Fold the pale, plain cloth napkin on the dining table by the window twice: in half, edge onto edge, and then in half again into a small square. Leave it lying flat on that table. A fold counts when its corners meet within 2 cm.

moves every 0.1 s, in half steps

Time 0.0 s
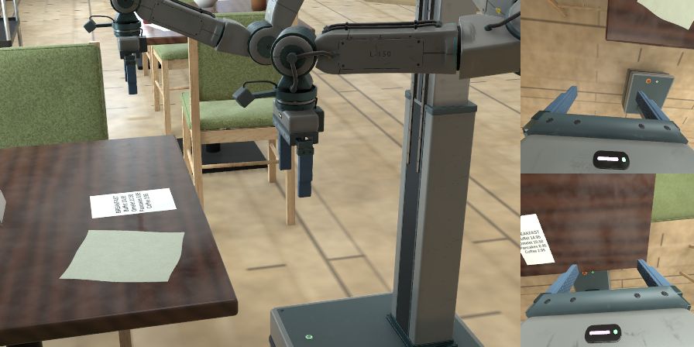C522 R421625704500600500477500597110e504602724 L516621541500600500477500597110e606558531

R502498502 L502496502500500500460
L489498506500502500460
L467502512500504500460
L437508523500506500500
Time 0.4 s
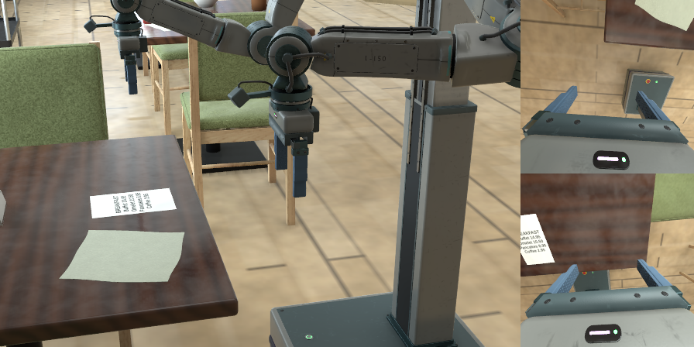C522 R422625704500600500477500597110e504602724 L513621542500600501479499598105e604563533

L407512532498508500500
L387516539498510500470
L378518543498512500500
L376520545500512500500
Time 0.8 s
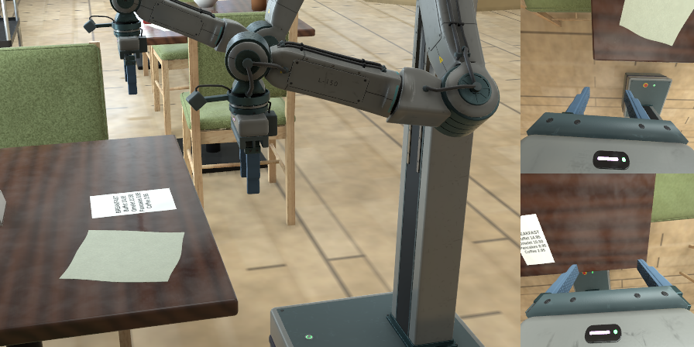C522 R421625704500600500477500597110e504602723 L494624547500600500484500599064e585589551

L376522545500514500500
L378526545500514502500
L378528543498512502500
L380532544498512502500
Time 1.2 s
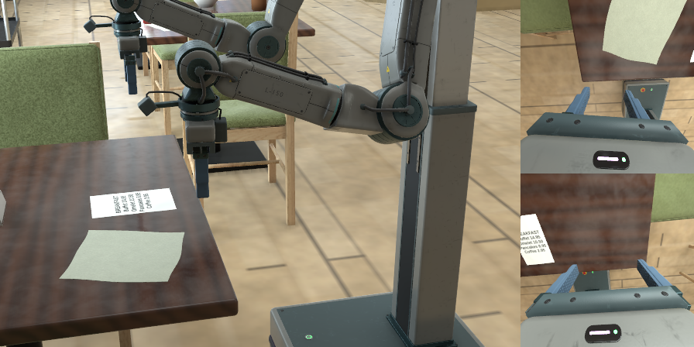C522 R421625704500600500477500597110e504602723 L474629554500600501492499600064e561600570

L381534542498512500500
L383540540498512500500
L383542540498512502500
L385548538500512502500
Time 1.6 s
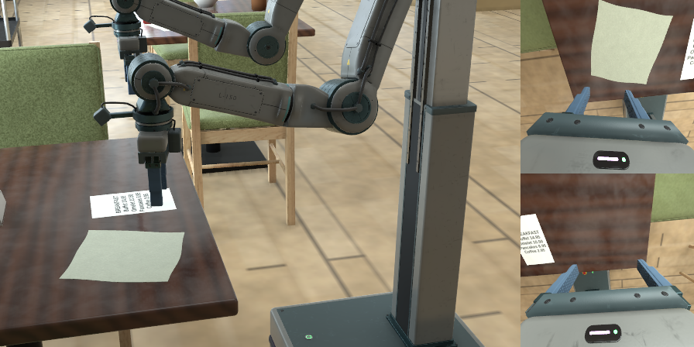C522 R421625704500600500477500597110e504602723 L454636561501600500499500600064e541600583

L388554537500512502500
L403554531500512502500
L422546527498510502500
L450532517
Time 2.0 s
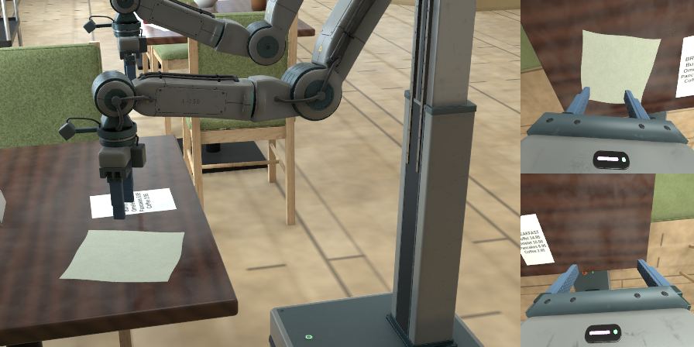C522 R421625704500600500477500597110e504602723 L438645566501600500505500600064e526595591

L476516508
L493506503
hold
hold
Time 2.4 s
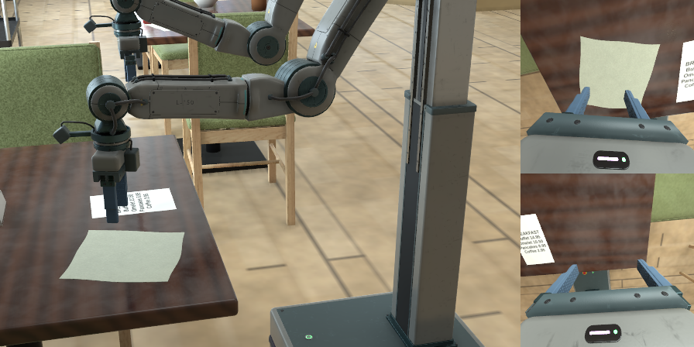C522 R421625704500600500477500597110e504602724 L436647567500600499506501600064e523594593

hold
hold
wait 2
L504494499
hold
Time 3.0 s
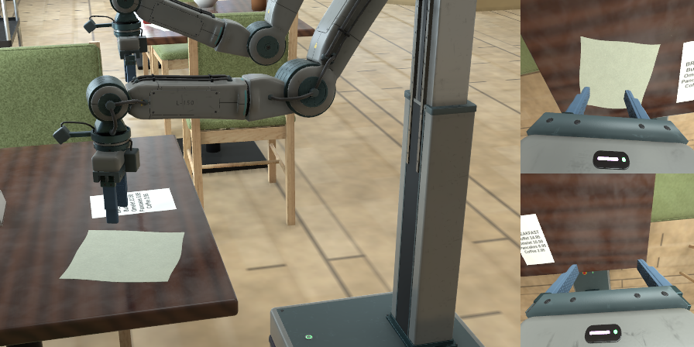C522 R421625704500600500477500597110e504602724 L436647567500600499506501600064e523594592

hold
hold
hold
R502494500 L502498502
R502486500e496488499 Le494486499
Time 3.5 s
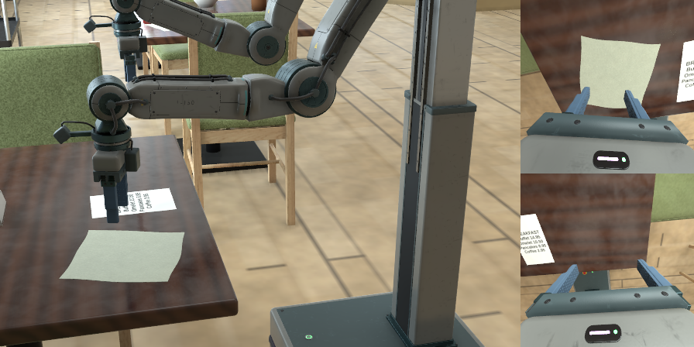C522 R421625704500600500477500597110e504602723 L436647566500600499506501600064e523594592

R502476500e496476499 Le494476501
R502466500e498466500 L502498500e494464501
R502460500e498458500 Le494456501
R502456502e498456500 Le494452501
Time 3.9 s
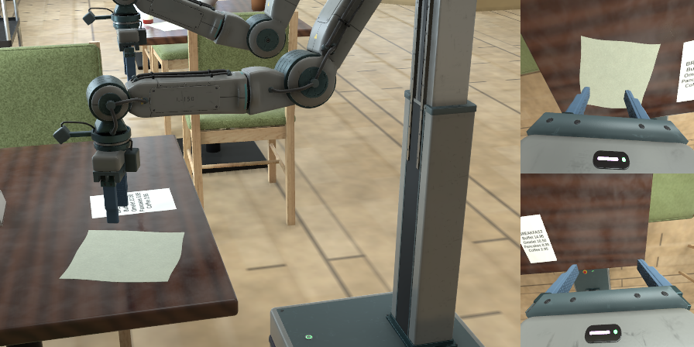C522 R421619704500600500477500597110e504597723 L436647566500600500506500600064e523590593

R502458502e498456500 Le492454501
R502464502e498462500 L502496500e492460501
R502472500e498472500 Le492468501
hold
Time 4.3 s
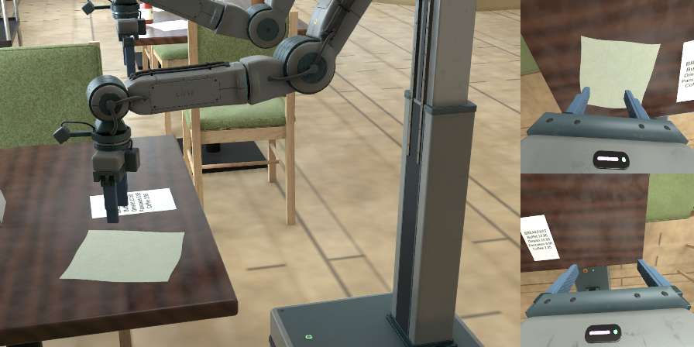C522 R421614704500600500477500597110e504591724 L436646566500600499506501600064e523583593

hold
hold
hold
L504510509
L507528518
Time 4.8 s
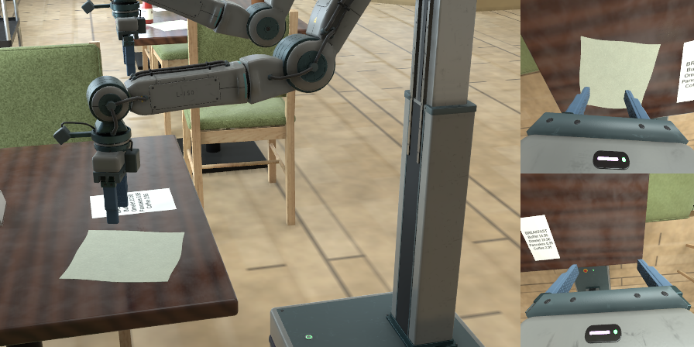C522 R421614704500600500477500597110e504590723 L436648567500600499506501600064e522582593

L510552524502502500500
L512570526
L510582524
L509584520
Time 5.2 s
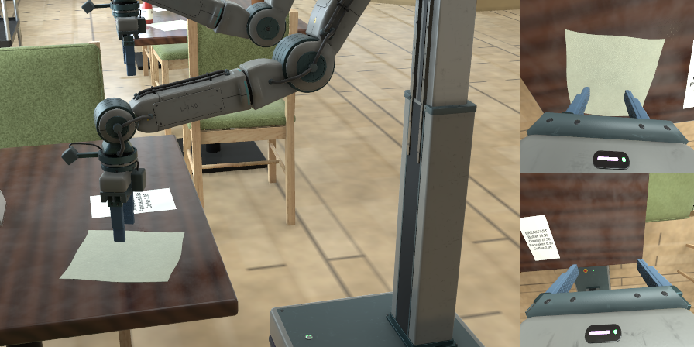C522 R421614704500600500477500597110e504590723 L437660571500600500507500600064e522583595

L506572513
L505558507
L503540505
L502524502
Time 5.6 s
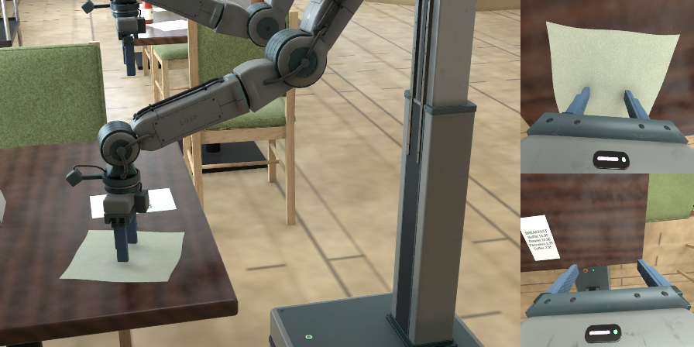C522 R421614704500600500477500597110e504590723 L437670572500600500507500600064e519581596

hold
hold
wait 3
L502500500
L502502500
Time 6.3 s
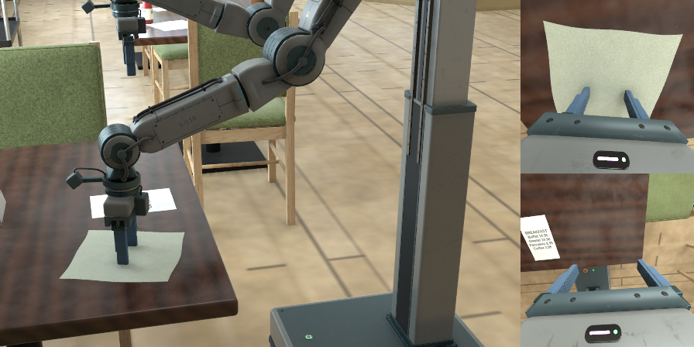C522 R421614704500600500477500597110e504590723 L437671572500600500507500600064e518580596

hold
L502502500500500500493
hold
hold
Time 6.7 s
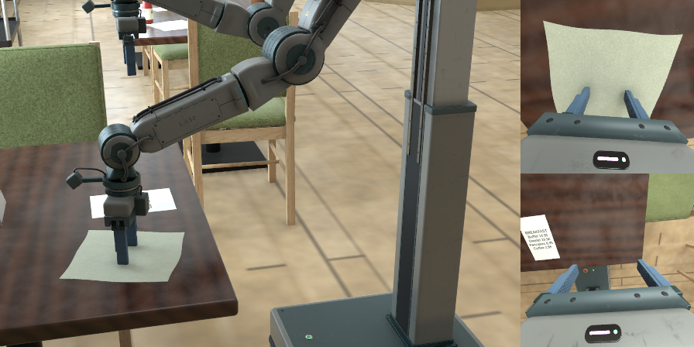C522 R421614704500600500477500597110e504590723 L437671572500600500507500600064e517580596

L502502500500500500504
hold
L504502501500500500493
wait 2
L504502501500500500504
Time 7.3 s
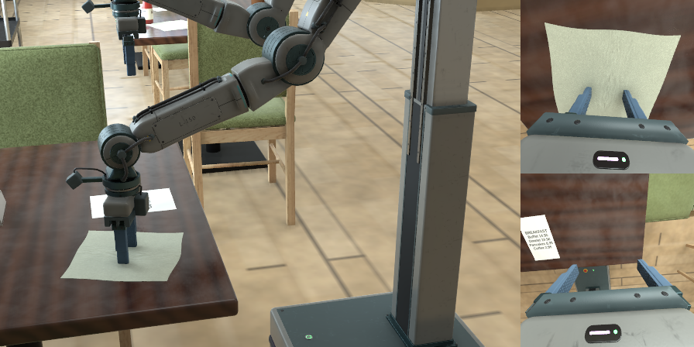C522 R421614704500600500477500597110e504590723 L437671572500600500507500600056e518580596

hold
L504502501500500500493
hold
hold
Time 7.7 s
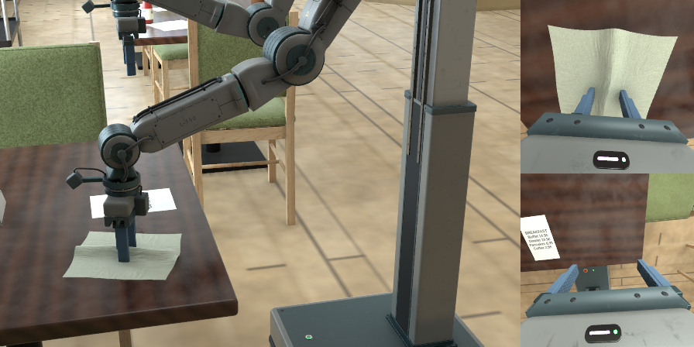C522 R421614704500600500477500597110e504590723 L437671572500600500507500600044e518580596

L504502501500500500493
hold
L504502501500500500493
hold
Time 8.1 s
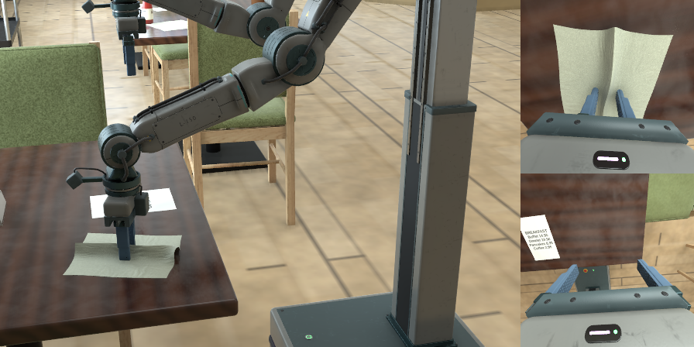C522 R421614704500600500477500597110e504590723 L437671572500600500507500600032e518580596

L504502501500500500493
hold
L504502501500500500493
hold
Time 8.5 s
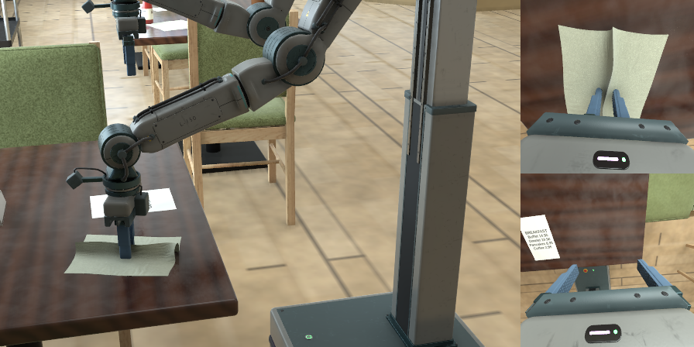C522 R421614704500600500477500597110e504590723 L437671572500600500507500600019e518580596

L504502501500500500493
hold
L504502501500500500495
hold
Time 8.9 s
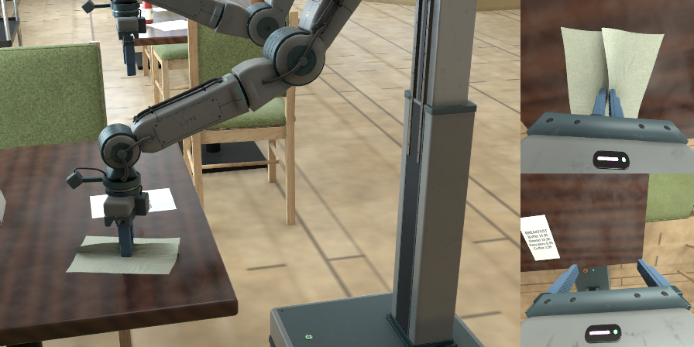C522 R421614704500600500477500597110e504590723 L437671572500600500507500600006e518580596

L504504501500500500497
hold
L504502501
hold
L504502501500500500497
L504502501500500500504
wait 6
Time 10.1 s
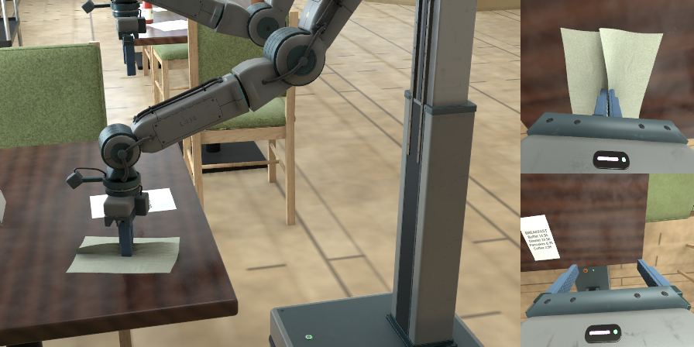C522 R421614704500600500477500597110e504590723 L437671572499600500507500600002e518580596

L503458482498496500500
L504418464494494499500
L503384448490492498500
L505382450488492498500
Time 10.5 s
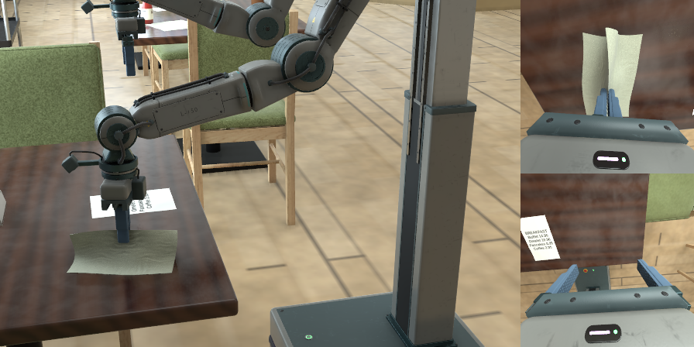C522 R421614704500600500477500597110e504590723 L438658566500600497504503600002e522583595

L505420493490494498500
L504466543490500498500
L502508590488506500500
L500526612482510501500
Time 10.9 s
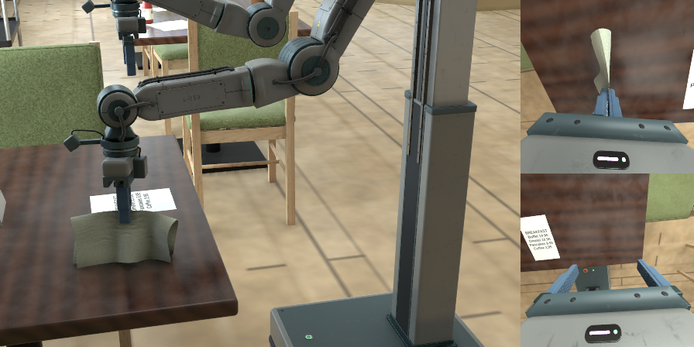C522 R421614704500600500477500597110e504590723 L438653573501600490504510599002e525585599

L498536615473512501500
L497544607465514502500
L496552593461514501500
L496558579458514499500
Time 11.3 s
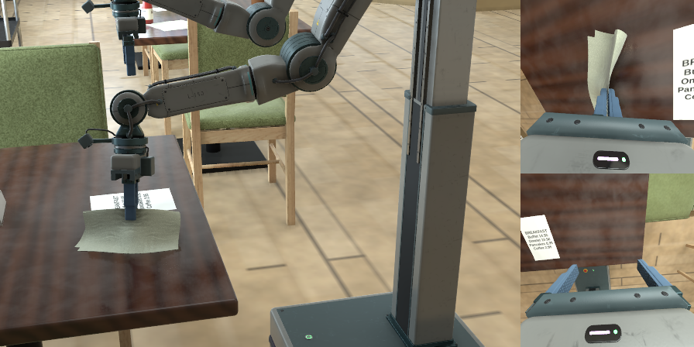C522 R421614704500600500477500597110e504590723 L437661590499596471511529595002e526588617

L497544560456512494500
L499528542456508494500
L501512527456506494500
L503506517456506496500
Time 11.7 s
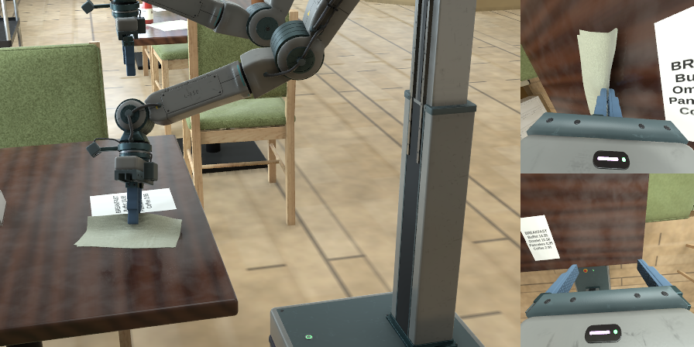C522 R421614704500600500477500597110e504590723 L437667597501585448517551584002e521584627

L502500511460506499500
L503500505465504502516
L502496502
L502498500489502502500
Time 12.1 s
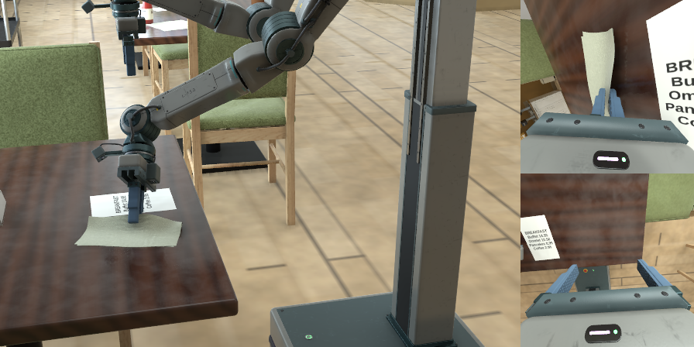C522 R421614704500600500477500597110e504590723 L437667598499575434518565573017e516581631

hold
hold
hold
hold
L503476517509498481500
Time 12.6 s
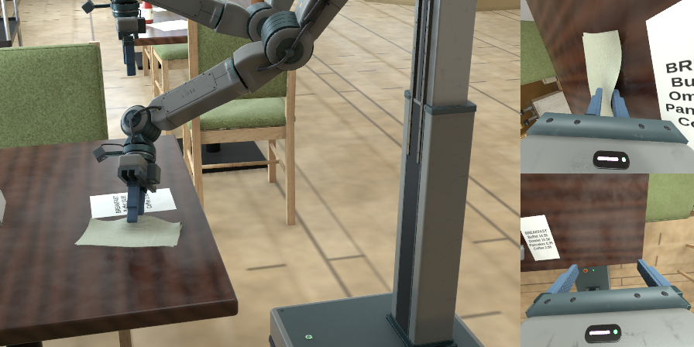C522 R421614704500600500477500597110e504590723 L437667598498574433518566573018e516580631

L505456531521496463500
L505434541536492460500
L507426540544486469527
L506432525540466495500
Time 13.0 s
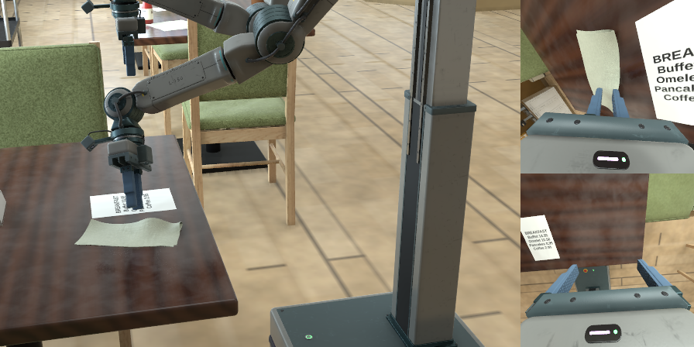C522 R421614704500600500477500597110e504590723 L437659604516583446526549583018e512577631

L504446509525444517500
L505464493513426529500
L503474482508418534500
L502480476506416536500
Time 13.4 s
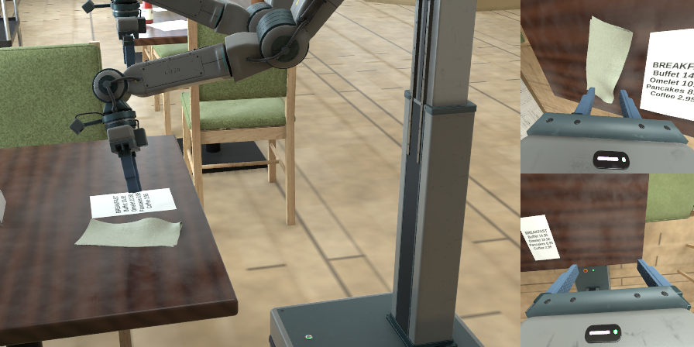C522 R421614704500600500477500597110e504590723 L437652604521591463488540591045e514579628

L501484474503416537500
L501486472503416537500
L501488472503416537500
L499490469504416537500
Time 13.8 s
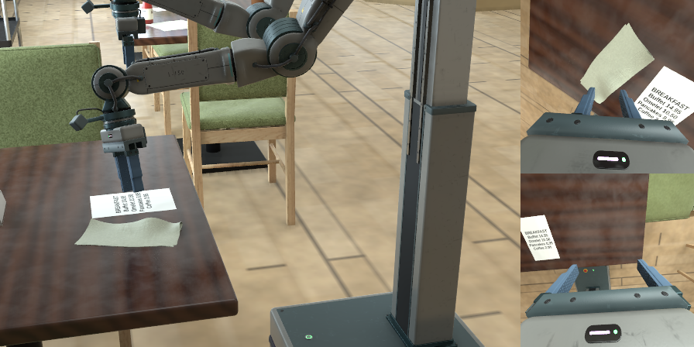C522 R421614704500600500477500597110e504590723 L437650600516595475440530574045e518583623

L497490469505416538500
L498492467505416538500
L498492467504418537500
L499492471503430531500
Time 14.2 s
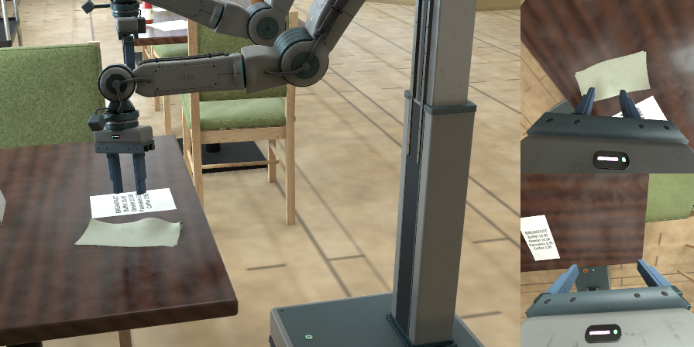C522 R421614704500600500477500597110e504590723 L436649594505598483408511536045e523586618

L500494478502446525500
L500494488501466516500
hold
hold
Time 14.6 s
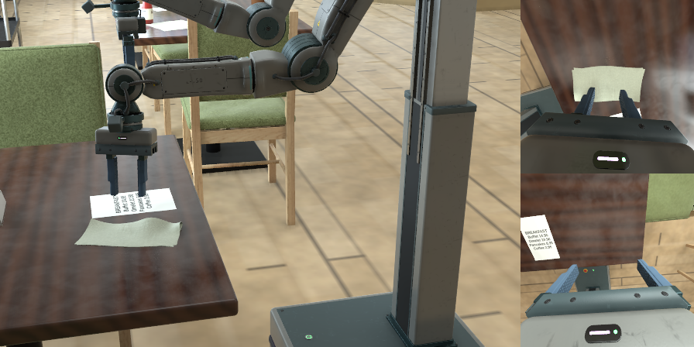C522 R421614704500600500477500597110e504590723 L436648592499599484401501513045e526588616

hold
hold
L504508513500500500519
L503520527
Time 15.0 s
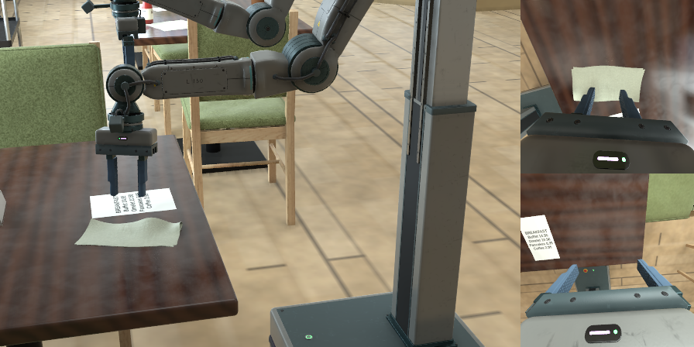C522 R421614704500600500477500597110e504590723 L436649592498599484401500512045e527588616

L504540543
L505558550502498500500
L506574546
L504582533
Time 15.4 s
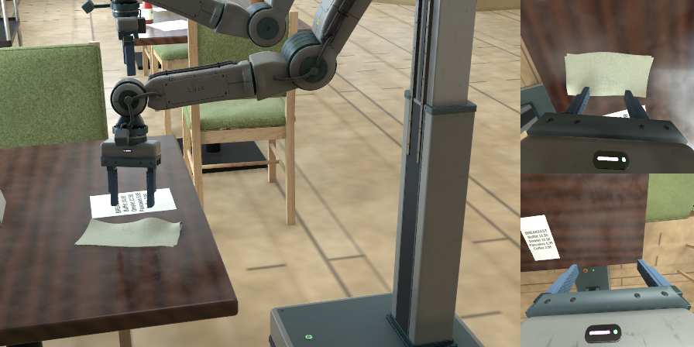C522 R421614704500600500477500597110e504590723 L437659600498599485401500511064e526588620

L503574517500498500500
L503558505
L502538500
L502524498
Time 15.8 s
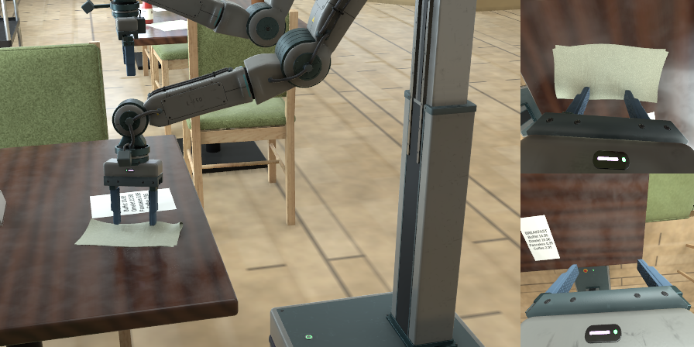C522 R421614704500600500477500597110e504590723 L437669601499599484401500510064e524586620

L502512498
hold
hold
hold
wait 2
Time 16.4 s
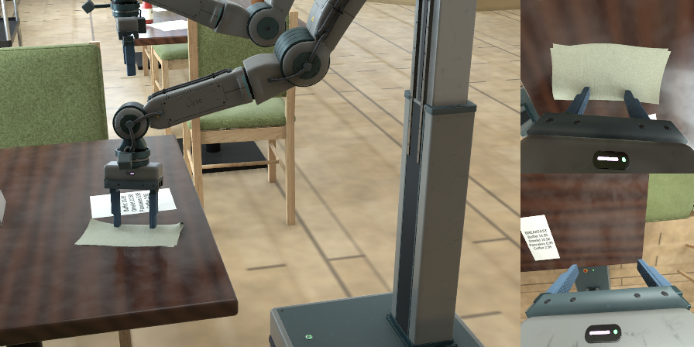C522 R421614704500600500477500597110e504590723 L437670601499599485401500510064e523586619

L502500498
L502502498500500500493
hold
hold
L502502498500500500504
L502502498500500500493
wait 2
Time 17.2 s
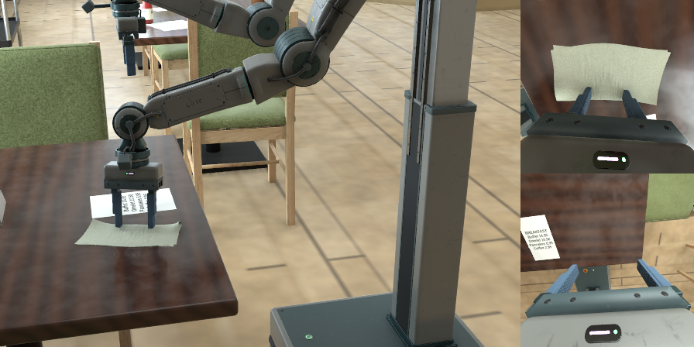C522 R421614704500600500477500597110e504590723 L437670601499599485401500510058e523586619

L502502498500500500504
L502502498500500500504
L504502499500500498504
hold
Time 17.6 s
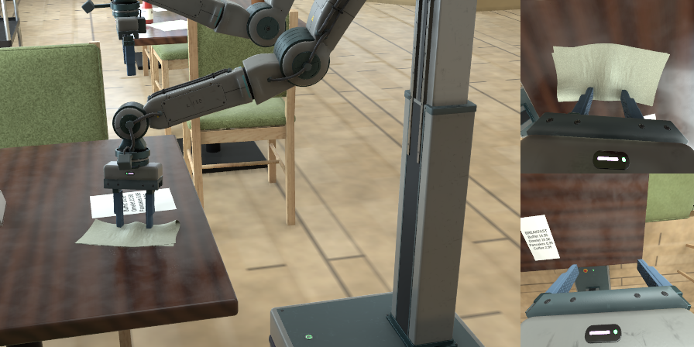C522 R421614704500600500477500597110e504590723 L436670601498599485401500510051e523586619

hold
L504502499500500500504
hold
L504502499500500498504
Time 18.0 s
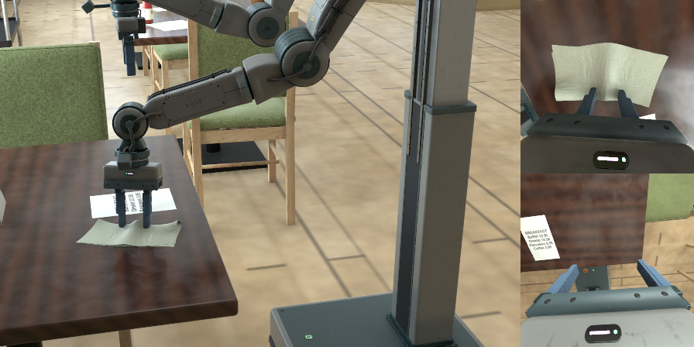C522 R421614704500600500477500597110e504590723 L436670601498599485401500510040e523586619

hold
L504502499500500498504
hold
L504504499500500500504
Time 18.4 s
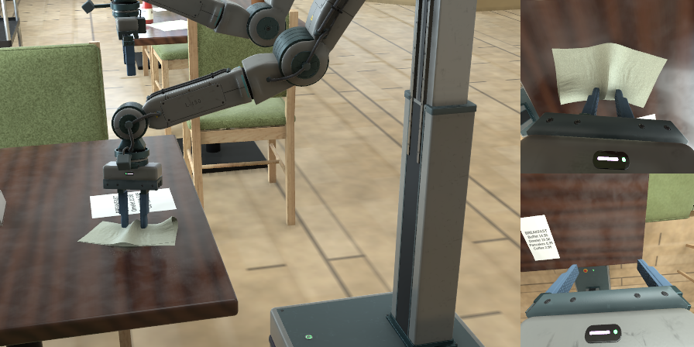C522 R421614704500600500477500597110e504590723 L436670601499599485401500510029e522586619

hold
L506502501500500500504
hold
L504504501500500498504
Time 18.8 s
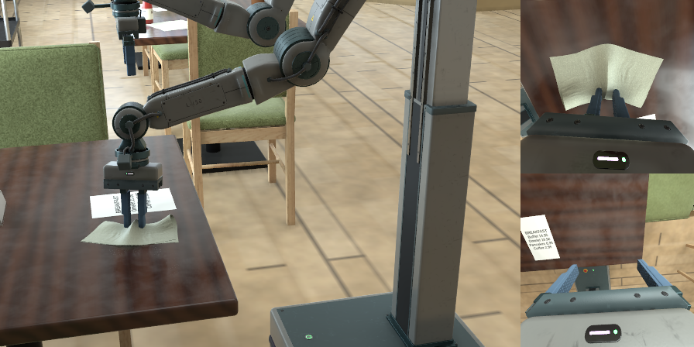C522 R421614704500600500477500597110e504590723 L436670601498599485401500510019e523586619

hold
L504504501500500500504
L506502499500500500504
L506502499500500500504
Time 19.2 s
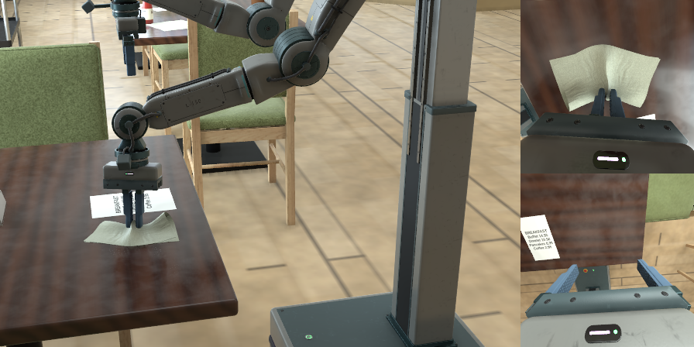C522 R421614704500600500477500597110e504590723 L436670601498599485401500510009e522586619

L504504499500500498504
L504504499500500500506
L502502500
L504502501500500500509
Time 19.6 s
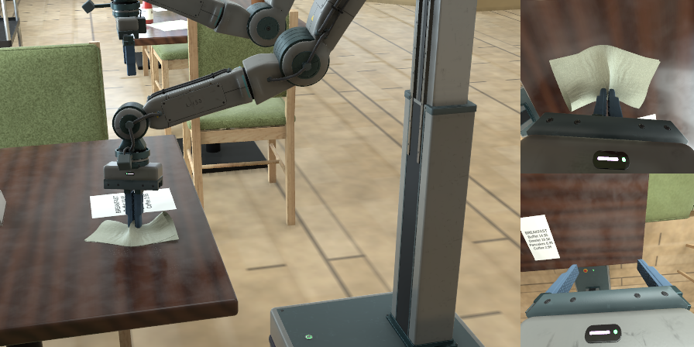C522 R421614704500600500477500597110e504590723 L437670601499599485401500510003e523586619

L502502500500500500490
hold
L502502500500500500509
hold
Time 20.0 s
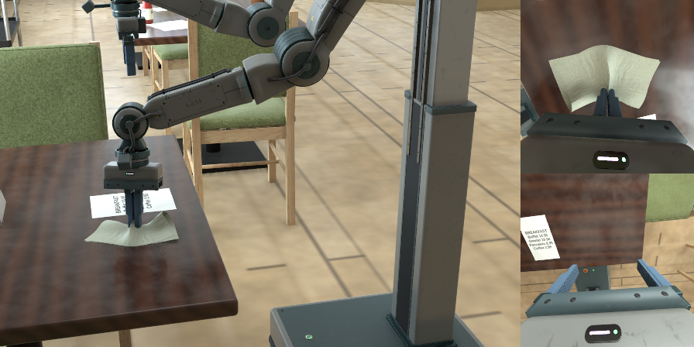C522 R421614704500600500477500597110e504590723 L437670601499599485401500510002e522586619

L502498500
hold
hold
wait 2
L502498500500500500515
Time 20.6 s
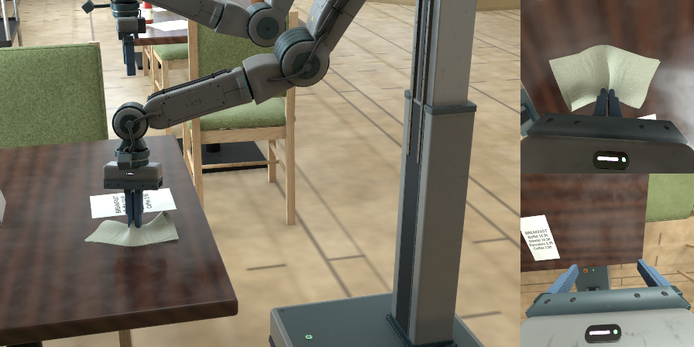C522 R421614704500600500477500597110e504590723 L437670601499599485401500510003e523586619

hold
hold
hold
hold
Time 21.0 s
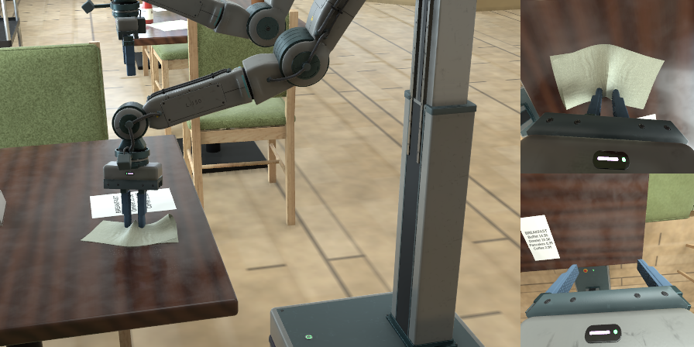C522 R421614704500600500477500597110e504590723 L436670601499599485401500510018e523586619

hold
L502498498500500500515
hold
L502500498500500500515
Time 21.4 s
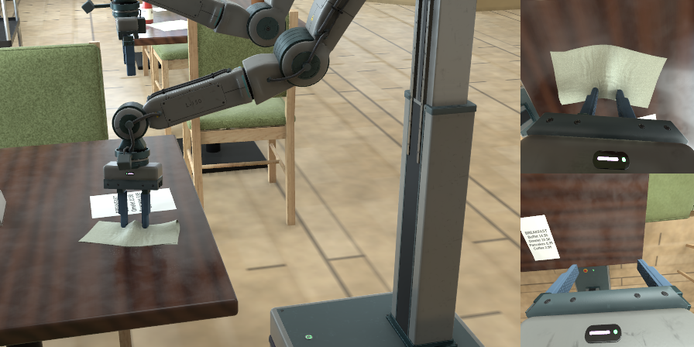C522 R421614704500600500477500597110e504590723 L437670601499599485401500510043e523586619

hold
L500502500500500500516
hold
L502502500500500500515
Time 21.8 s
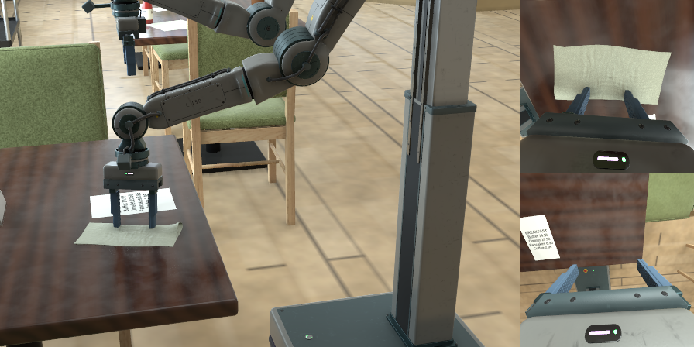C522 R421614704500600500477500597110e504590723 L436670601499599485401500510073e522586619

hold
hold
hold
L502482500
L502462498500500500493
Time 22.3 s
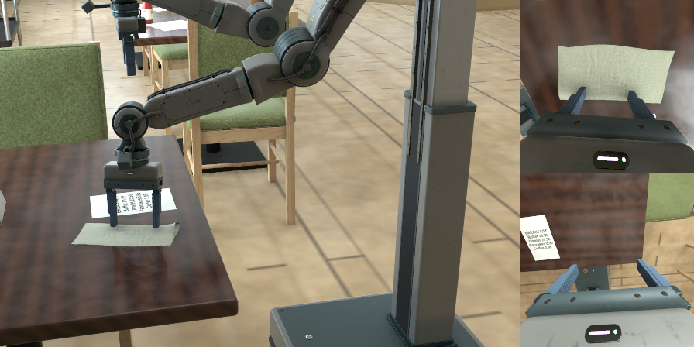C522 R421614704500600500477500597110e504590723 L436669601499599485401500510078e523586619

L501432496
L501410492
L504402491
L502406490500500500494
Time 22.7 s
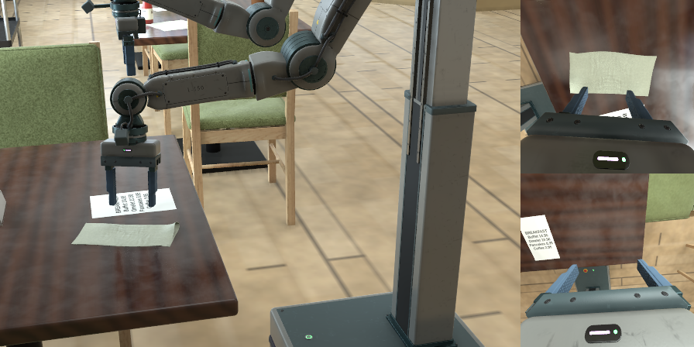C522 R421614704500600500477500597110e504590723 L436655600498599485401500510065e526588621

L501434492
hold
hold
hold
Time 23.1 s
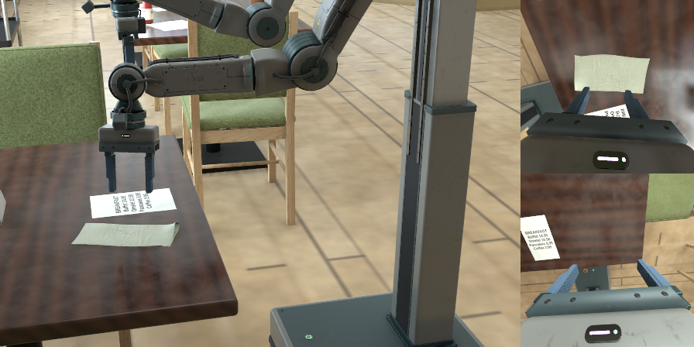C522 R421614704500600500477500597110e504590723 L436650599499599485401500510064e527588621

hold
hold
L501508508
L497524516500498500500
L495544519500496500500
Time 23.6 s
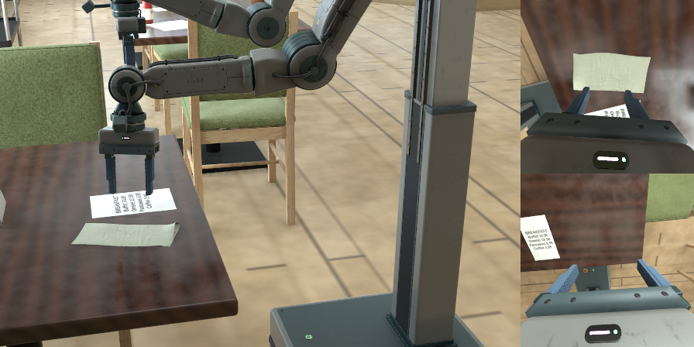C522 R421614704500600500477500597110e504590723 L436652600499599485400500510064e526588621

L493560519
L494570513500496502500
L497572506500496502500
L500564500500496502500
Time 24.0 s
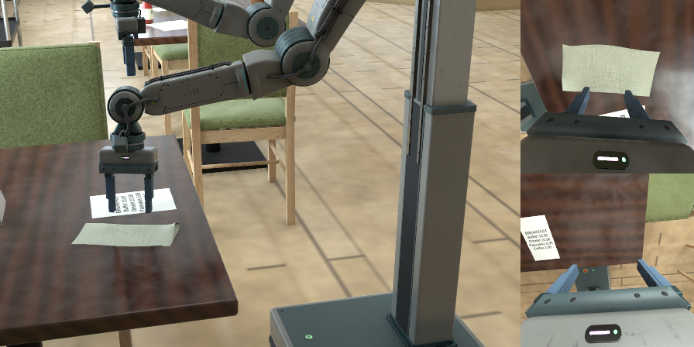C522 R421614704500600500477500597110e504590723 L435664602499599485400500507064e523586621

L501550496500496502500
L501532496
L503520496
L502510498
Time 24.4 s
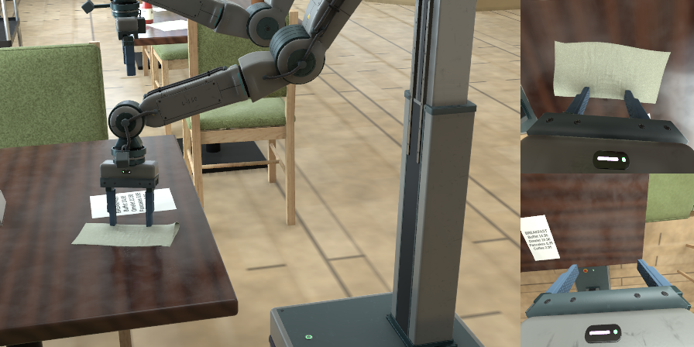C522 R421614704500600500477500597110e504590723 L435670602499599484400500506064e521585620

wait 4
L502500498
hold
L502502498
L502502498500500500493
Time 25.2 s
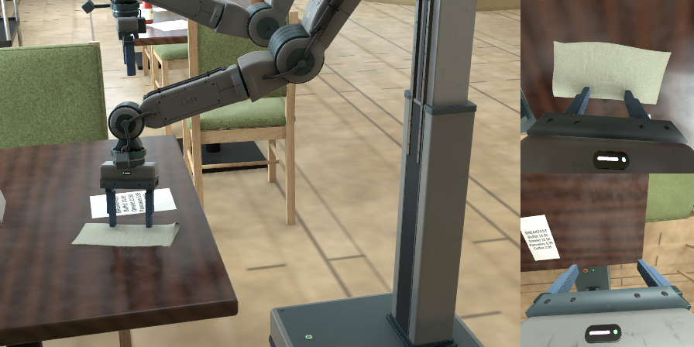C522 R421614704500600500477500597110e504590723 L434670602499599484400500506065e520584619

hold
hold
L502502498500500500493
L502502500500500500493
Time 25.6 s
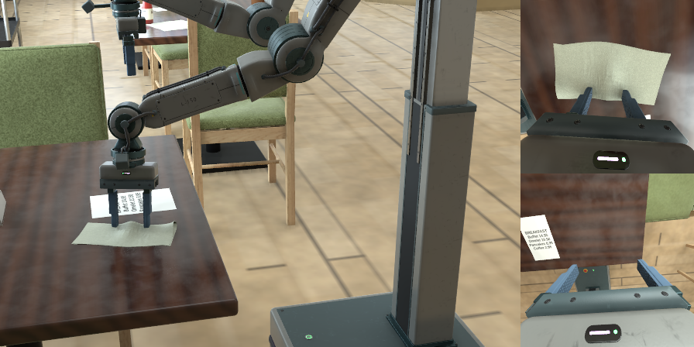C522 R421614704500600500477500597110e504590723 L434670602499599484400500506055e520584619

L502502500500500500493
L504502501500500502493
L504504499500500502493
L504502499500500500493
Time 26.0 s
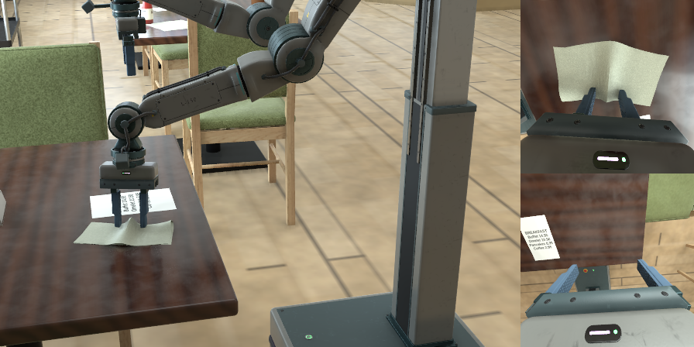C522 R421614704500600500477500597110e504590723 L434670602499599484400499506042e520584619

L502502498500500500493
L502502500500500500493
L502502500500500500493
L502504500500500500493
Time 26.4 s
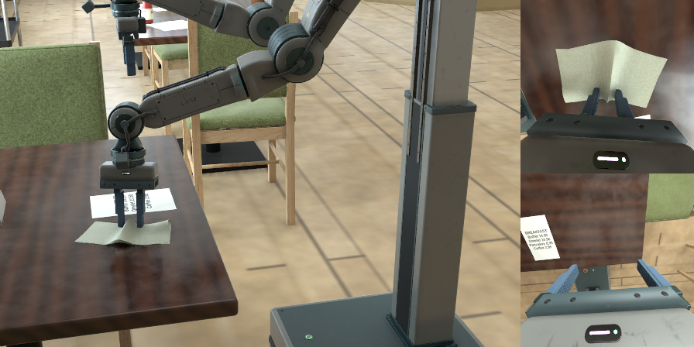C522 R421614704500600500477500597110e504590723 L434670602499599484400500506028e520584619

hold
L504502499500500500493
hold
hold
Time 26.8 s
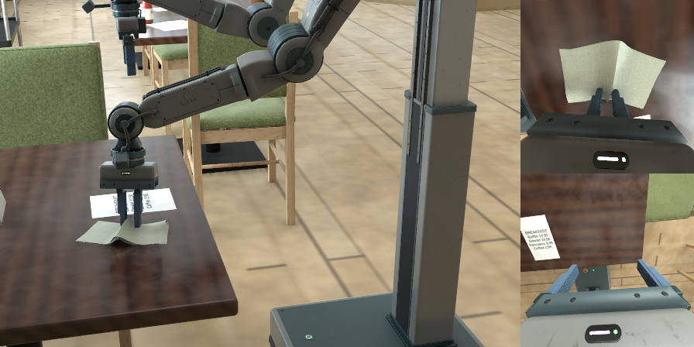C522 R421614704500600500477500597110e504590723 L434670602499599484400500506018e520584619

hold
L504502501500500500493
hold
L502502500500500500496
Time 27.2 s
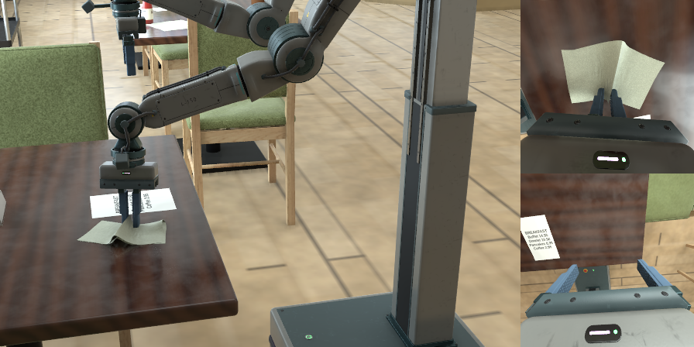C522 R421614704500600500477500597110e504590723 L434670602499599484400500506012e520584619

hold
L504502499500500500497
hold
hold
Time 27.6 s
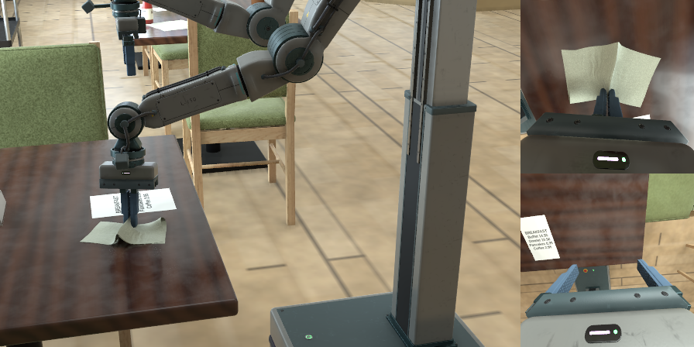C522 R421614704500600500477500597110e504590723 L434670602499599484400500506003e520584619

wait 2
L504504499500500500509
L502498500
L496472499502498500500
L486434501506496499500
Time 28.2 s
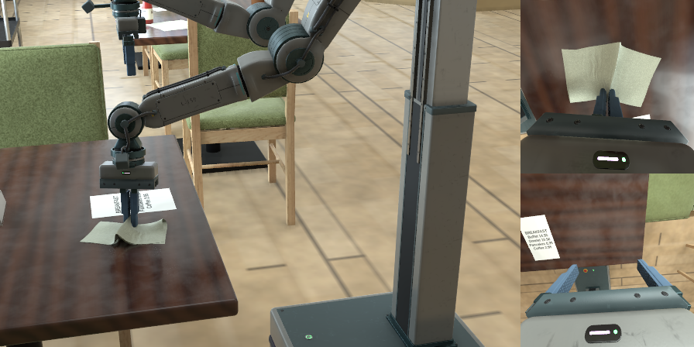C522 R421614704500600500477500597110e504590723 L434670602499599485400500505004e520584619

L469396503510492500500
L455376504512490500500
L459394503510492500500
L473434501
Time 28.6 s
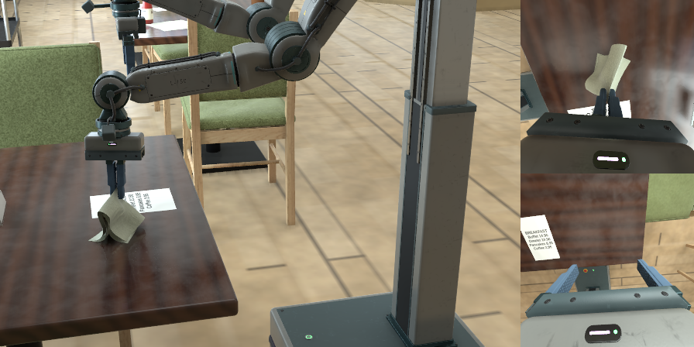C522 R421614704500600500477500597110e504590723 L428652602499600490400499501004e517582619

L490472500
hold
hold
hold
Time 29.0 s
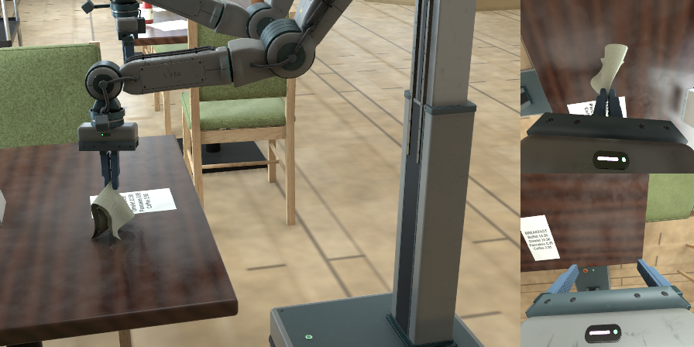C522 R421614704500600500477500597110e504590723 L426649602500600492400500500004e516581618

hold
hold
hold
hold
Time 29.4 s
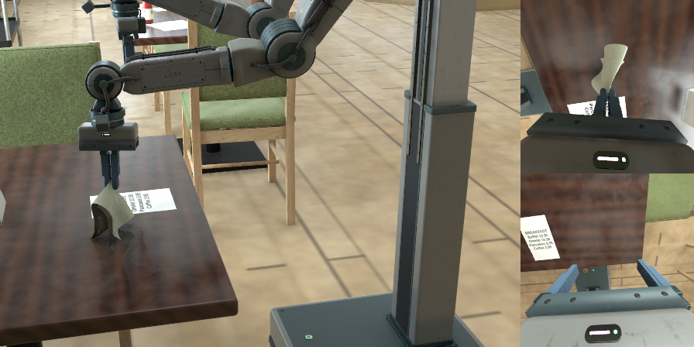C522 R421614704500600500477500597110e504590723 L426649602500600492400500500004e516581618

hold
hold
hold
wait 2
L529498499502498500500
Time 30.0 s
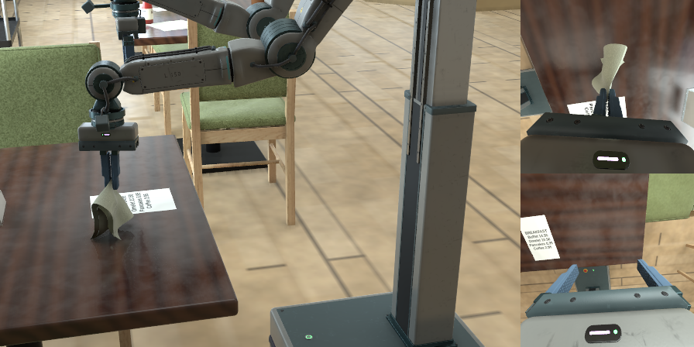C522 R421614704500600500477500597110e504590723 L426649602500600492400500500004e516581618

L557504498504496503500
L590524496503496509500
L609544495501498516500
L619560495497500528500
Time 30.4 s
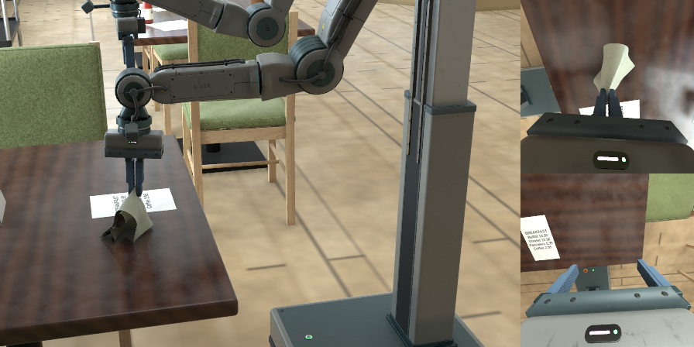C522 R421614704500600500477500597110e504590723 L438653602496600493400495498004e530590620

L619562495493502537500
L613558496490500545500
L602550496490500547500
L578536498491498549500
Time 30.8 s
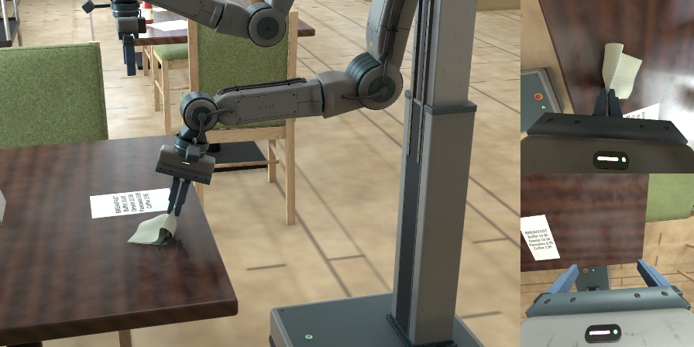C522 R421614704500600500477500597110e504590723 L458664601470595488405469499004e560600625

L551524497491498549500
L531512499493498550500
L518508499495498548500
L510504500498498544500
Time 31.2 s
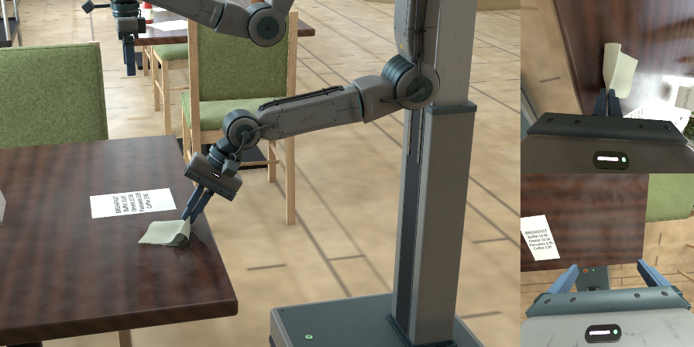C522 R421614704500600500477500597110e504590723 L463667600445582485417444500004e579601628

L506502499499500538514
L504500501499500526500
L504498501
hold
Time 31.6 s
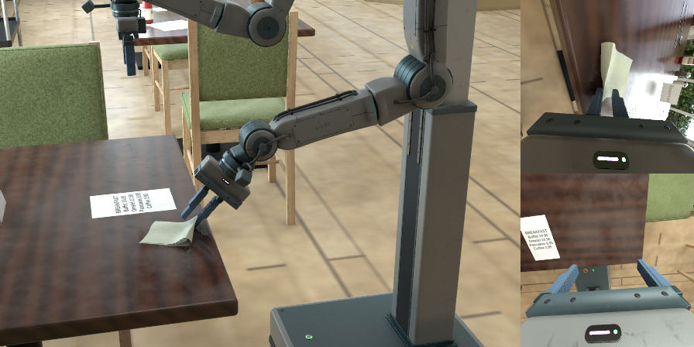C522 R421614704500600500477500597110e504590723 L464667600434573484426433500018e585601628

hold
hold
hold
hold
L519478497
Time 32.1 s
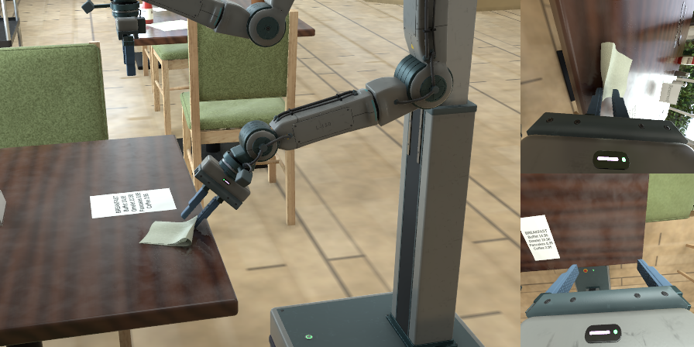C522 R421614704500600500477500597110e504590723 L464667600434573484426433500018e586601628

L535458496500502498500
L543436498500502486500
L541422497499502471540
L529408499499502459540
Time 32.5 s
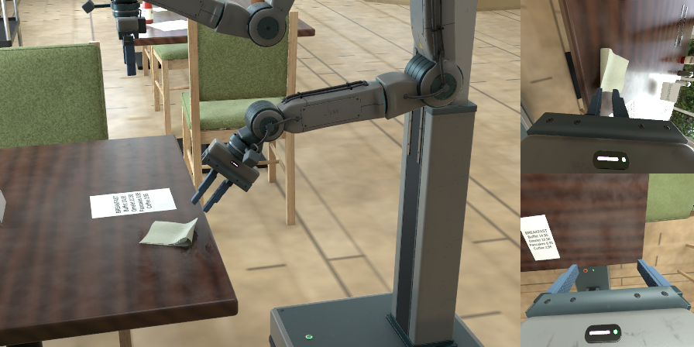C522 R421613704500600500477500597110e504590723 L471657600441579485420440501018e591600629

L513400498498502455540
L484404497498504453540
L462414497500504453540
L450436497499504459535
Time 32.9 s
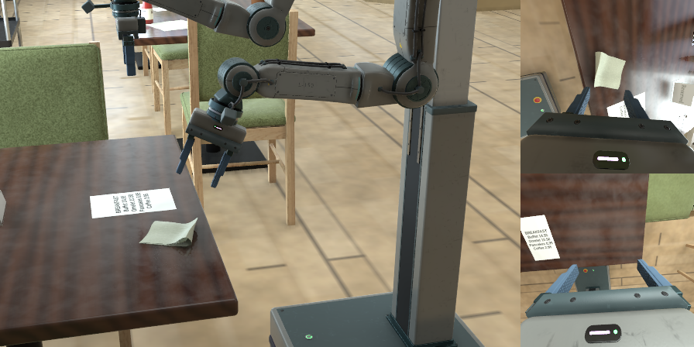C522 R421614704500600500477500597110e504590723 L468642599463592485407463503073e578601630

L450456497499502469500
L465476500500502480500
hold
hold
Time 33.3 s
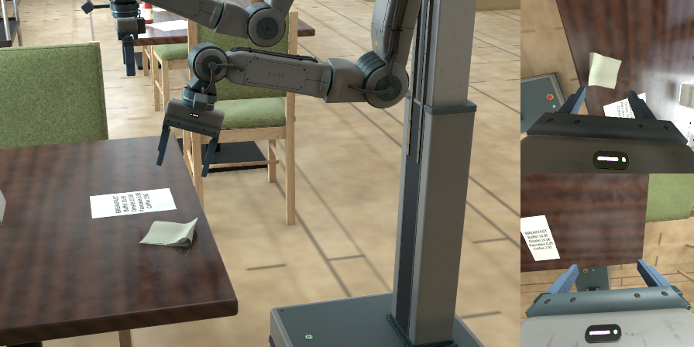C522 R421614704500600500477500597110e504590723 L462638599474595485403474504080e564600629

hold
hold
hold
hold
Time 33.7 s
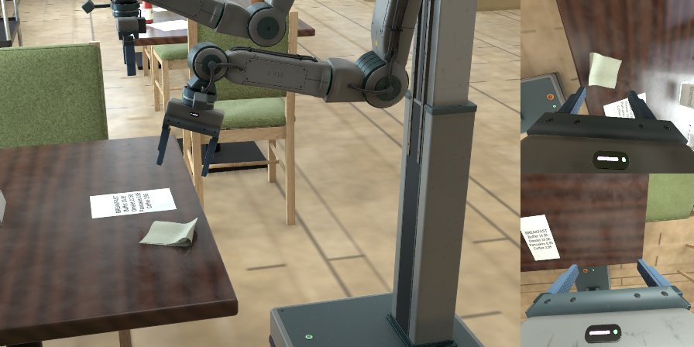C522 R421614704500600500477500597110e504590723 L462638599474595485403474504080e563600629

hold
L500500500
hold
hold
hold
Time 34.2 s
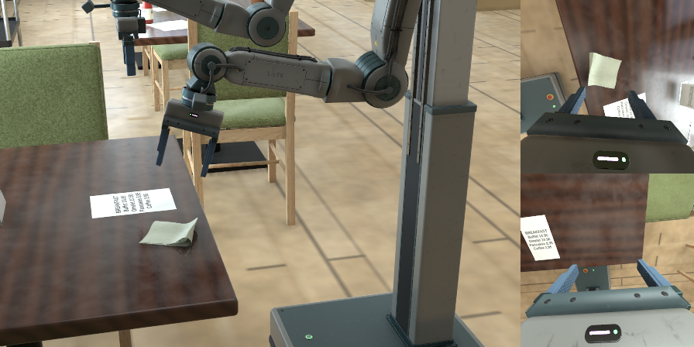C522 R421614704500600500477500597110e504590723 L462638599474595485403474504080e563600629

L495498483498516502500
L484498463494532501500
L473500436489554502500
L465502421487572502500
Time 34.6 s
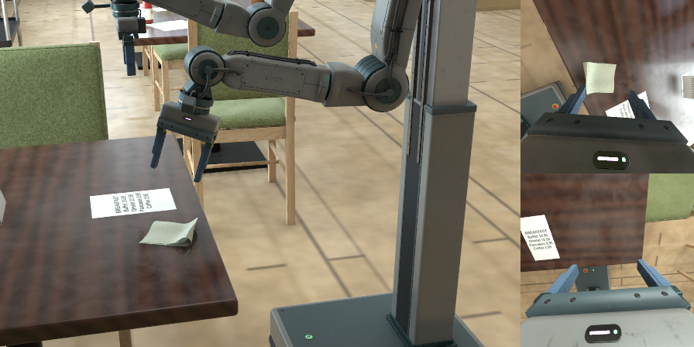C522 R421614705500600500477500597110e504590723 L459639593471595487407474525080e562601622

L459504409485582503500
L458506405483586503500
L458510405483586503500
L460512407483588503500
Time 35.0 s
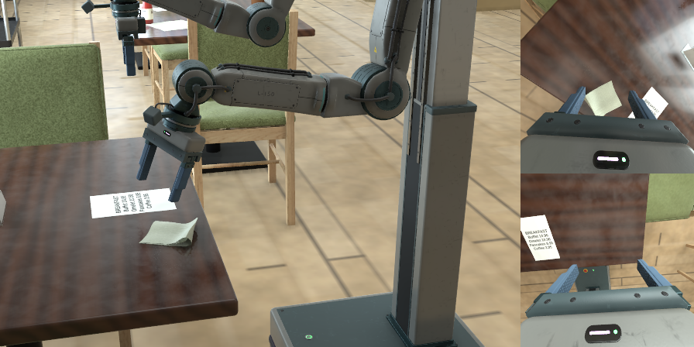C522 R421614704500600500477500597110e504590723 L451641577465593495430477568080e559599603

L462518408483588503500
L462522408483588503500
L463528410483586503500
L463532412483586503500
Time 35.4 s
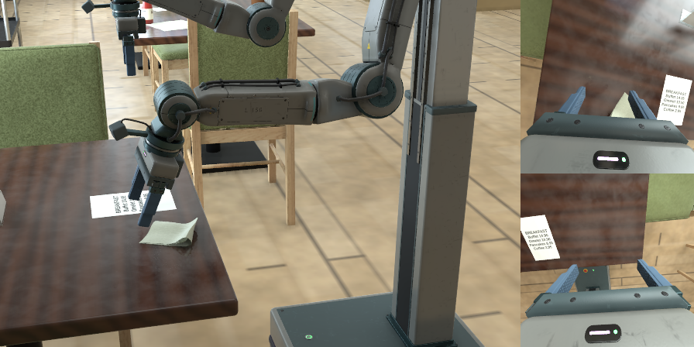C522 R421614704500600500477500597110e504590723 L445644564463593503467484593080e553594587

L466540417483588503500
L468546419483588503500
L469552421483588503500
L471556426483584503500
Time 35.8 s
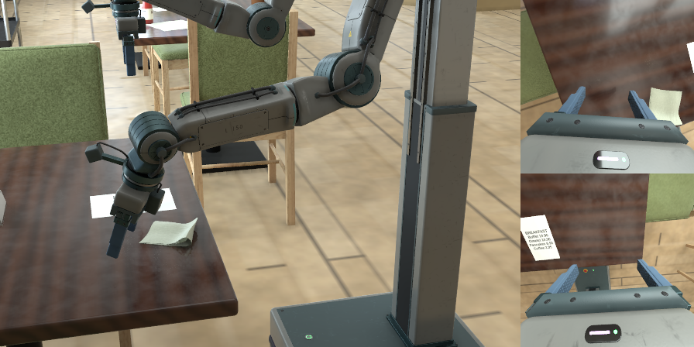C522 R421614704500600500477500597110e504590723 L439654548467593514523493597080e541586577

L478552439485574503500
L485542457487558502500
L494526477491536503500
L499510492496518501500
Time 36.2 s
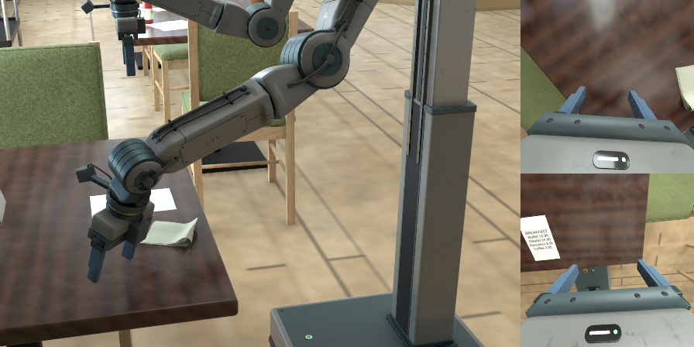C522 R421614704500600500477500597110e504590723 L436661541470594518552499586080e526576573

hold
hold
hold
hold
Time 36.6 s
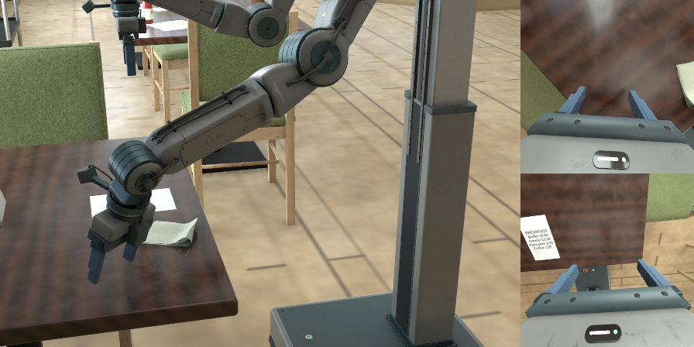C522 R421614704500600500477500597110e504590723 L436661541471594519553500585080e525575572

hold
hold
L503494505
L503492505
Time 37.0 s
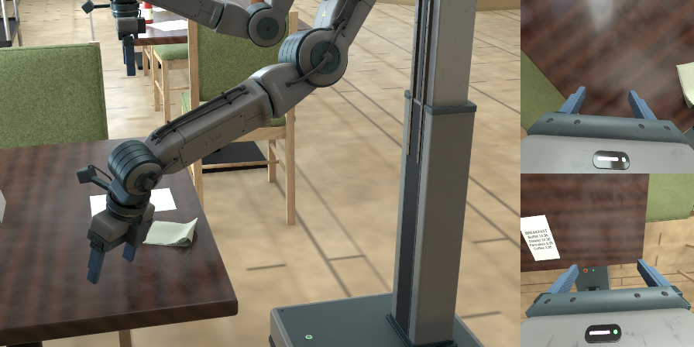C522 R421614704500600500477500597110e504590723 L436661541471594519553500585080e525575572

hold
hold
hold
L513488519493512505493
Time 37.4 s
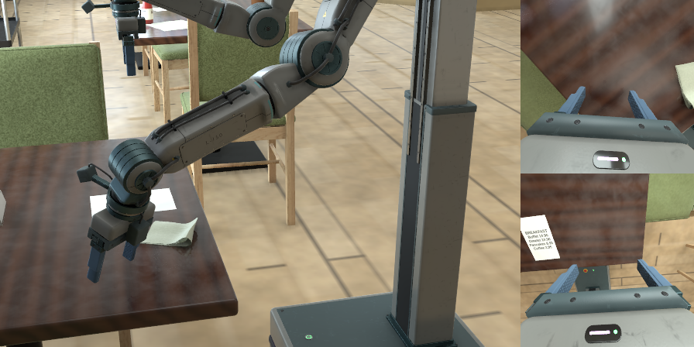C522 R421614704500600500477500597110e504590723 L436661541471594518553500585080e526576573

L528476537486526512500
L550466564476542518500
L566456585469554523493
L575458601467562527500
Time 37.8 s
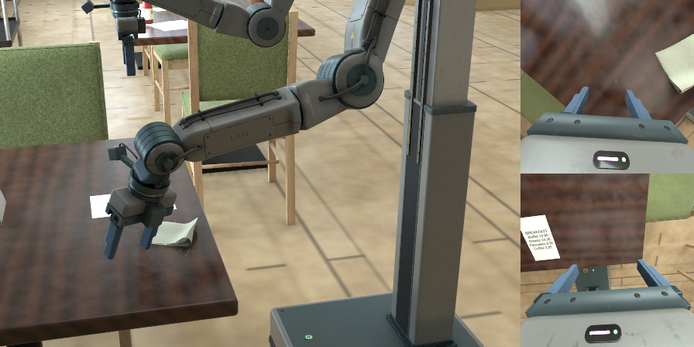C522 R421614704500600500477500597110e504590723 L443656551465593513571517569068e542587577

L578464607465564526493
L580476610465566526500
L578486611464566528493
L578498611464568528500
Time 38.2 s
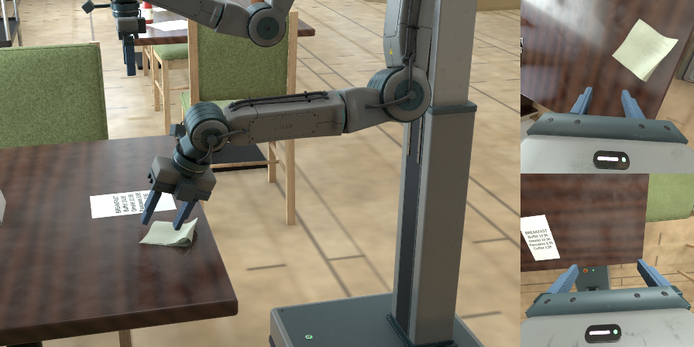C522 R421614704500600500477500597110e504590723 L456652569455589510586540533054e566596587

L580510610464568528493
L578524609464566528500
L571536602467562527493
L542548574476544518500
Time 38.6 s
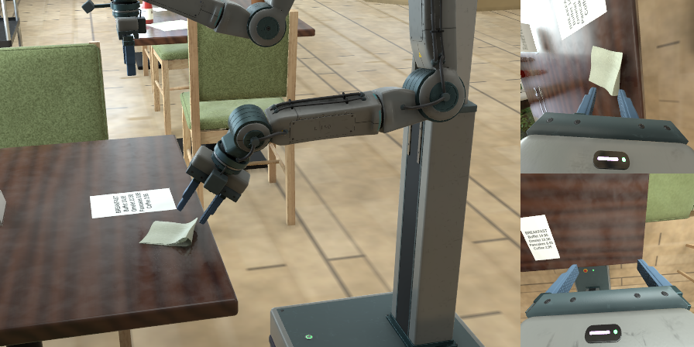C522 R421613704500600500477500597110e504590723 L468657586445583511583555491040e584600599

L509556542486524510500
L485552518
L480544509
L487526504
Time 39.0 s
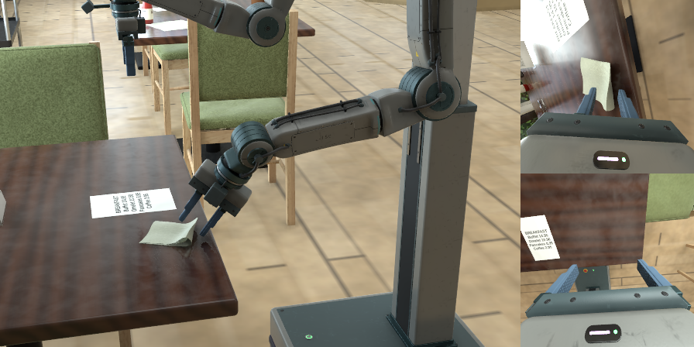C522 R421614704500600500477500597110e504590723 L467665590444582511580557483040e584601605

L496512501500500500497
L502500502500500500497
L502496500500500500497
hold
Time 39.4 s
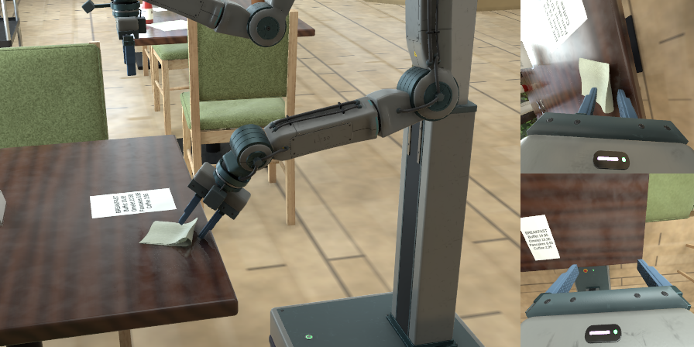C522 R421613704500600500477500597110e504590723 L466666590444582511580557483037e583601605

L500498500
hold
hold
hold
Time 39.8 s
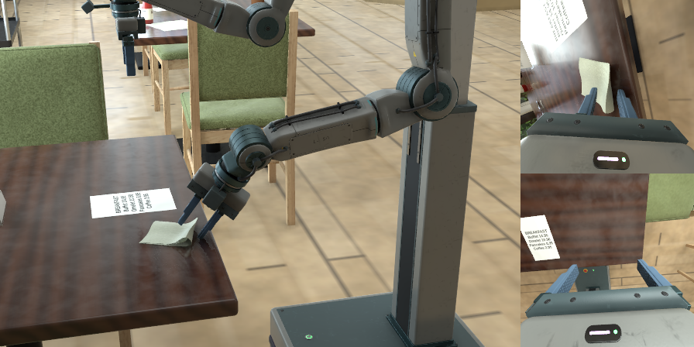C522 R421614704500600500477500597110e504590723 L466666590444582511581557483037e583601605

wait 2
L502498500
hold
L502498498
hold
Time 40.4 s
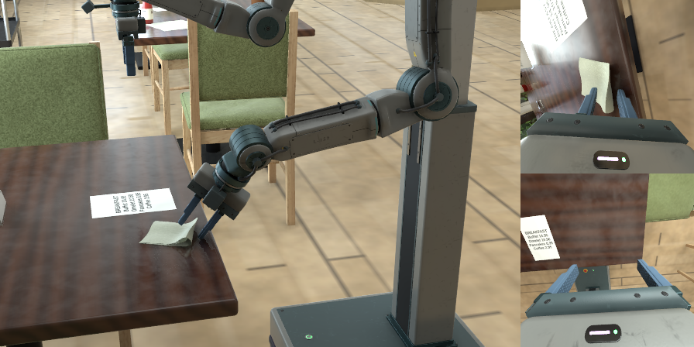C522 R421614704500600500477500597110e504590723 L466666590444582511581557483037e583601605

hold
L502498500
hold
L502498502500500502493
L500498502
L495498503
L491500504
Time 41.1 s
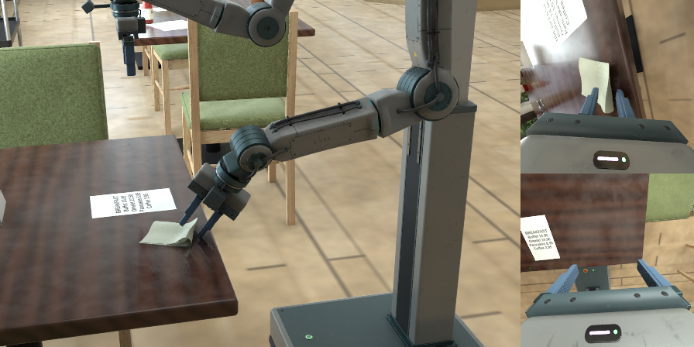C522 R421614704500600500477500597110e504590723 L466667590444582511580557483030e583601605

L489502504500500500493
L489504504
L491504503500500500493
L496504501
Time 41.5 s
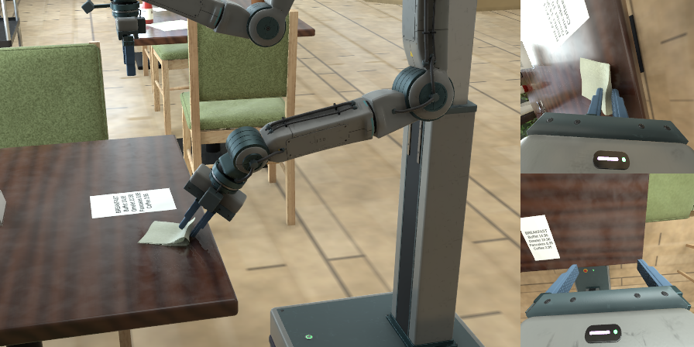C522 R421614704500600500477500597110e504590723 L464667591444582511580557483016e581601606

L500504500500500500494
L504504501
L506502499500500500497
L506502499
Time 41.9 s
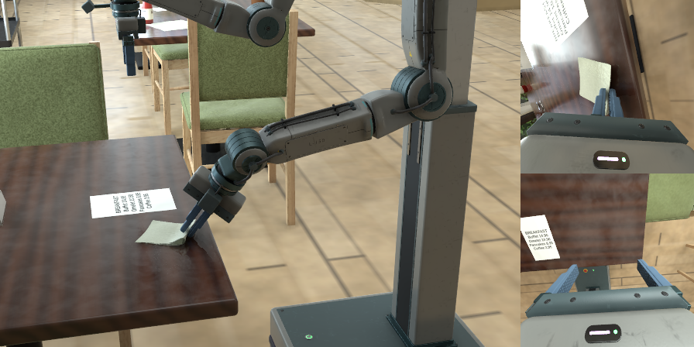C522 R421614704500600500477500597110e504590723 L464668591444582511580558483006e580601606

L506502499500500500497
hold
hold
L504504499500500498506
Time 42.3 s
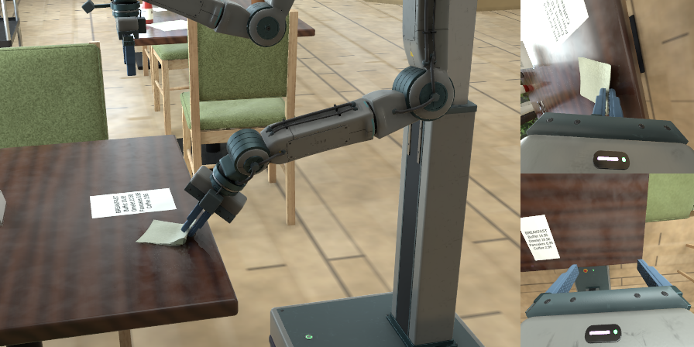C522 R421614704500600500477500597110e504590723 L464668591443581511580558484005e581601606

hold
hold
hold
hold
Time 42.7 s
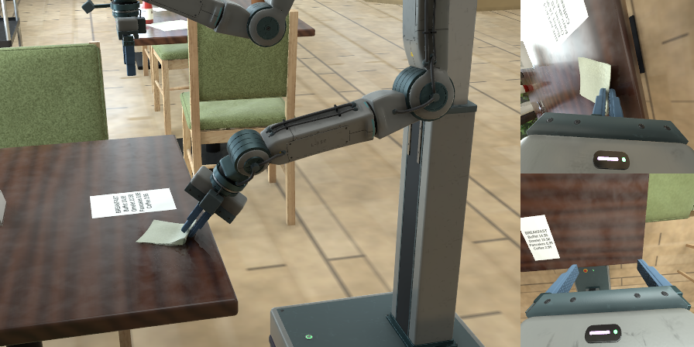C522 R421614704500600500477500597110e504590723 L465668590443581512580558484006e581601606

hold
hold
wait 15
L502490502498500489500
L502476502495500481500
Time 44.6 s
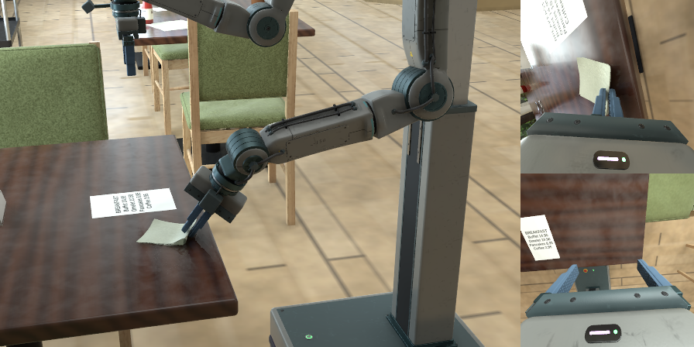C522 R421614704500600500477500597110e504590723 L465668590445583511581556483005e581601606

L495456503493500470500
L489440504493500462500
L481428505492500456509
L477424506490498454500
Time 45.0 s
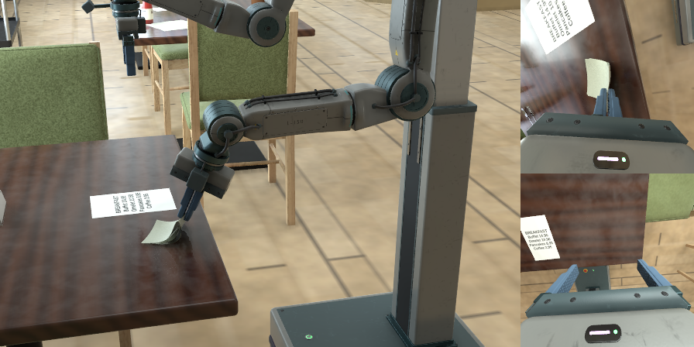C522 R421614704500600500477500597110e504590723 L463659591464593508591537481003e572601608

L471422505490498454500
L470434507491500462500
L481456505494500475490
hold
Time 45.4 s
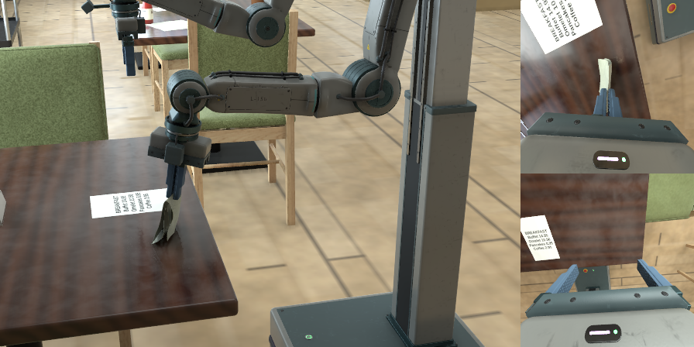C522 R421614704500600500477500597110e504590723 L458650592483598503596518480003e556599611

hold
hold
hold
hold
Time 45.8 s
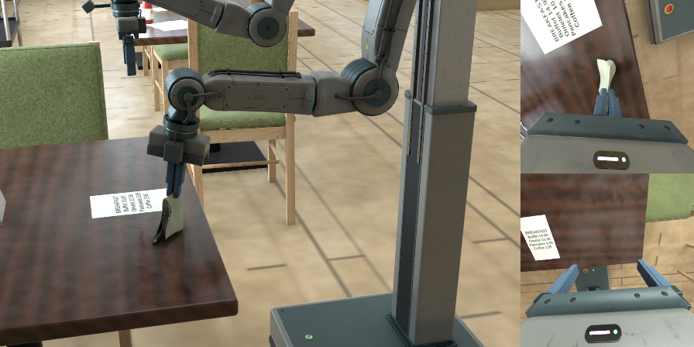C522 R421614704500600500477500597110e504590723 L458649592484599503597516480003e555599611

hold
L510500500501500504500
L521502498503500507500
L531504495502500511500
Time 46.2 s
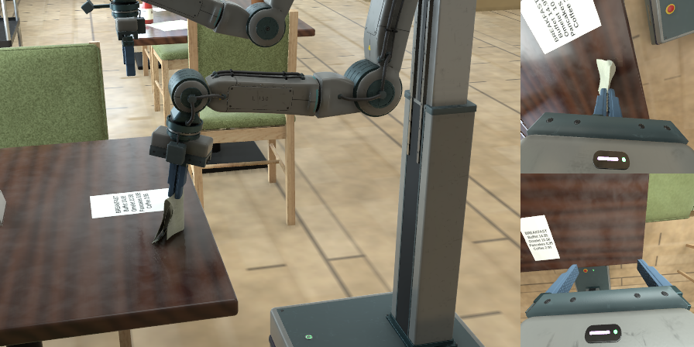C522 R421614704500600500477500597110e504590723 L460649592482598504596518481003e557600610

L534506494502500511500
L534508494502500513500
L529510495502500511500
L521508496503500509500
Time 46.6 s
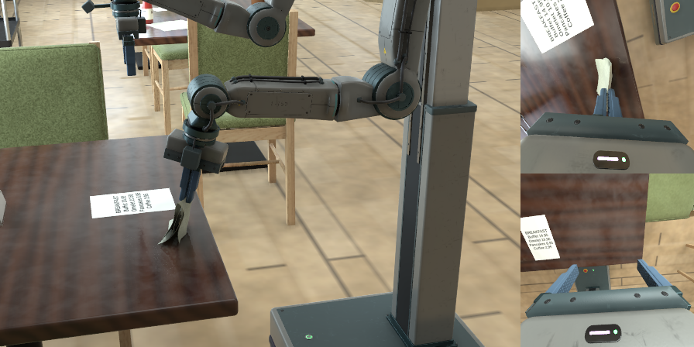C522 R421614704500600500477500597110e504590723 L465651591476597505595525481003e566601609

hold
hold
hold
hold
L498484502497500493500
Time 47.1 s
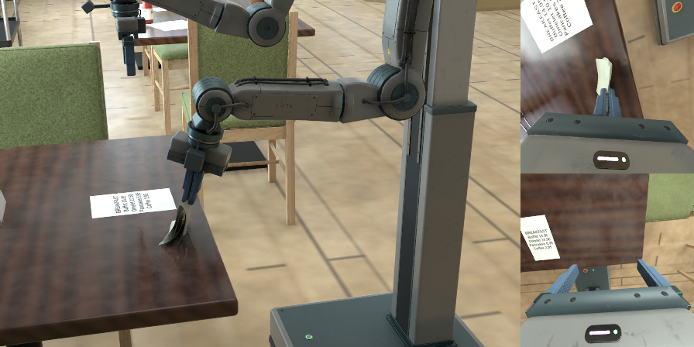C522 R421614704500600500477500597110e504590723 L466652590475597506595526481003e568601608

L495470503496500487500
L487454504493500481500
L483450505494500475500
L475448506493500472500
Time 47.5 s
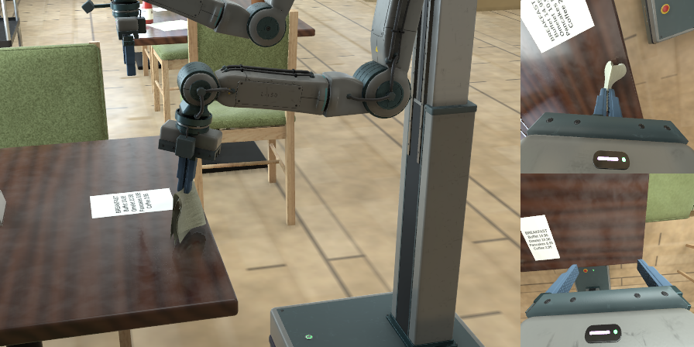C522 R421614704500600500477500597110e504590723 L463645591486599502597515480003e561600610

L470454507495500471500
L468462508496500477500
L470472507497500483500
L479482506498500489500
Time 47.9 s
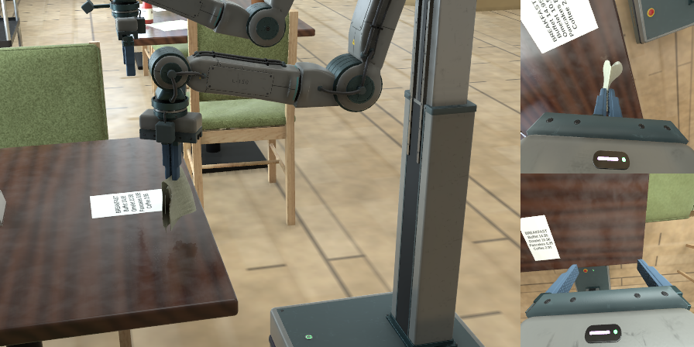C522 R421614704500600500477500597110e504590723 L458640592498600500598502480003e548597612

hold
hold
hold
hold
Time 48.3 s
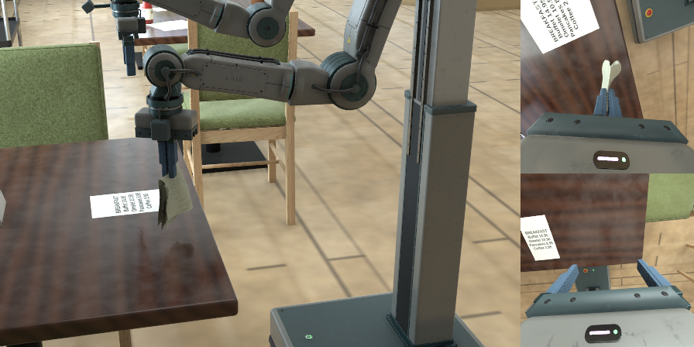C522 R421614704500600500477500597110e504590723 L457639592500600500598500480003e545596612

hold
hold
hold
hold
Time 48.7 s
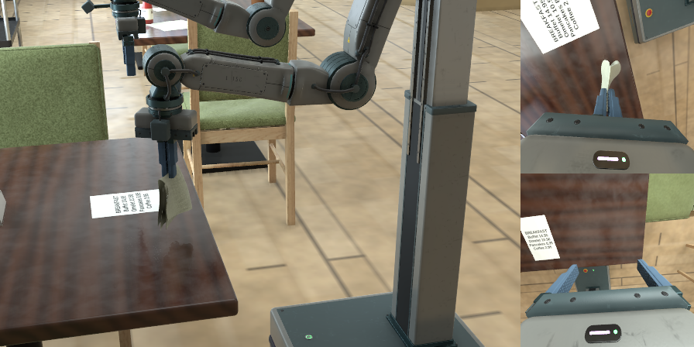C522 R421614704500600500477500597110e504590723 L457639592500600500598500480003e545596612

hold
hold
hold
hold
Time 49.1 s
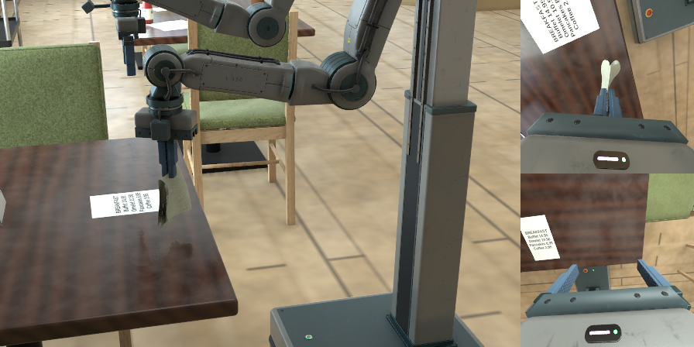C522 R421614704500600500477500597110e504590723 L457639592500600500598500480003e545596612

hold
hold
L498498500500488500500
L492498499500472500500
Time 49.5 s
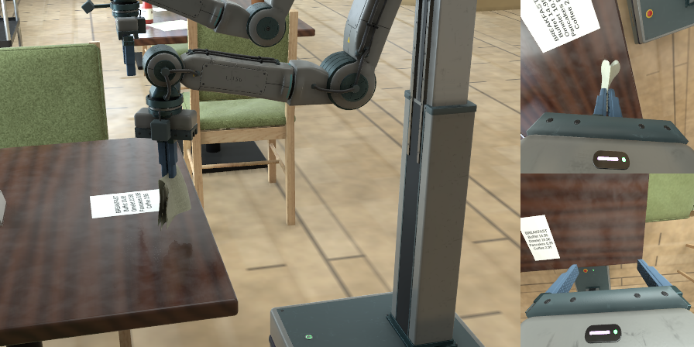C522 R421614704500600500477500597110e504590723 L457639592500600500599500483003e544596612

L484498499500452500500
L478498498500436500500
L472498497500422500500
L468498496500410502500
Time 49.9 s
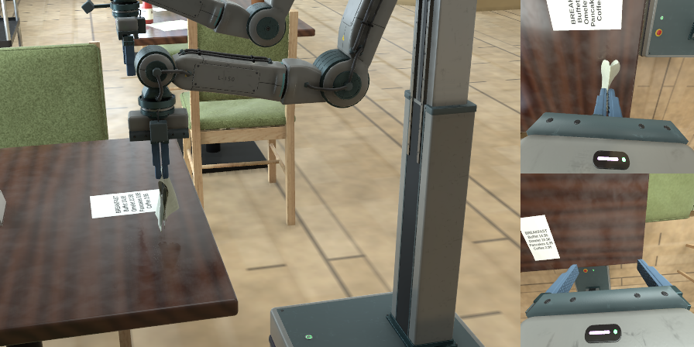C522 R421614704500600500477500597110e504590723 L453639592500600500598500520003e541595612

L466498498500404502500
L468498498500402500500
L466498498500402500500
L466498498500402500500
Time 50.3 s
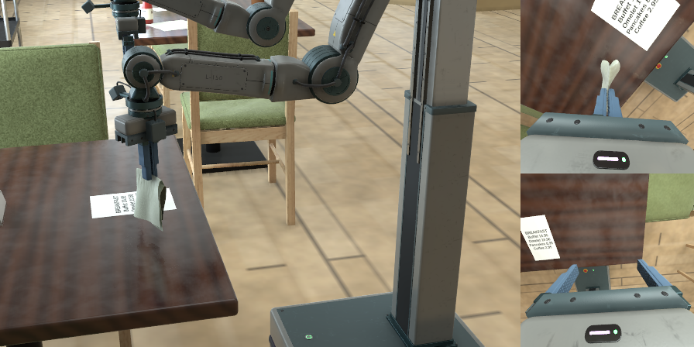C522 R421614704500600500477500597110e504590723 L447639591500600500572500569003e536593611

L464498498500402502500
L466498498500402502500
L466498496500402500500
L466498496500400500500
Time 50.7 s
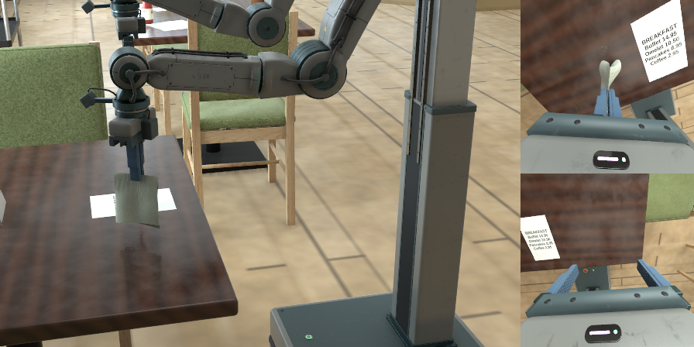C522 R421614704500600500477500597110e504590723 L441639591500600500523500597003e530590610

L466498496500400500500
L466498498500400502500
L466498498500402502500
L466498498500402502500
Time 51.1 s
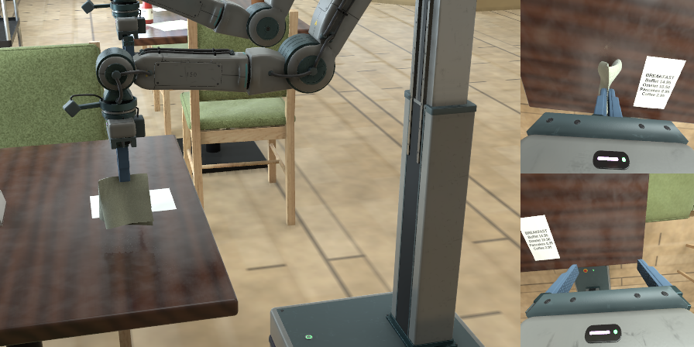C522 R421614704500600500477500597110e504590723 L434640590500600500467500594002e524587609

L466496496500402500500
L466498496500402500500
L468496496500408500500
L472498497500416502500
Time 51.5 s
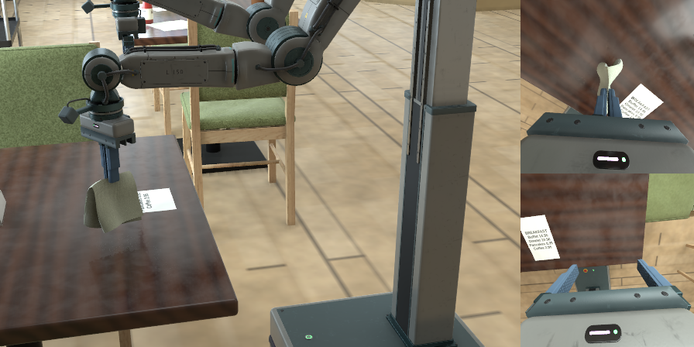C522 R421614704500600500477500597110e504590723 L429640590500600500427500568002e518583608

L476496498500430502500
L484498499500446502500
L490496500500468500500
L498498500500484500500
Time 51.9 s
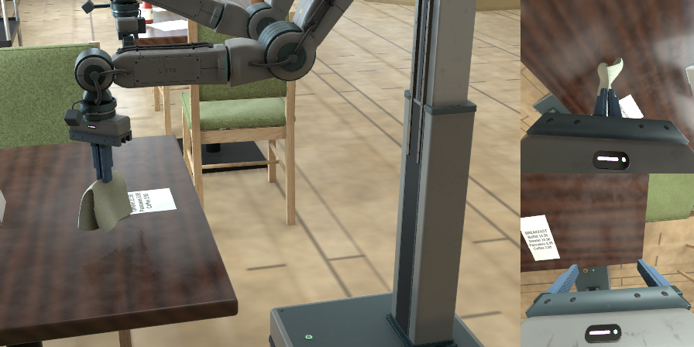C522 R421614704500600500477500597110e504590723 L426640590500600500408500539002e515580608

hold
hold
hold
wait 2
L504508501502500502500
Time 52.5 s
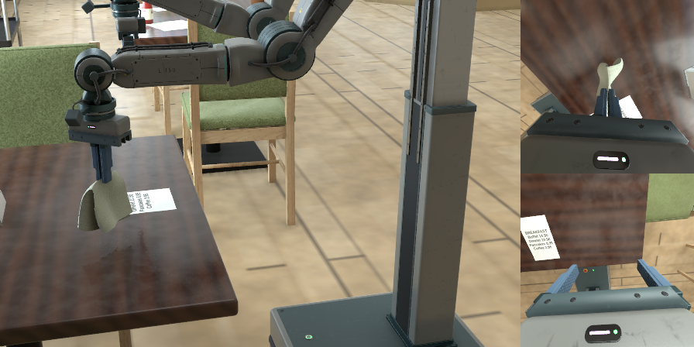C522 R421614704500600500477500597110e504590723 L425640590500600500407500537002e515580607

L506520499501500504500
L511534496503500507500
L518538493504500509500
L530538489506500513500
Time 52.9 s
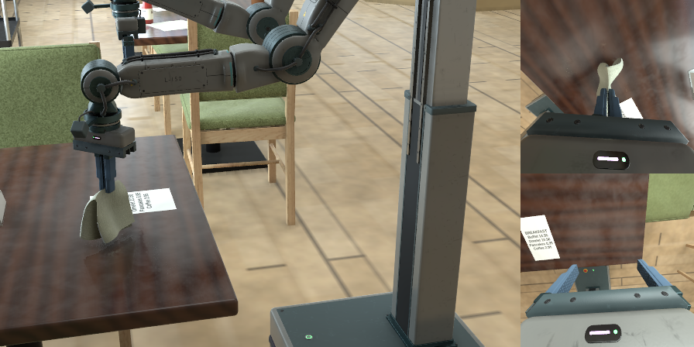C522 R421614704500600500477500597110e504590723 L427646589496600502407496537002e517582607

L541532485505500515500
L554526481507500518500
L563520477509500520500
L568518474508500522500
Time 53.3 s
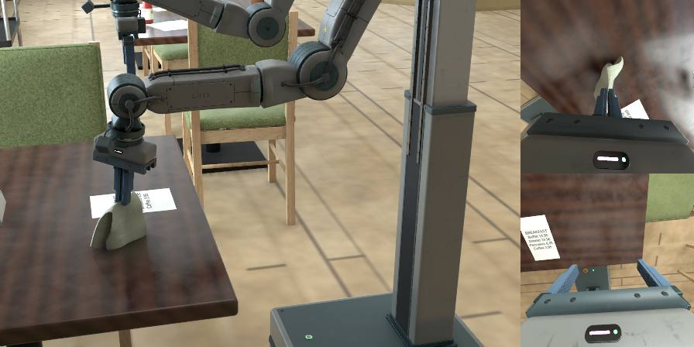C522 R421614704500600500477500597110e504590723 L436650585486599506408485537002e530589604

L568518474508500522500
L559518478508500522500
L548518482507500518500
L530512489506500513500
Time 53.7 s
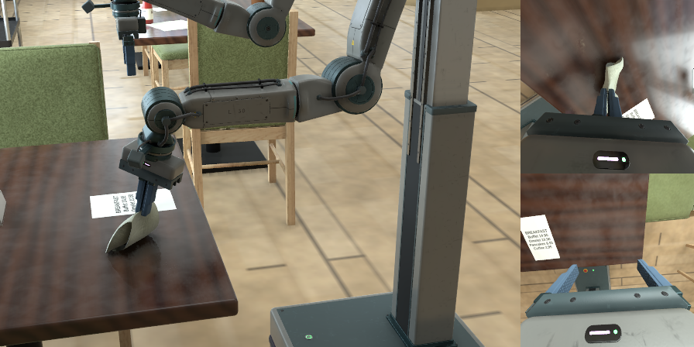C522 R421614704500600500477500597110e504590723 L445654582475596510411473536002e545595600

hold
hold
L502498500
hold
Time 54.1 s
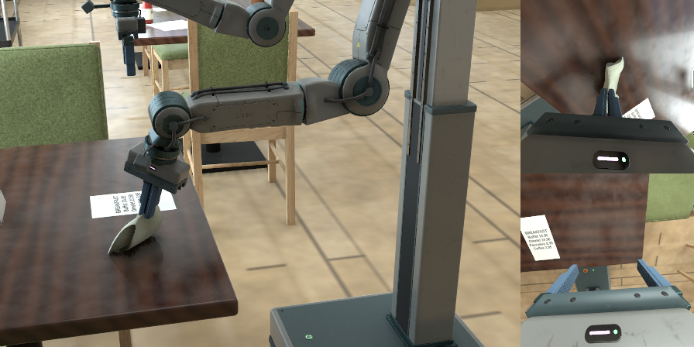C522 R421614704500600500477500597110e504590723 L446654581473596511411471536002e549596599

hold
L526514490504500511500
L550530481508502522500
L568546474513502531500
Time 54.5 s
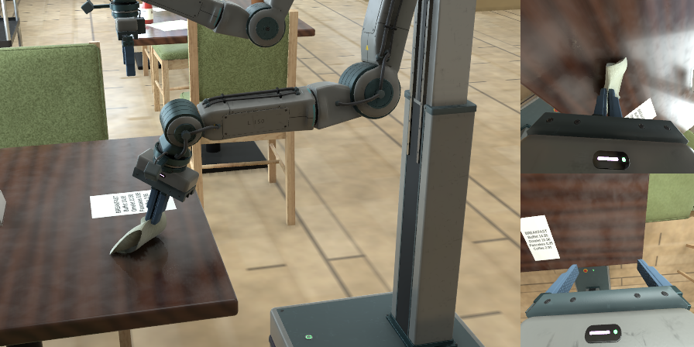C522 R421614704500600500477500597110e504590723 L450658579466593514414464535002e554597597

L570546474514500537500
L563544475515500539500
L557538478515500539500
L544530481514500535500
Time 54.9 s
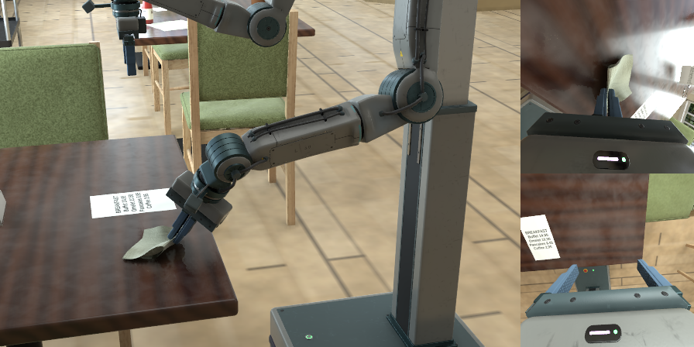C522 R421613704500600500477500597110e504590723 L461665575447582522424443531003e572598590

L533520488513500531500
L520512491509498520500
L511504496
hold
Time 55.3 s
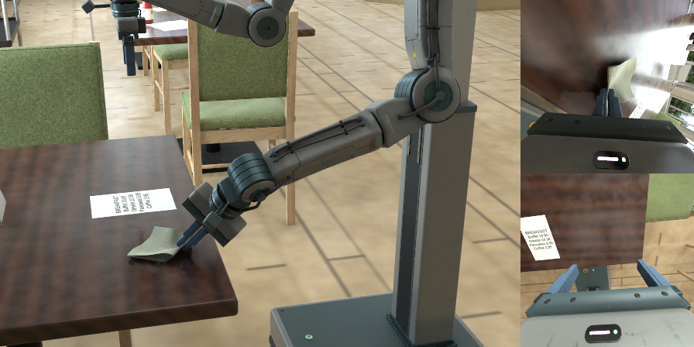C522 R421614704500600500477500597110e504590723 L464667574438574525431433528003e579597588

hold
hold
L502498502498500500515
hold
L504498503
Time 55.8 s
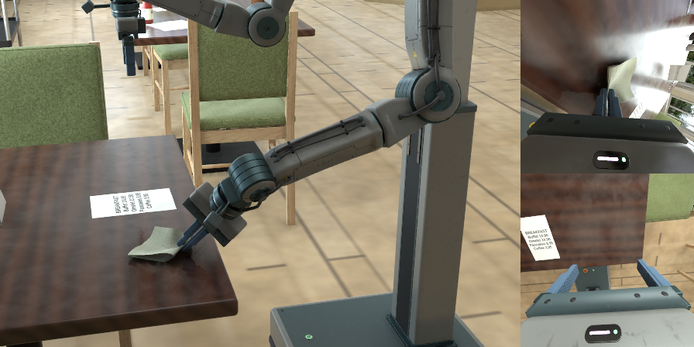C522 R421614704500600500477500597110e504590723 L464667574438574525431433528003e579597588

hold
L502498502
hold
hold
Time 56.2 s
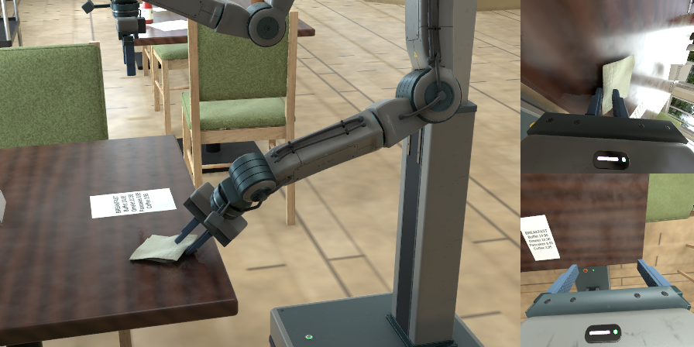C522 R421614704500600500477500597110e504590723 L464668574438575525431433528018e580597588

hold
hold
hold
L517478495
L532456490
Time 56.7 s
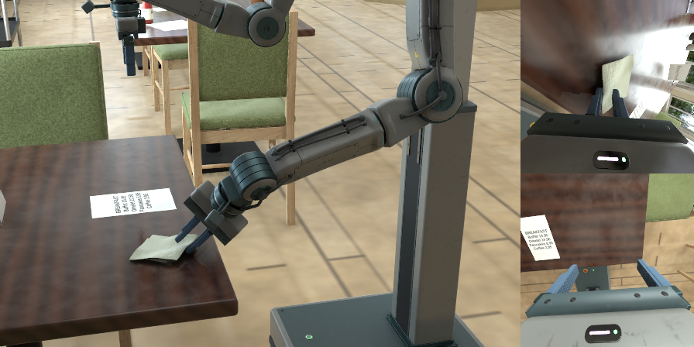C522 R421614704500600500477500597110e504590723 L465666574438575525431433528018e580597588

L539436487496502487500
L532424490489502472512
L507414497480500452500
L482410501473500436500
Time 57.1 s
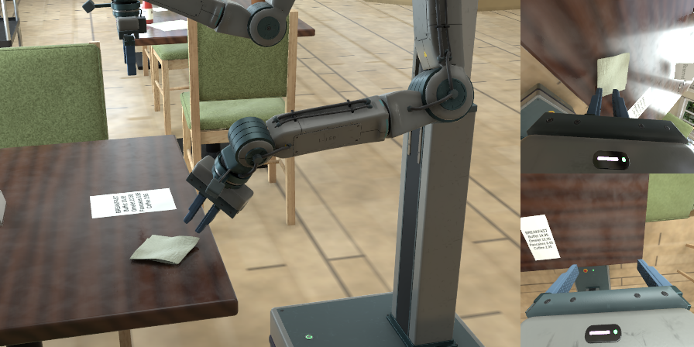C522 R422613704500600500477500597110e504590723 L469656572449583522423444532018e584596584

L446424507470498428500
L423444513469496425500
L420464518473498434500
L431476520479498447500
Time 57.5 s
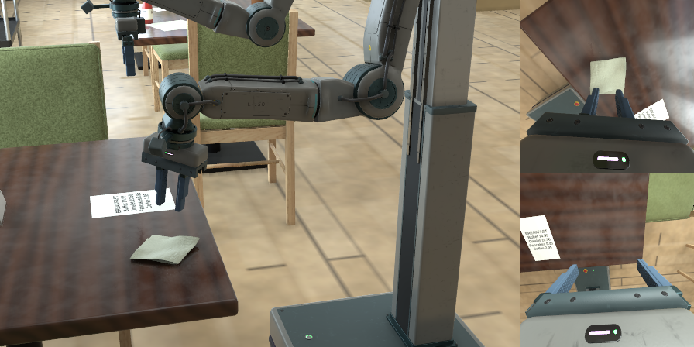C522 R421614704500600500477500597110e504590723 L457646574489599504408489537030e555596593

L459486515488500467500
L482490509
hold
hold
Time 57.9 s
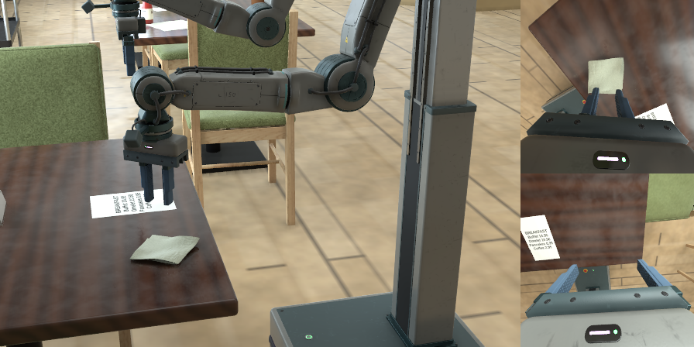C522 R421614704500600500477500597110e504590723 L454645575500600500407500537030e542593598

hold
hold
hold
hold
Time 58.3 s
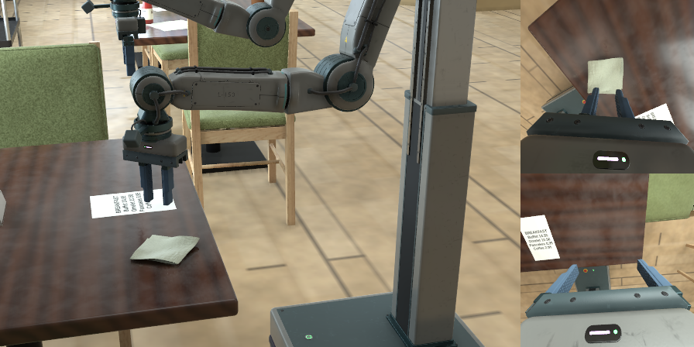C522 R421614704500600500478500597110e504590724 L453645575500600500407500537030e541593598

L500498502
hold
hold
hold
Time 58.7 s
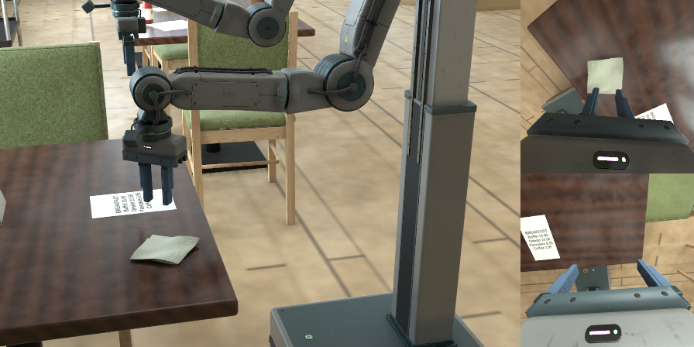C522 R421614704500600500477500597110e504590723 L453645575500600500407500537030e541593598

L498502502500484500540
L491506503500466500540
L485512503500444500540
L483518505500428500540
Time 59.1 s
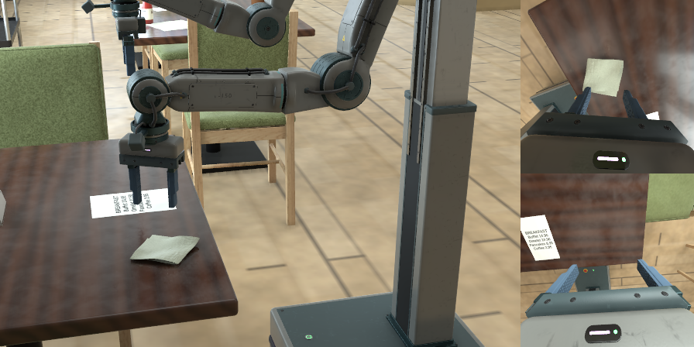C522 R421614704500600500477500597110e504590723 L451646576500600500401500517069e540593598

L483524505498416500540
L483526503498412500540
L487530504500410500500
L489530502500410502500
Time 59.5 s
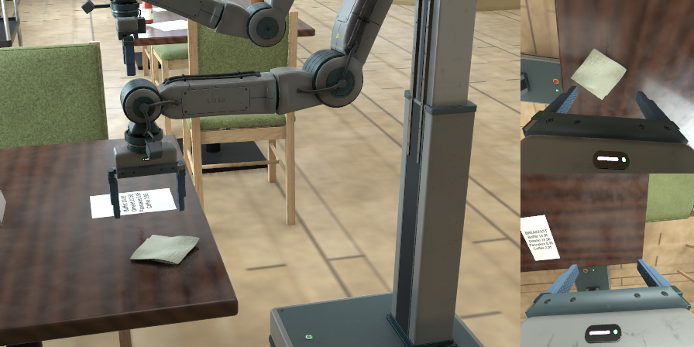C522 R421614704500600500477500597110e504590723 L448651576500600500406500467110e536592599

L493532503500410502500
L496530501500412502500
L498532502500412500500
L498532502500414500500
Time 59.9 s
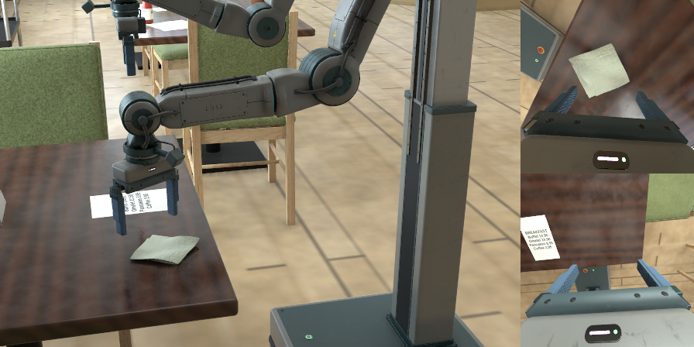C522 R421614704500600500477500597110e504590723 L447657576500600500434500425110e535591600

L500528502500424500500
L502520500500440500500
L502510500500462502500
hold
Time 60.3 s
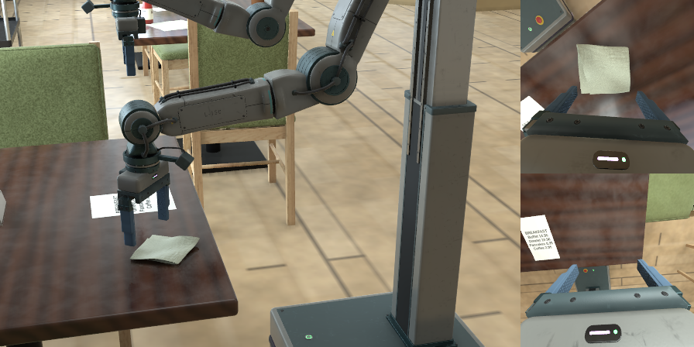C522 R421614704500600500477500597110e504590723 L447661576500600500461500408110e534590600

L502500500
hold
hold
hold
L499518504498500500500
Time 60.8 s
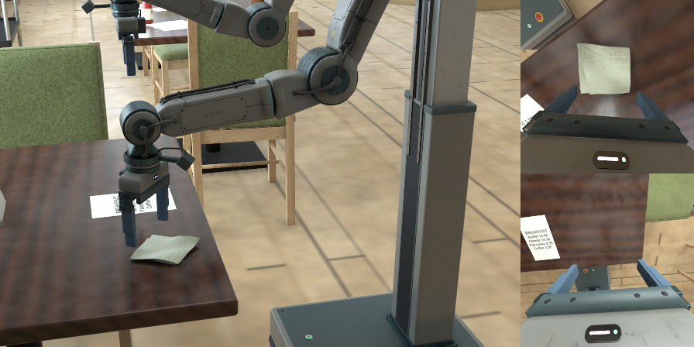C522 R421614704500600500477500597110e504590723 L447661576500600500463500407110e534590600

L497540506
L497548506498500500500
L497542504
L500528502
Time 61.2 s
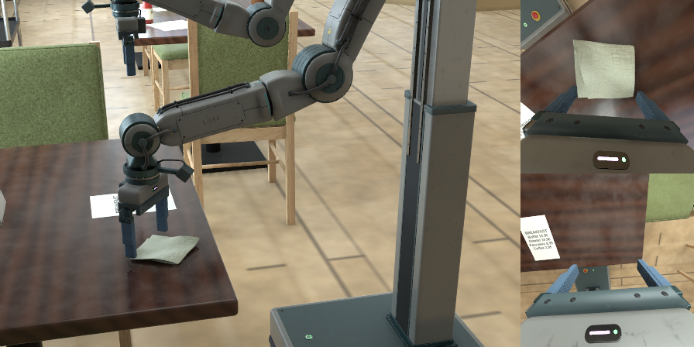C522 R421614704500600500477500597110e504590723 L446668577500600499463499407110e531589601

L502516500
L502506500
hold
hold
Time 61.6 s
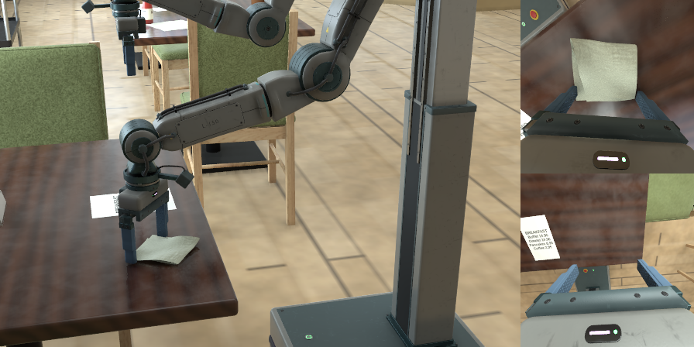C522 R421614704500600500477500597110e504590723 L446670577500600499463499407110e530589600

hold
L502500502498500500494
L504500503
L505500505500500500493
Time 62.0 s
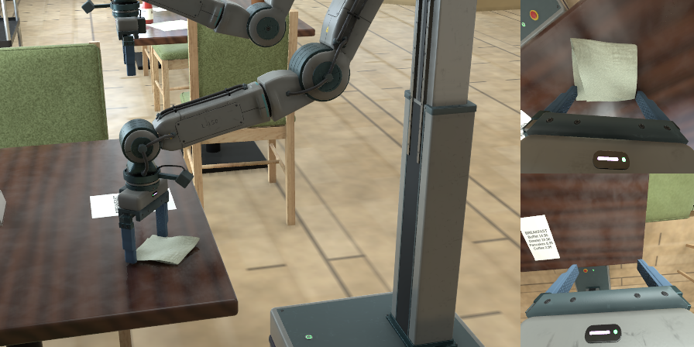C522 R421614704500600500477500597110e504590723 L446670577500600499463499407110e530589601

L505500507500500500504
L505500507500500500493
L505500507
L505500507498500502493
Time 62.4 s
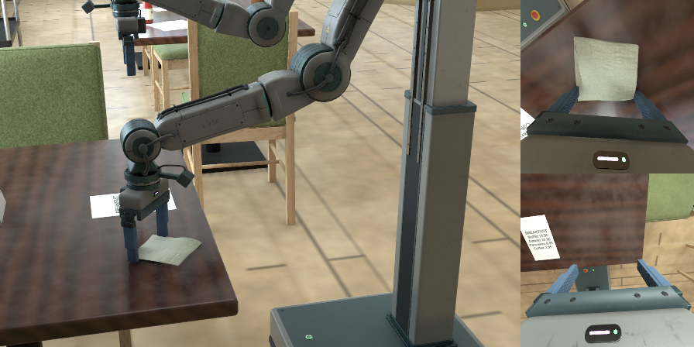C522 R421614704500600500477500597110e504590723 L447670578500600499463499407098e531589601

L505500507498500502504
L504500503498500502497
L504500503
L504500501500500500500
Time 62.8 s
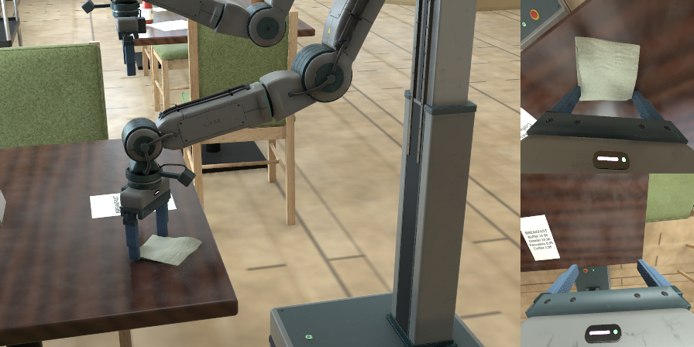C522 R421614704500600500477500597110e504590723 L447670579500600499462499407097e531590602

hold
L502500500
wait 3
L500500498498500500507
L501498494498500500511
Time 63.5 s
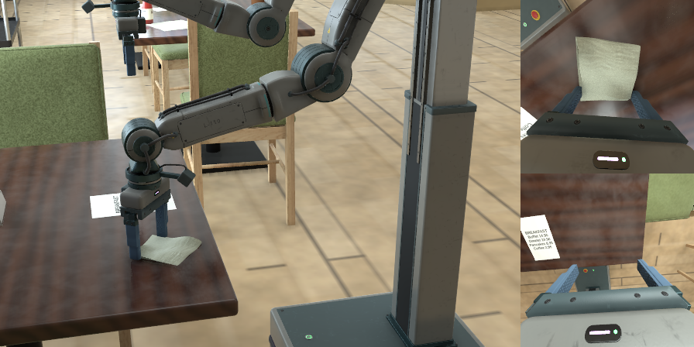C522 R421614704500600500477500597110e504590723 L447670579500600499462499407093e531589602

L501494494500500500500
L501482494
L498452498
L498420502502500500500
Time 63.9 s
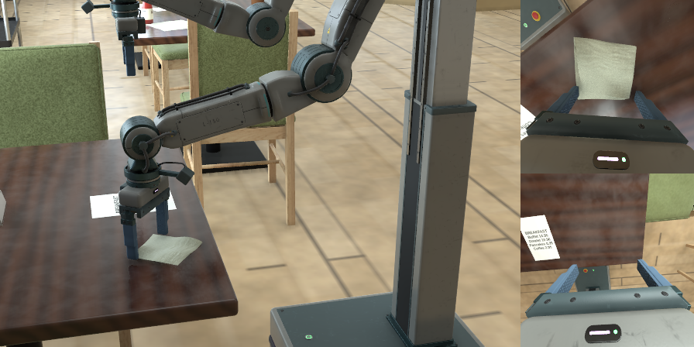C522 R421614704500600500477500597110e504590723 L447668578500600499462499407104e532590601

L495394503
L495386505
L495398503
L497420504
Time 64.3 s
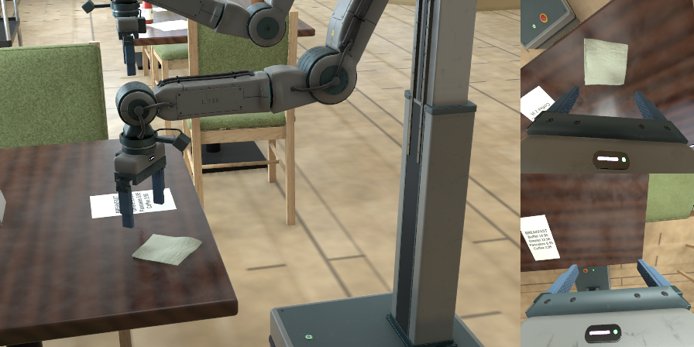C522 R421614704500600500477500597110e504590723 L446651579500600500462500407104e534591601

L500450502
hold
hold
hold
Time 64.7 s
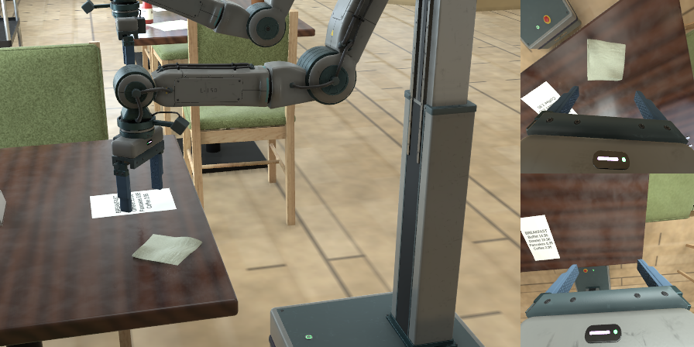C522 R421614704500600500477500597110e504590723 L445645579500600500462500407104e533590601

hold
hold
hold
hold
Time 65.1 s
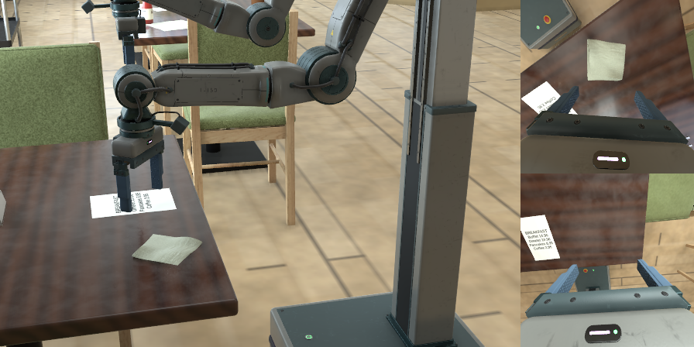C522 R421614704500600500477500597110e504590723 L445645579500600500462500407104e533590601

hold
hold
hold
hold
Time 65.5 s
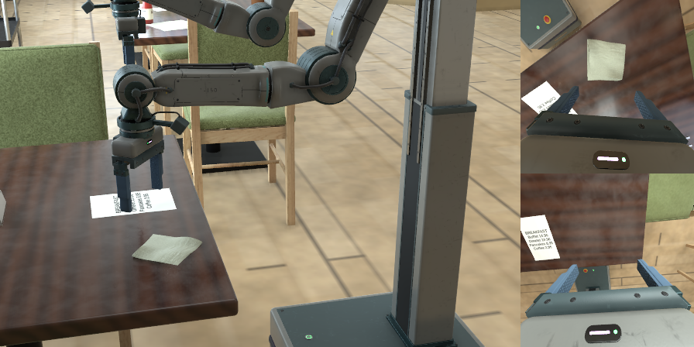C522 R421614704500600500477500597110e504590723 L445645579500600500462500407104e533590601

done
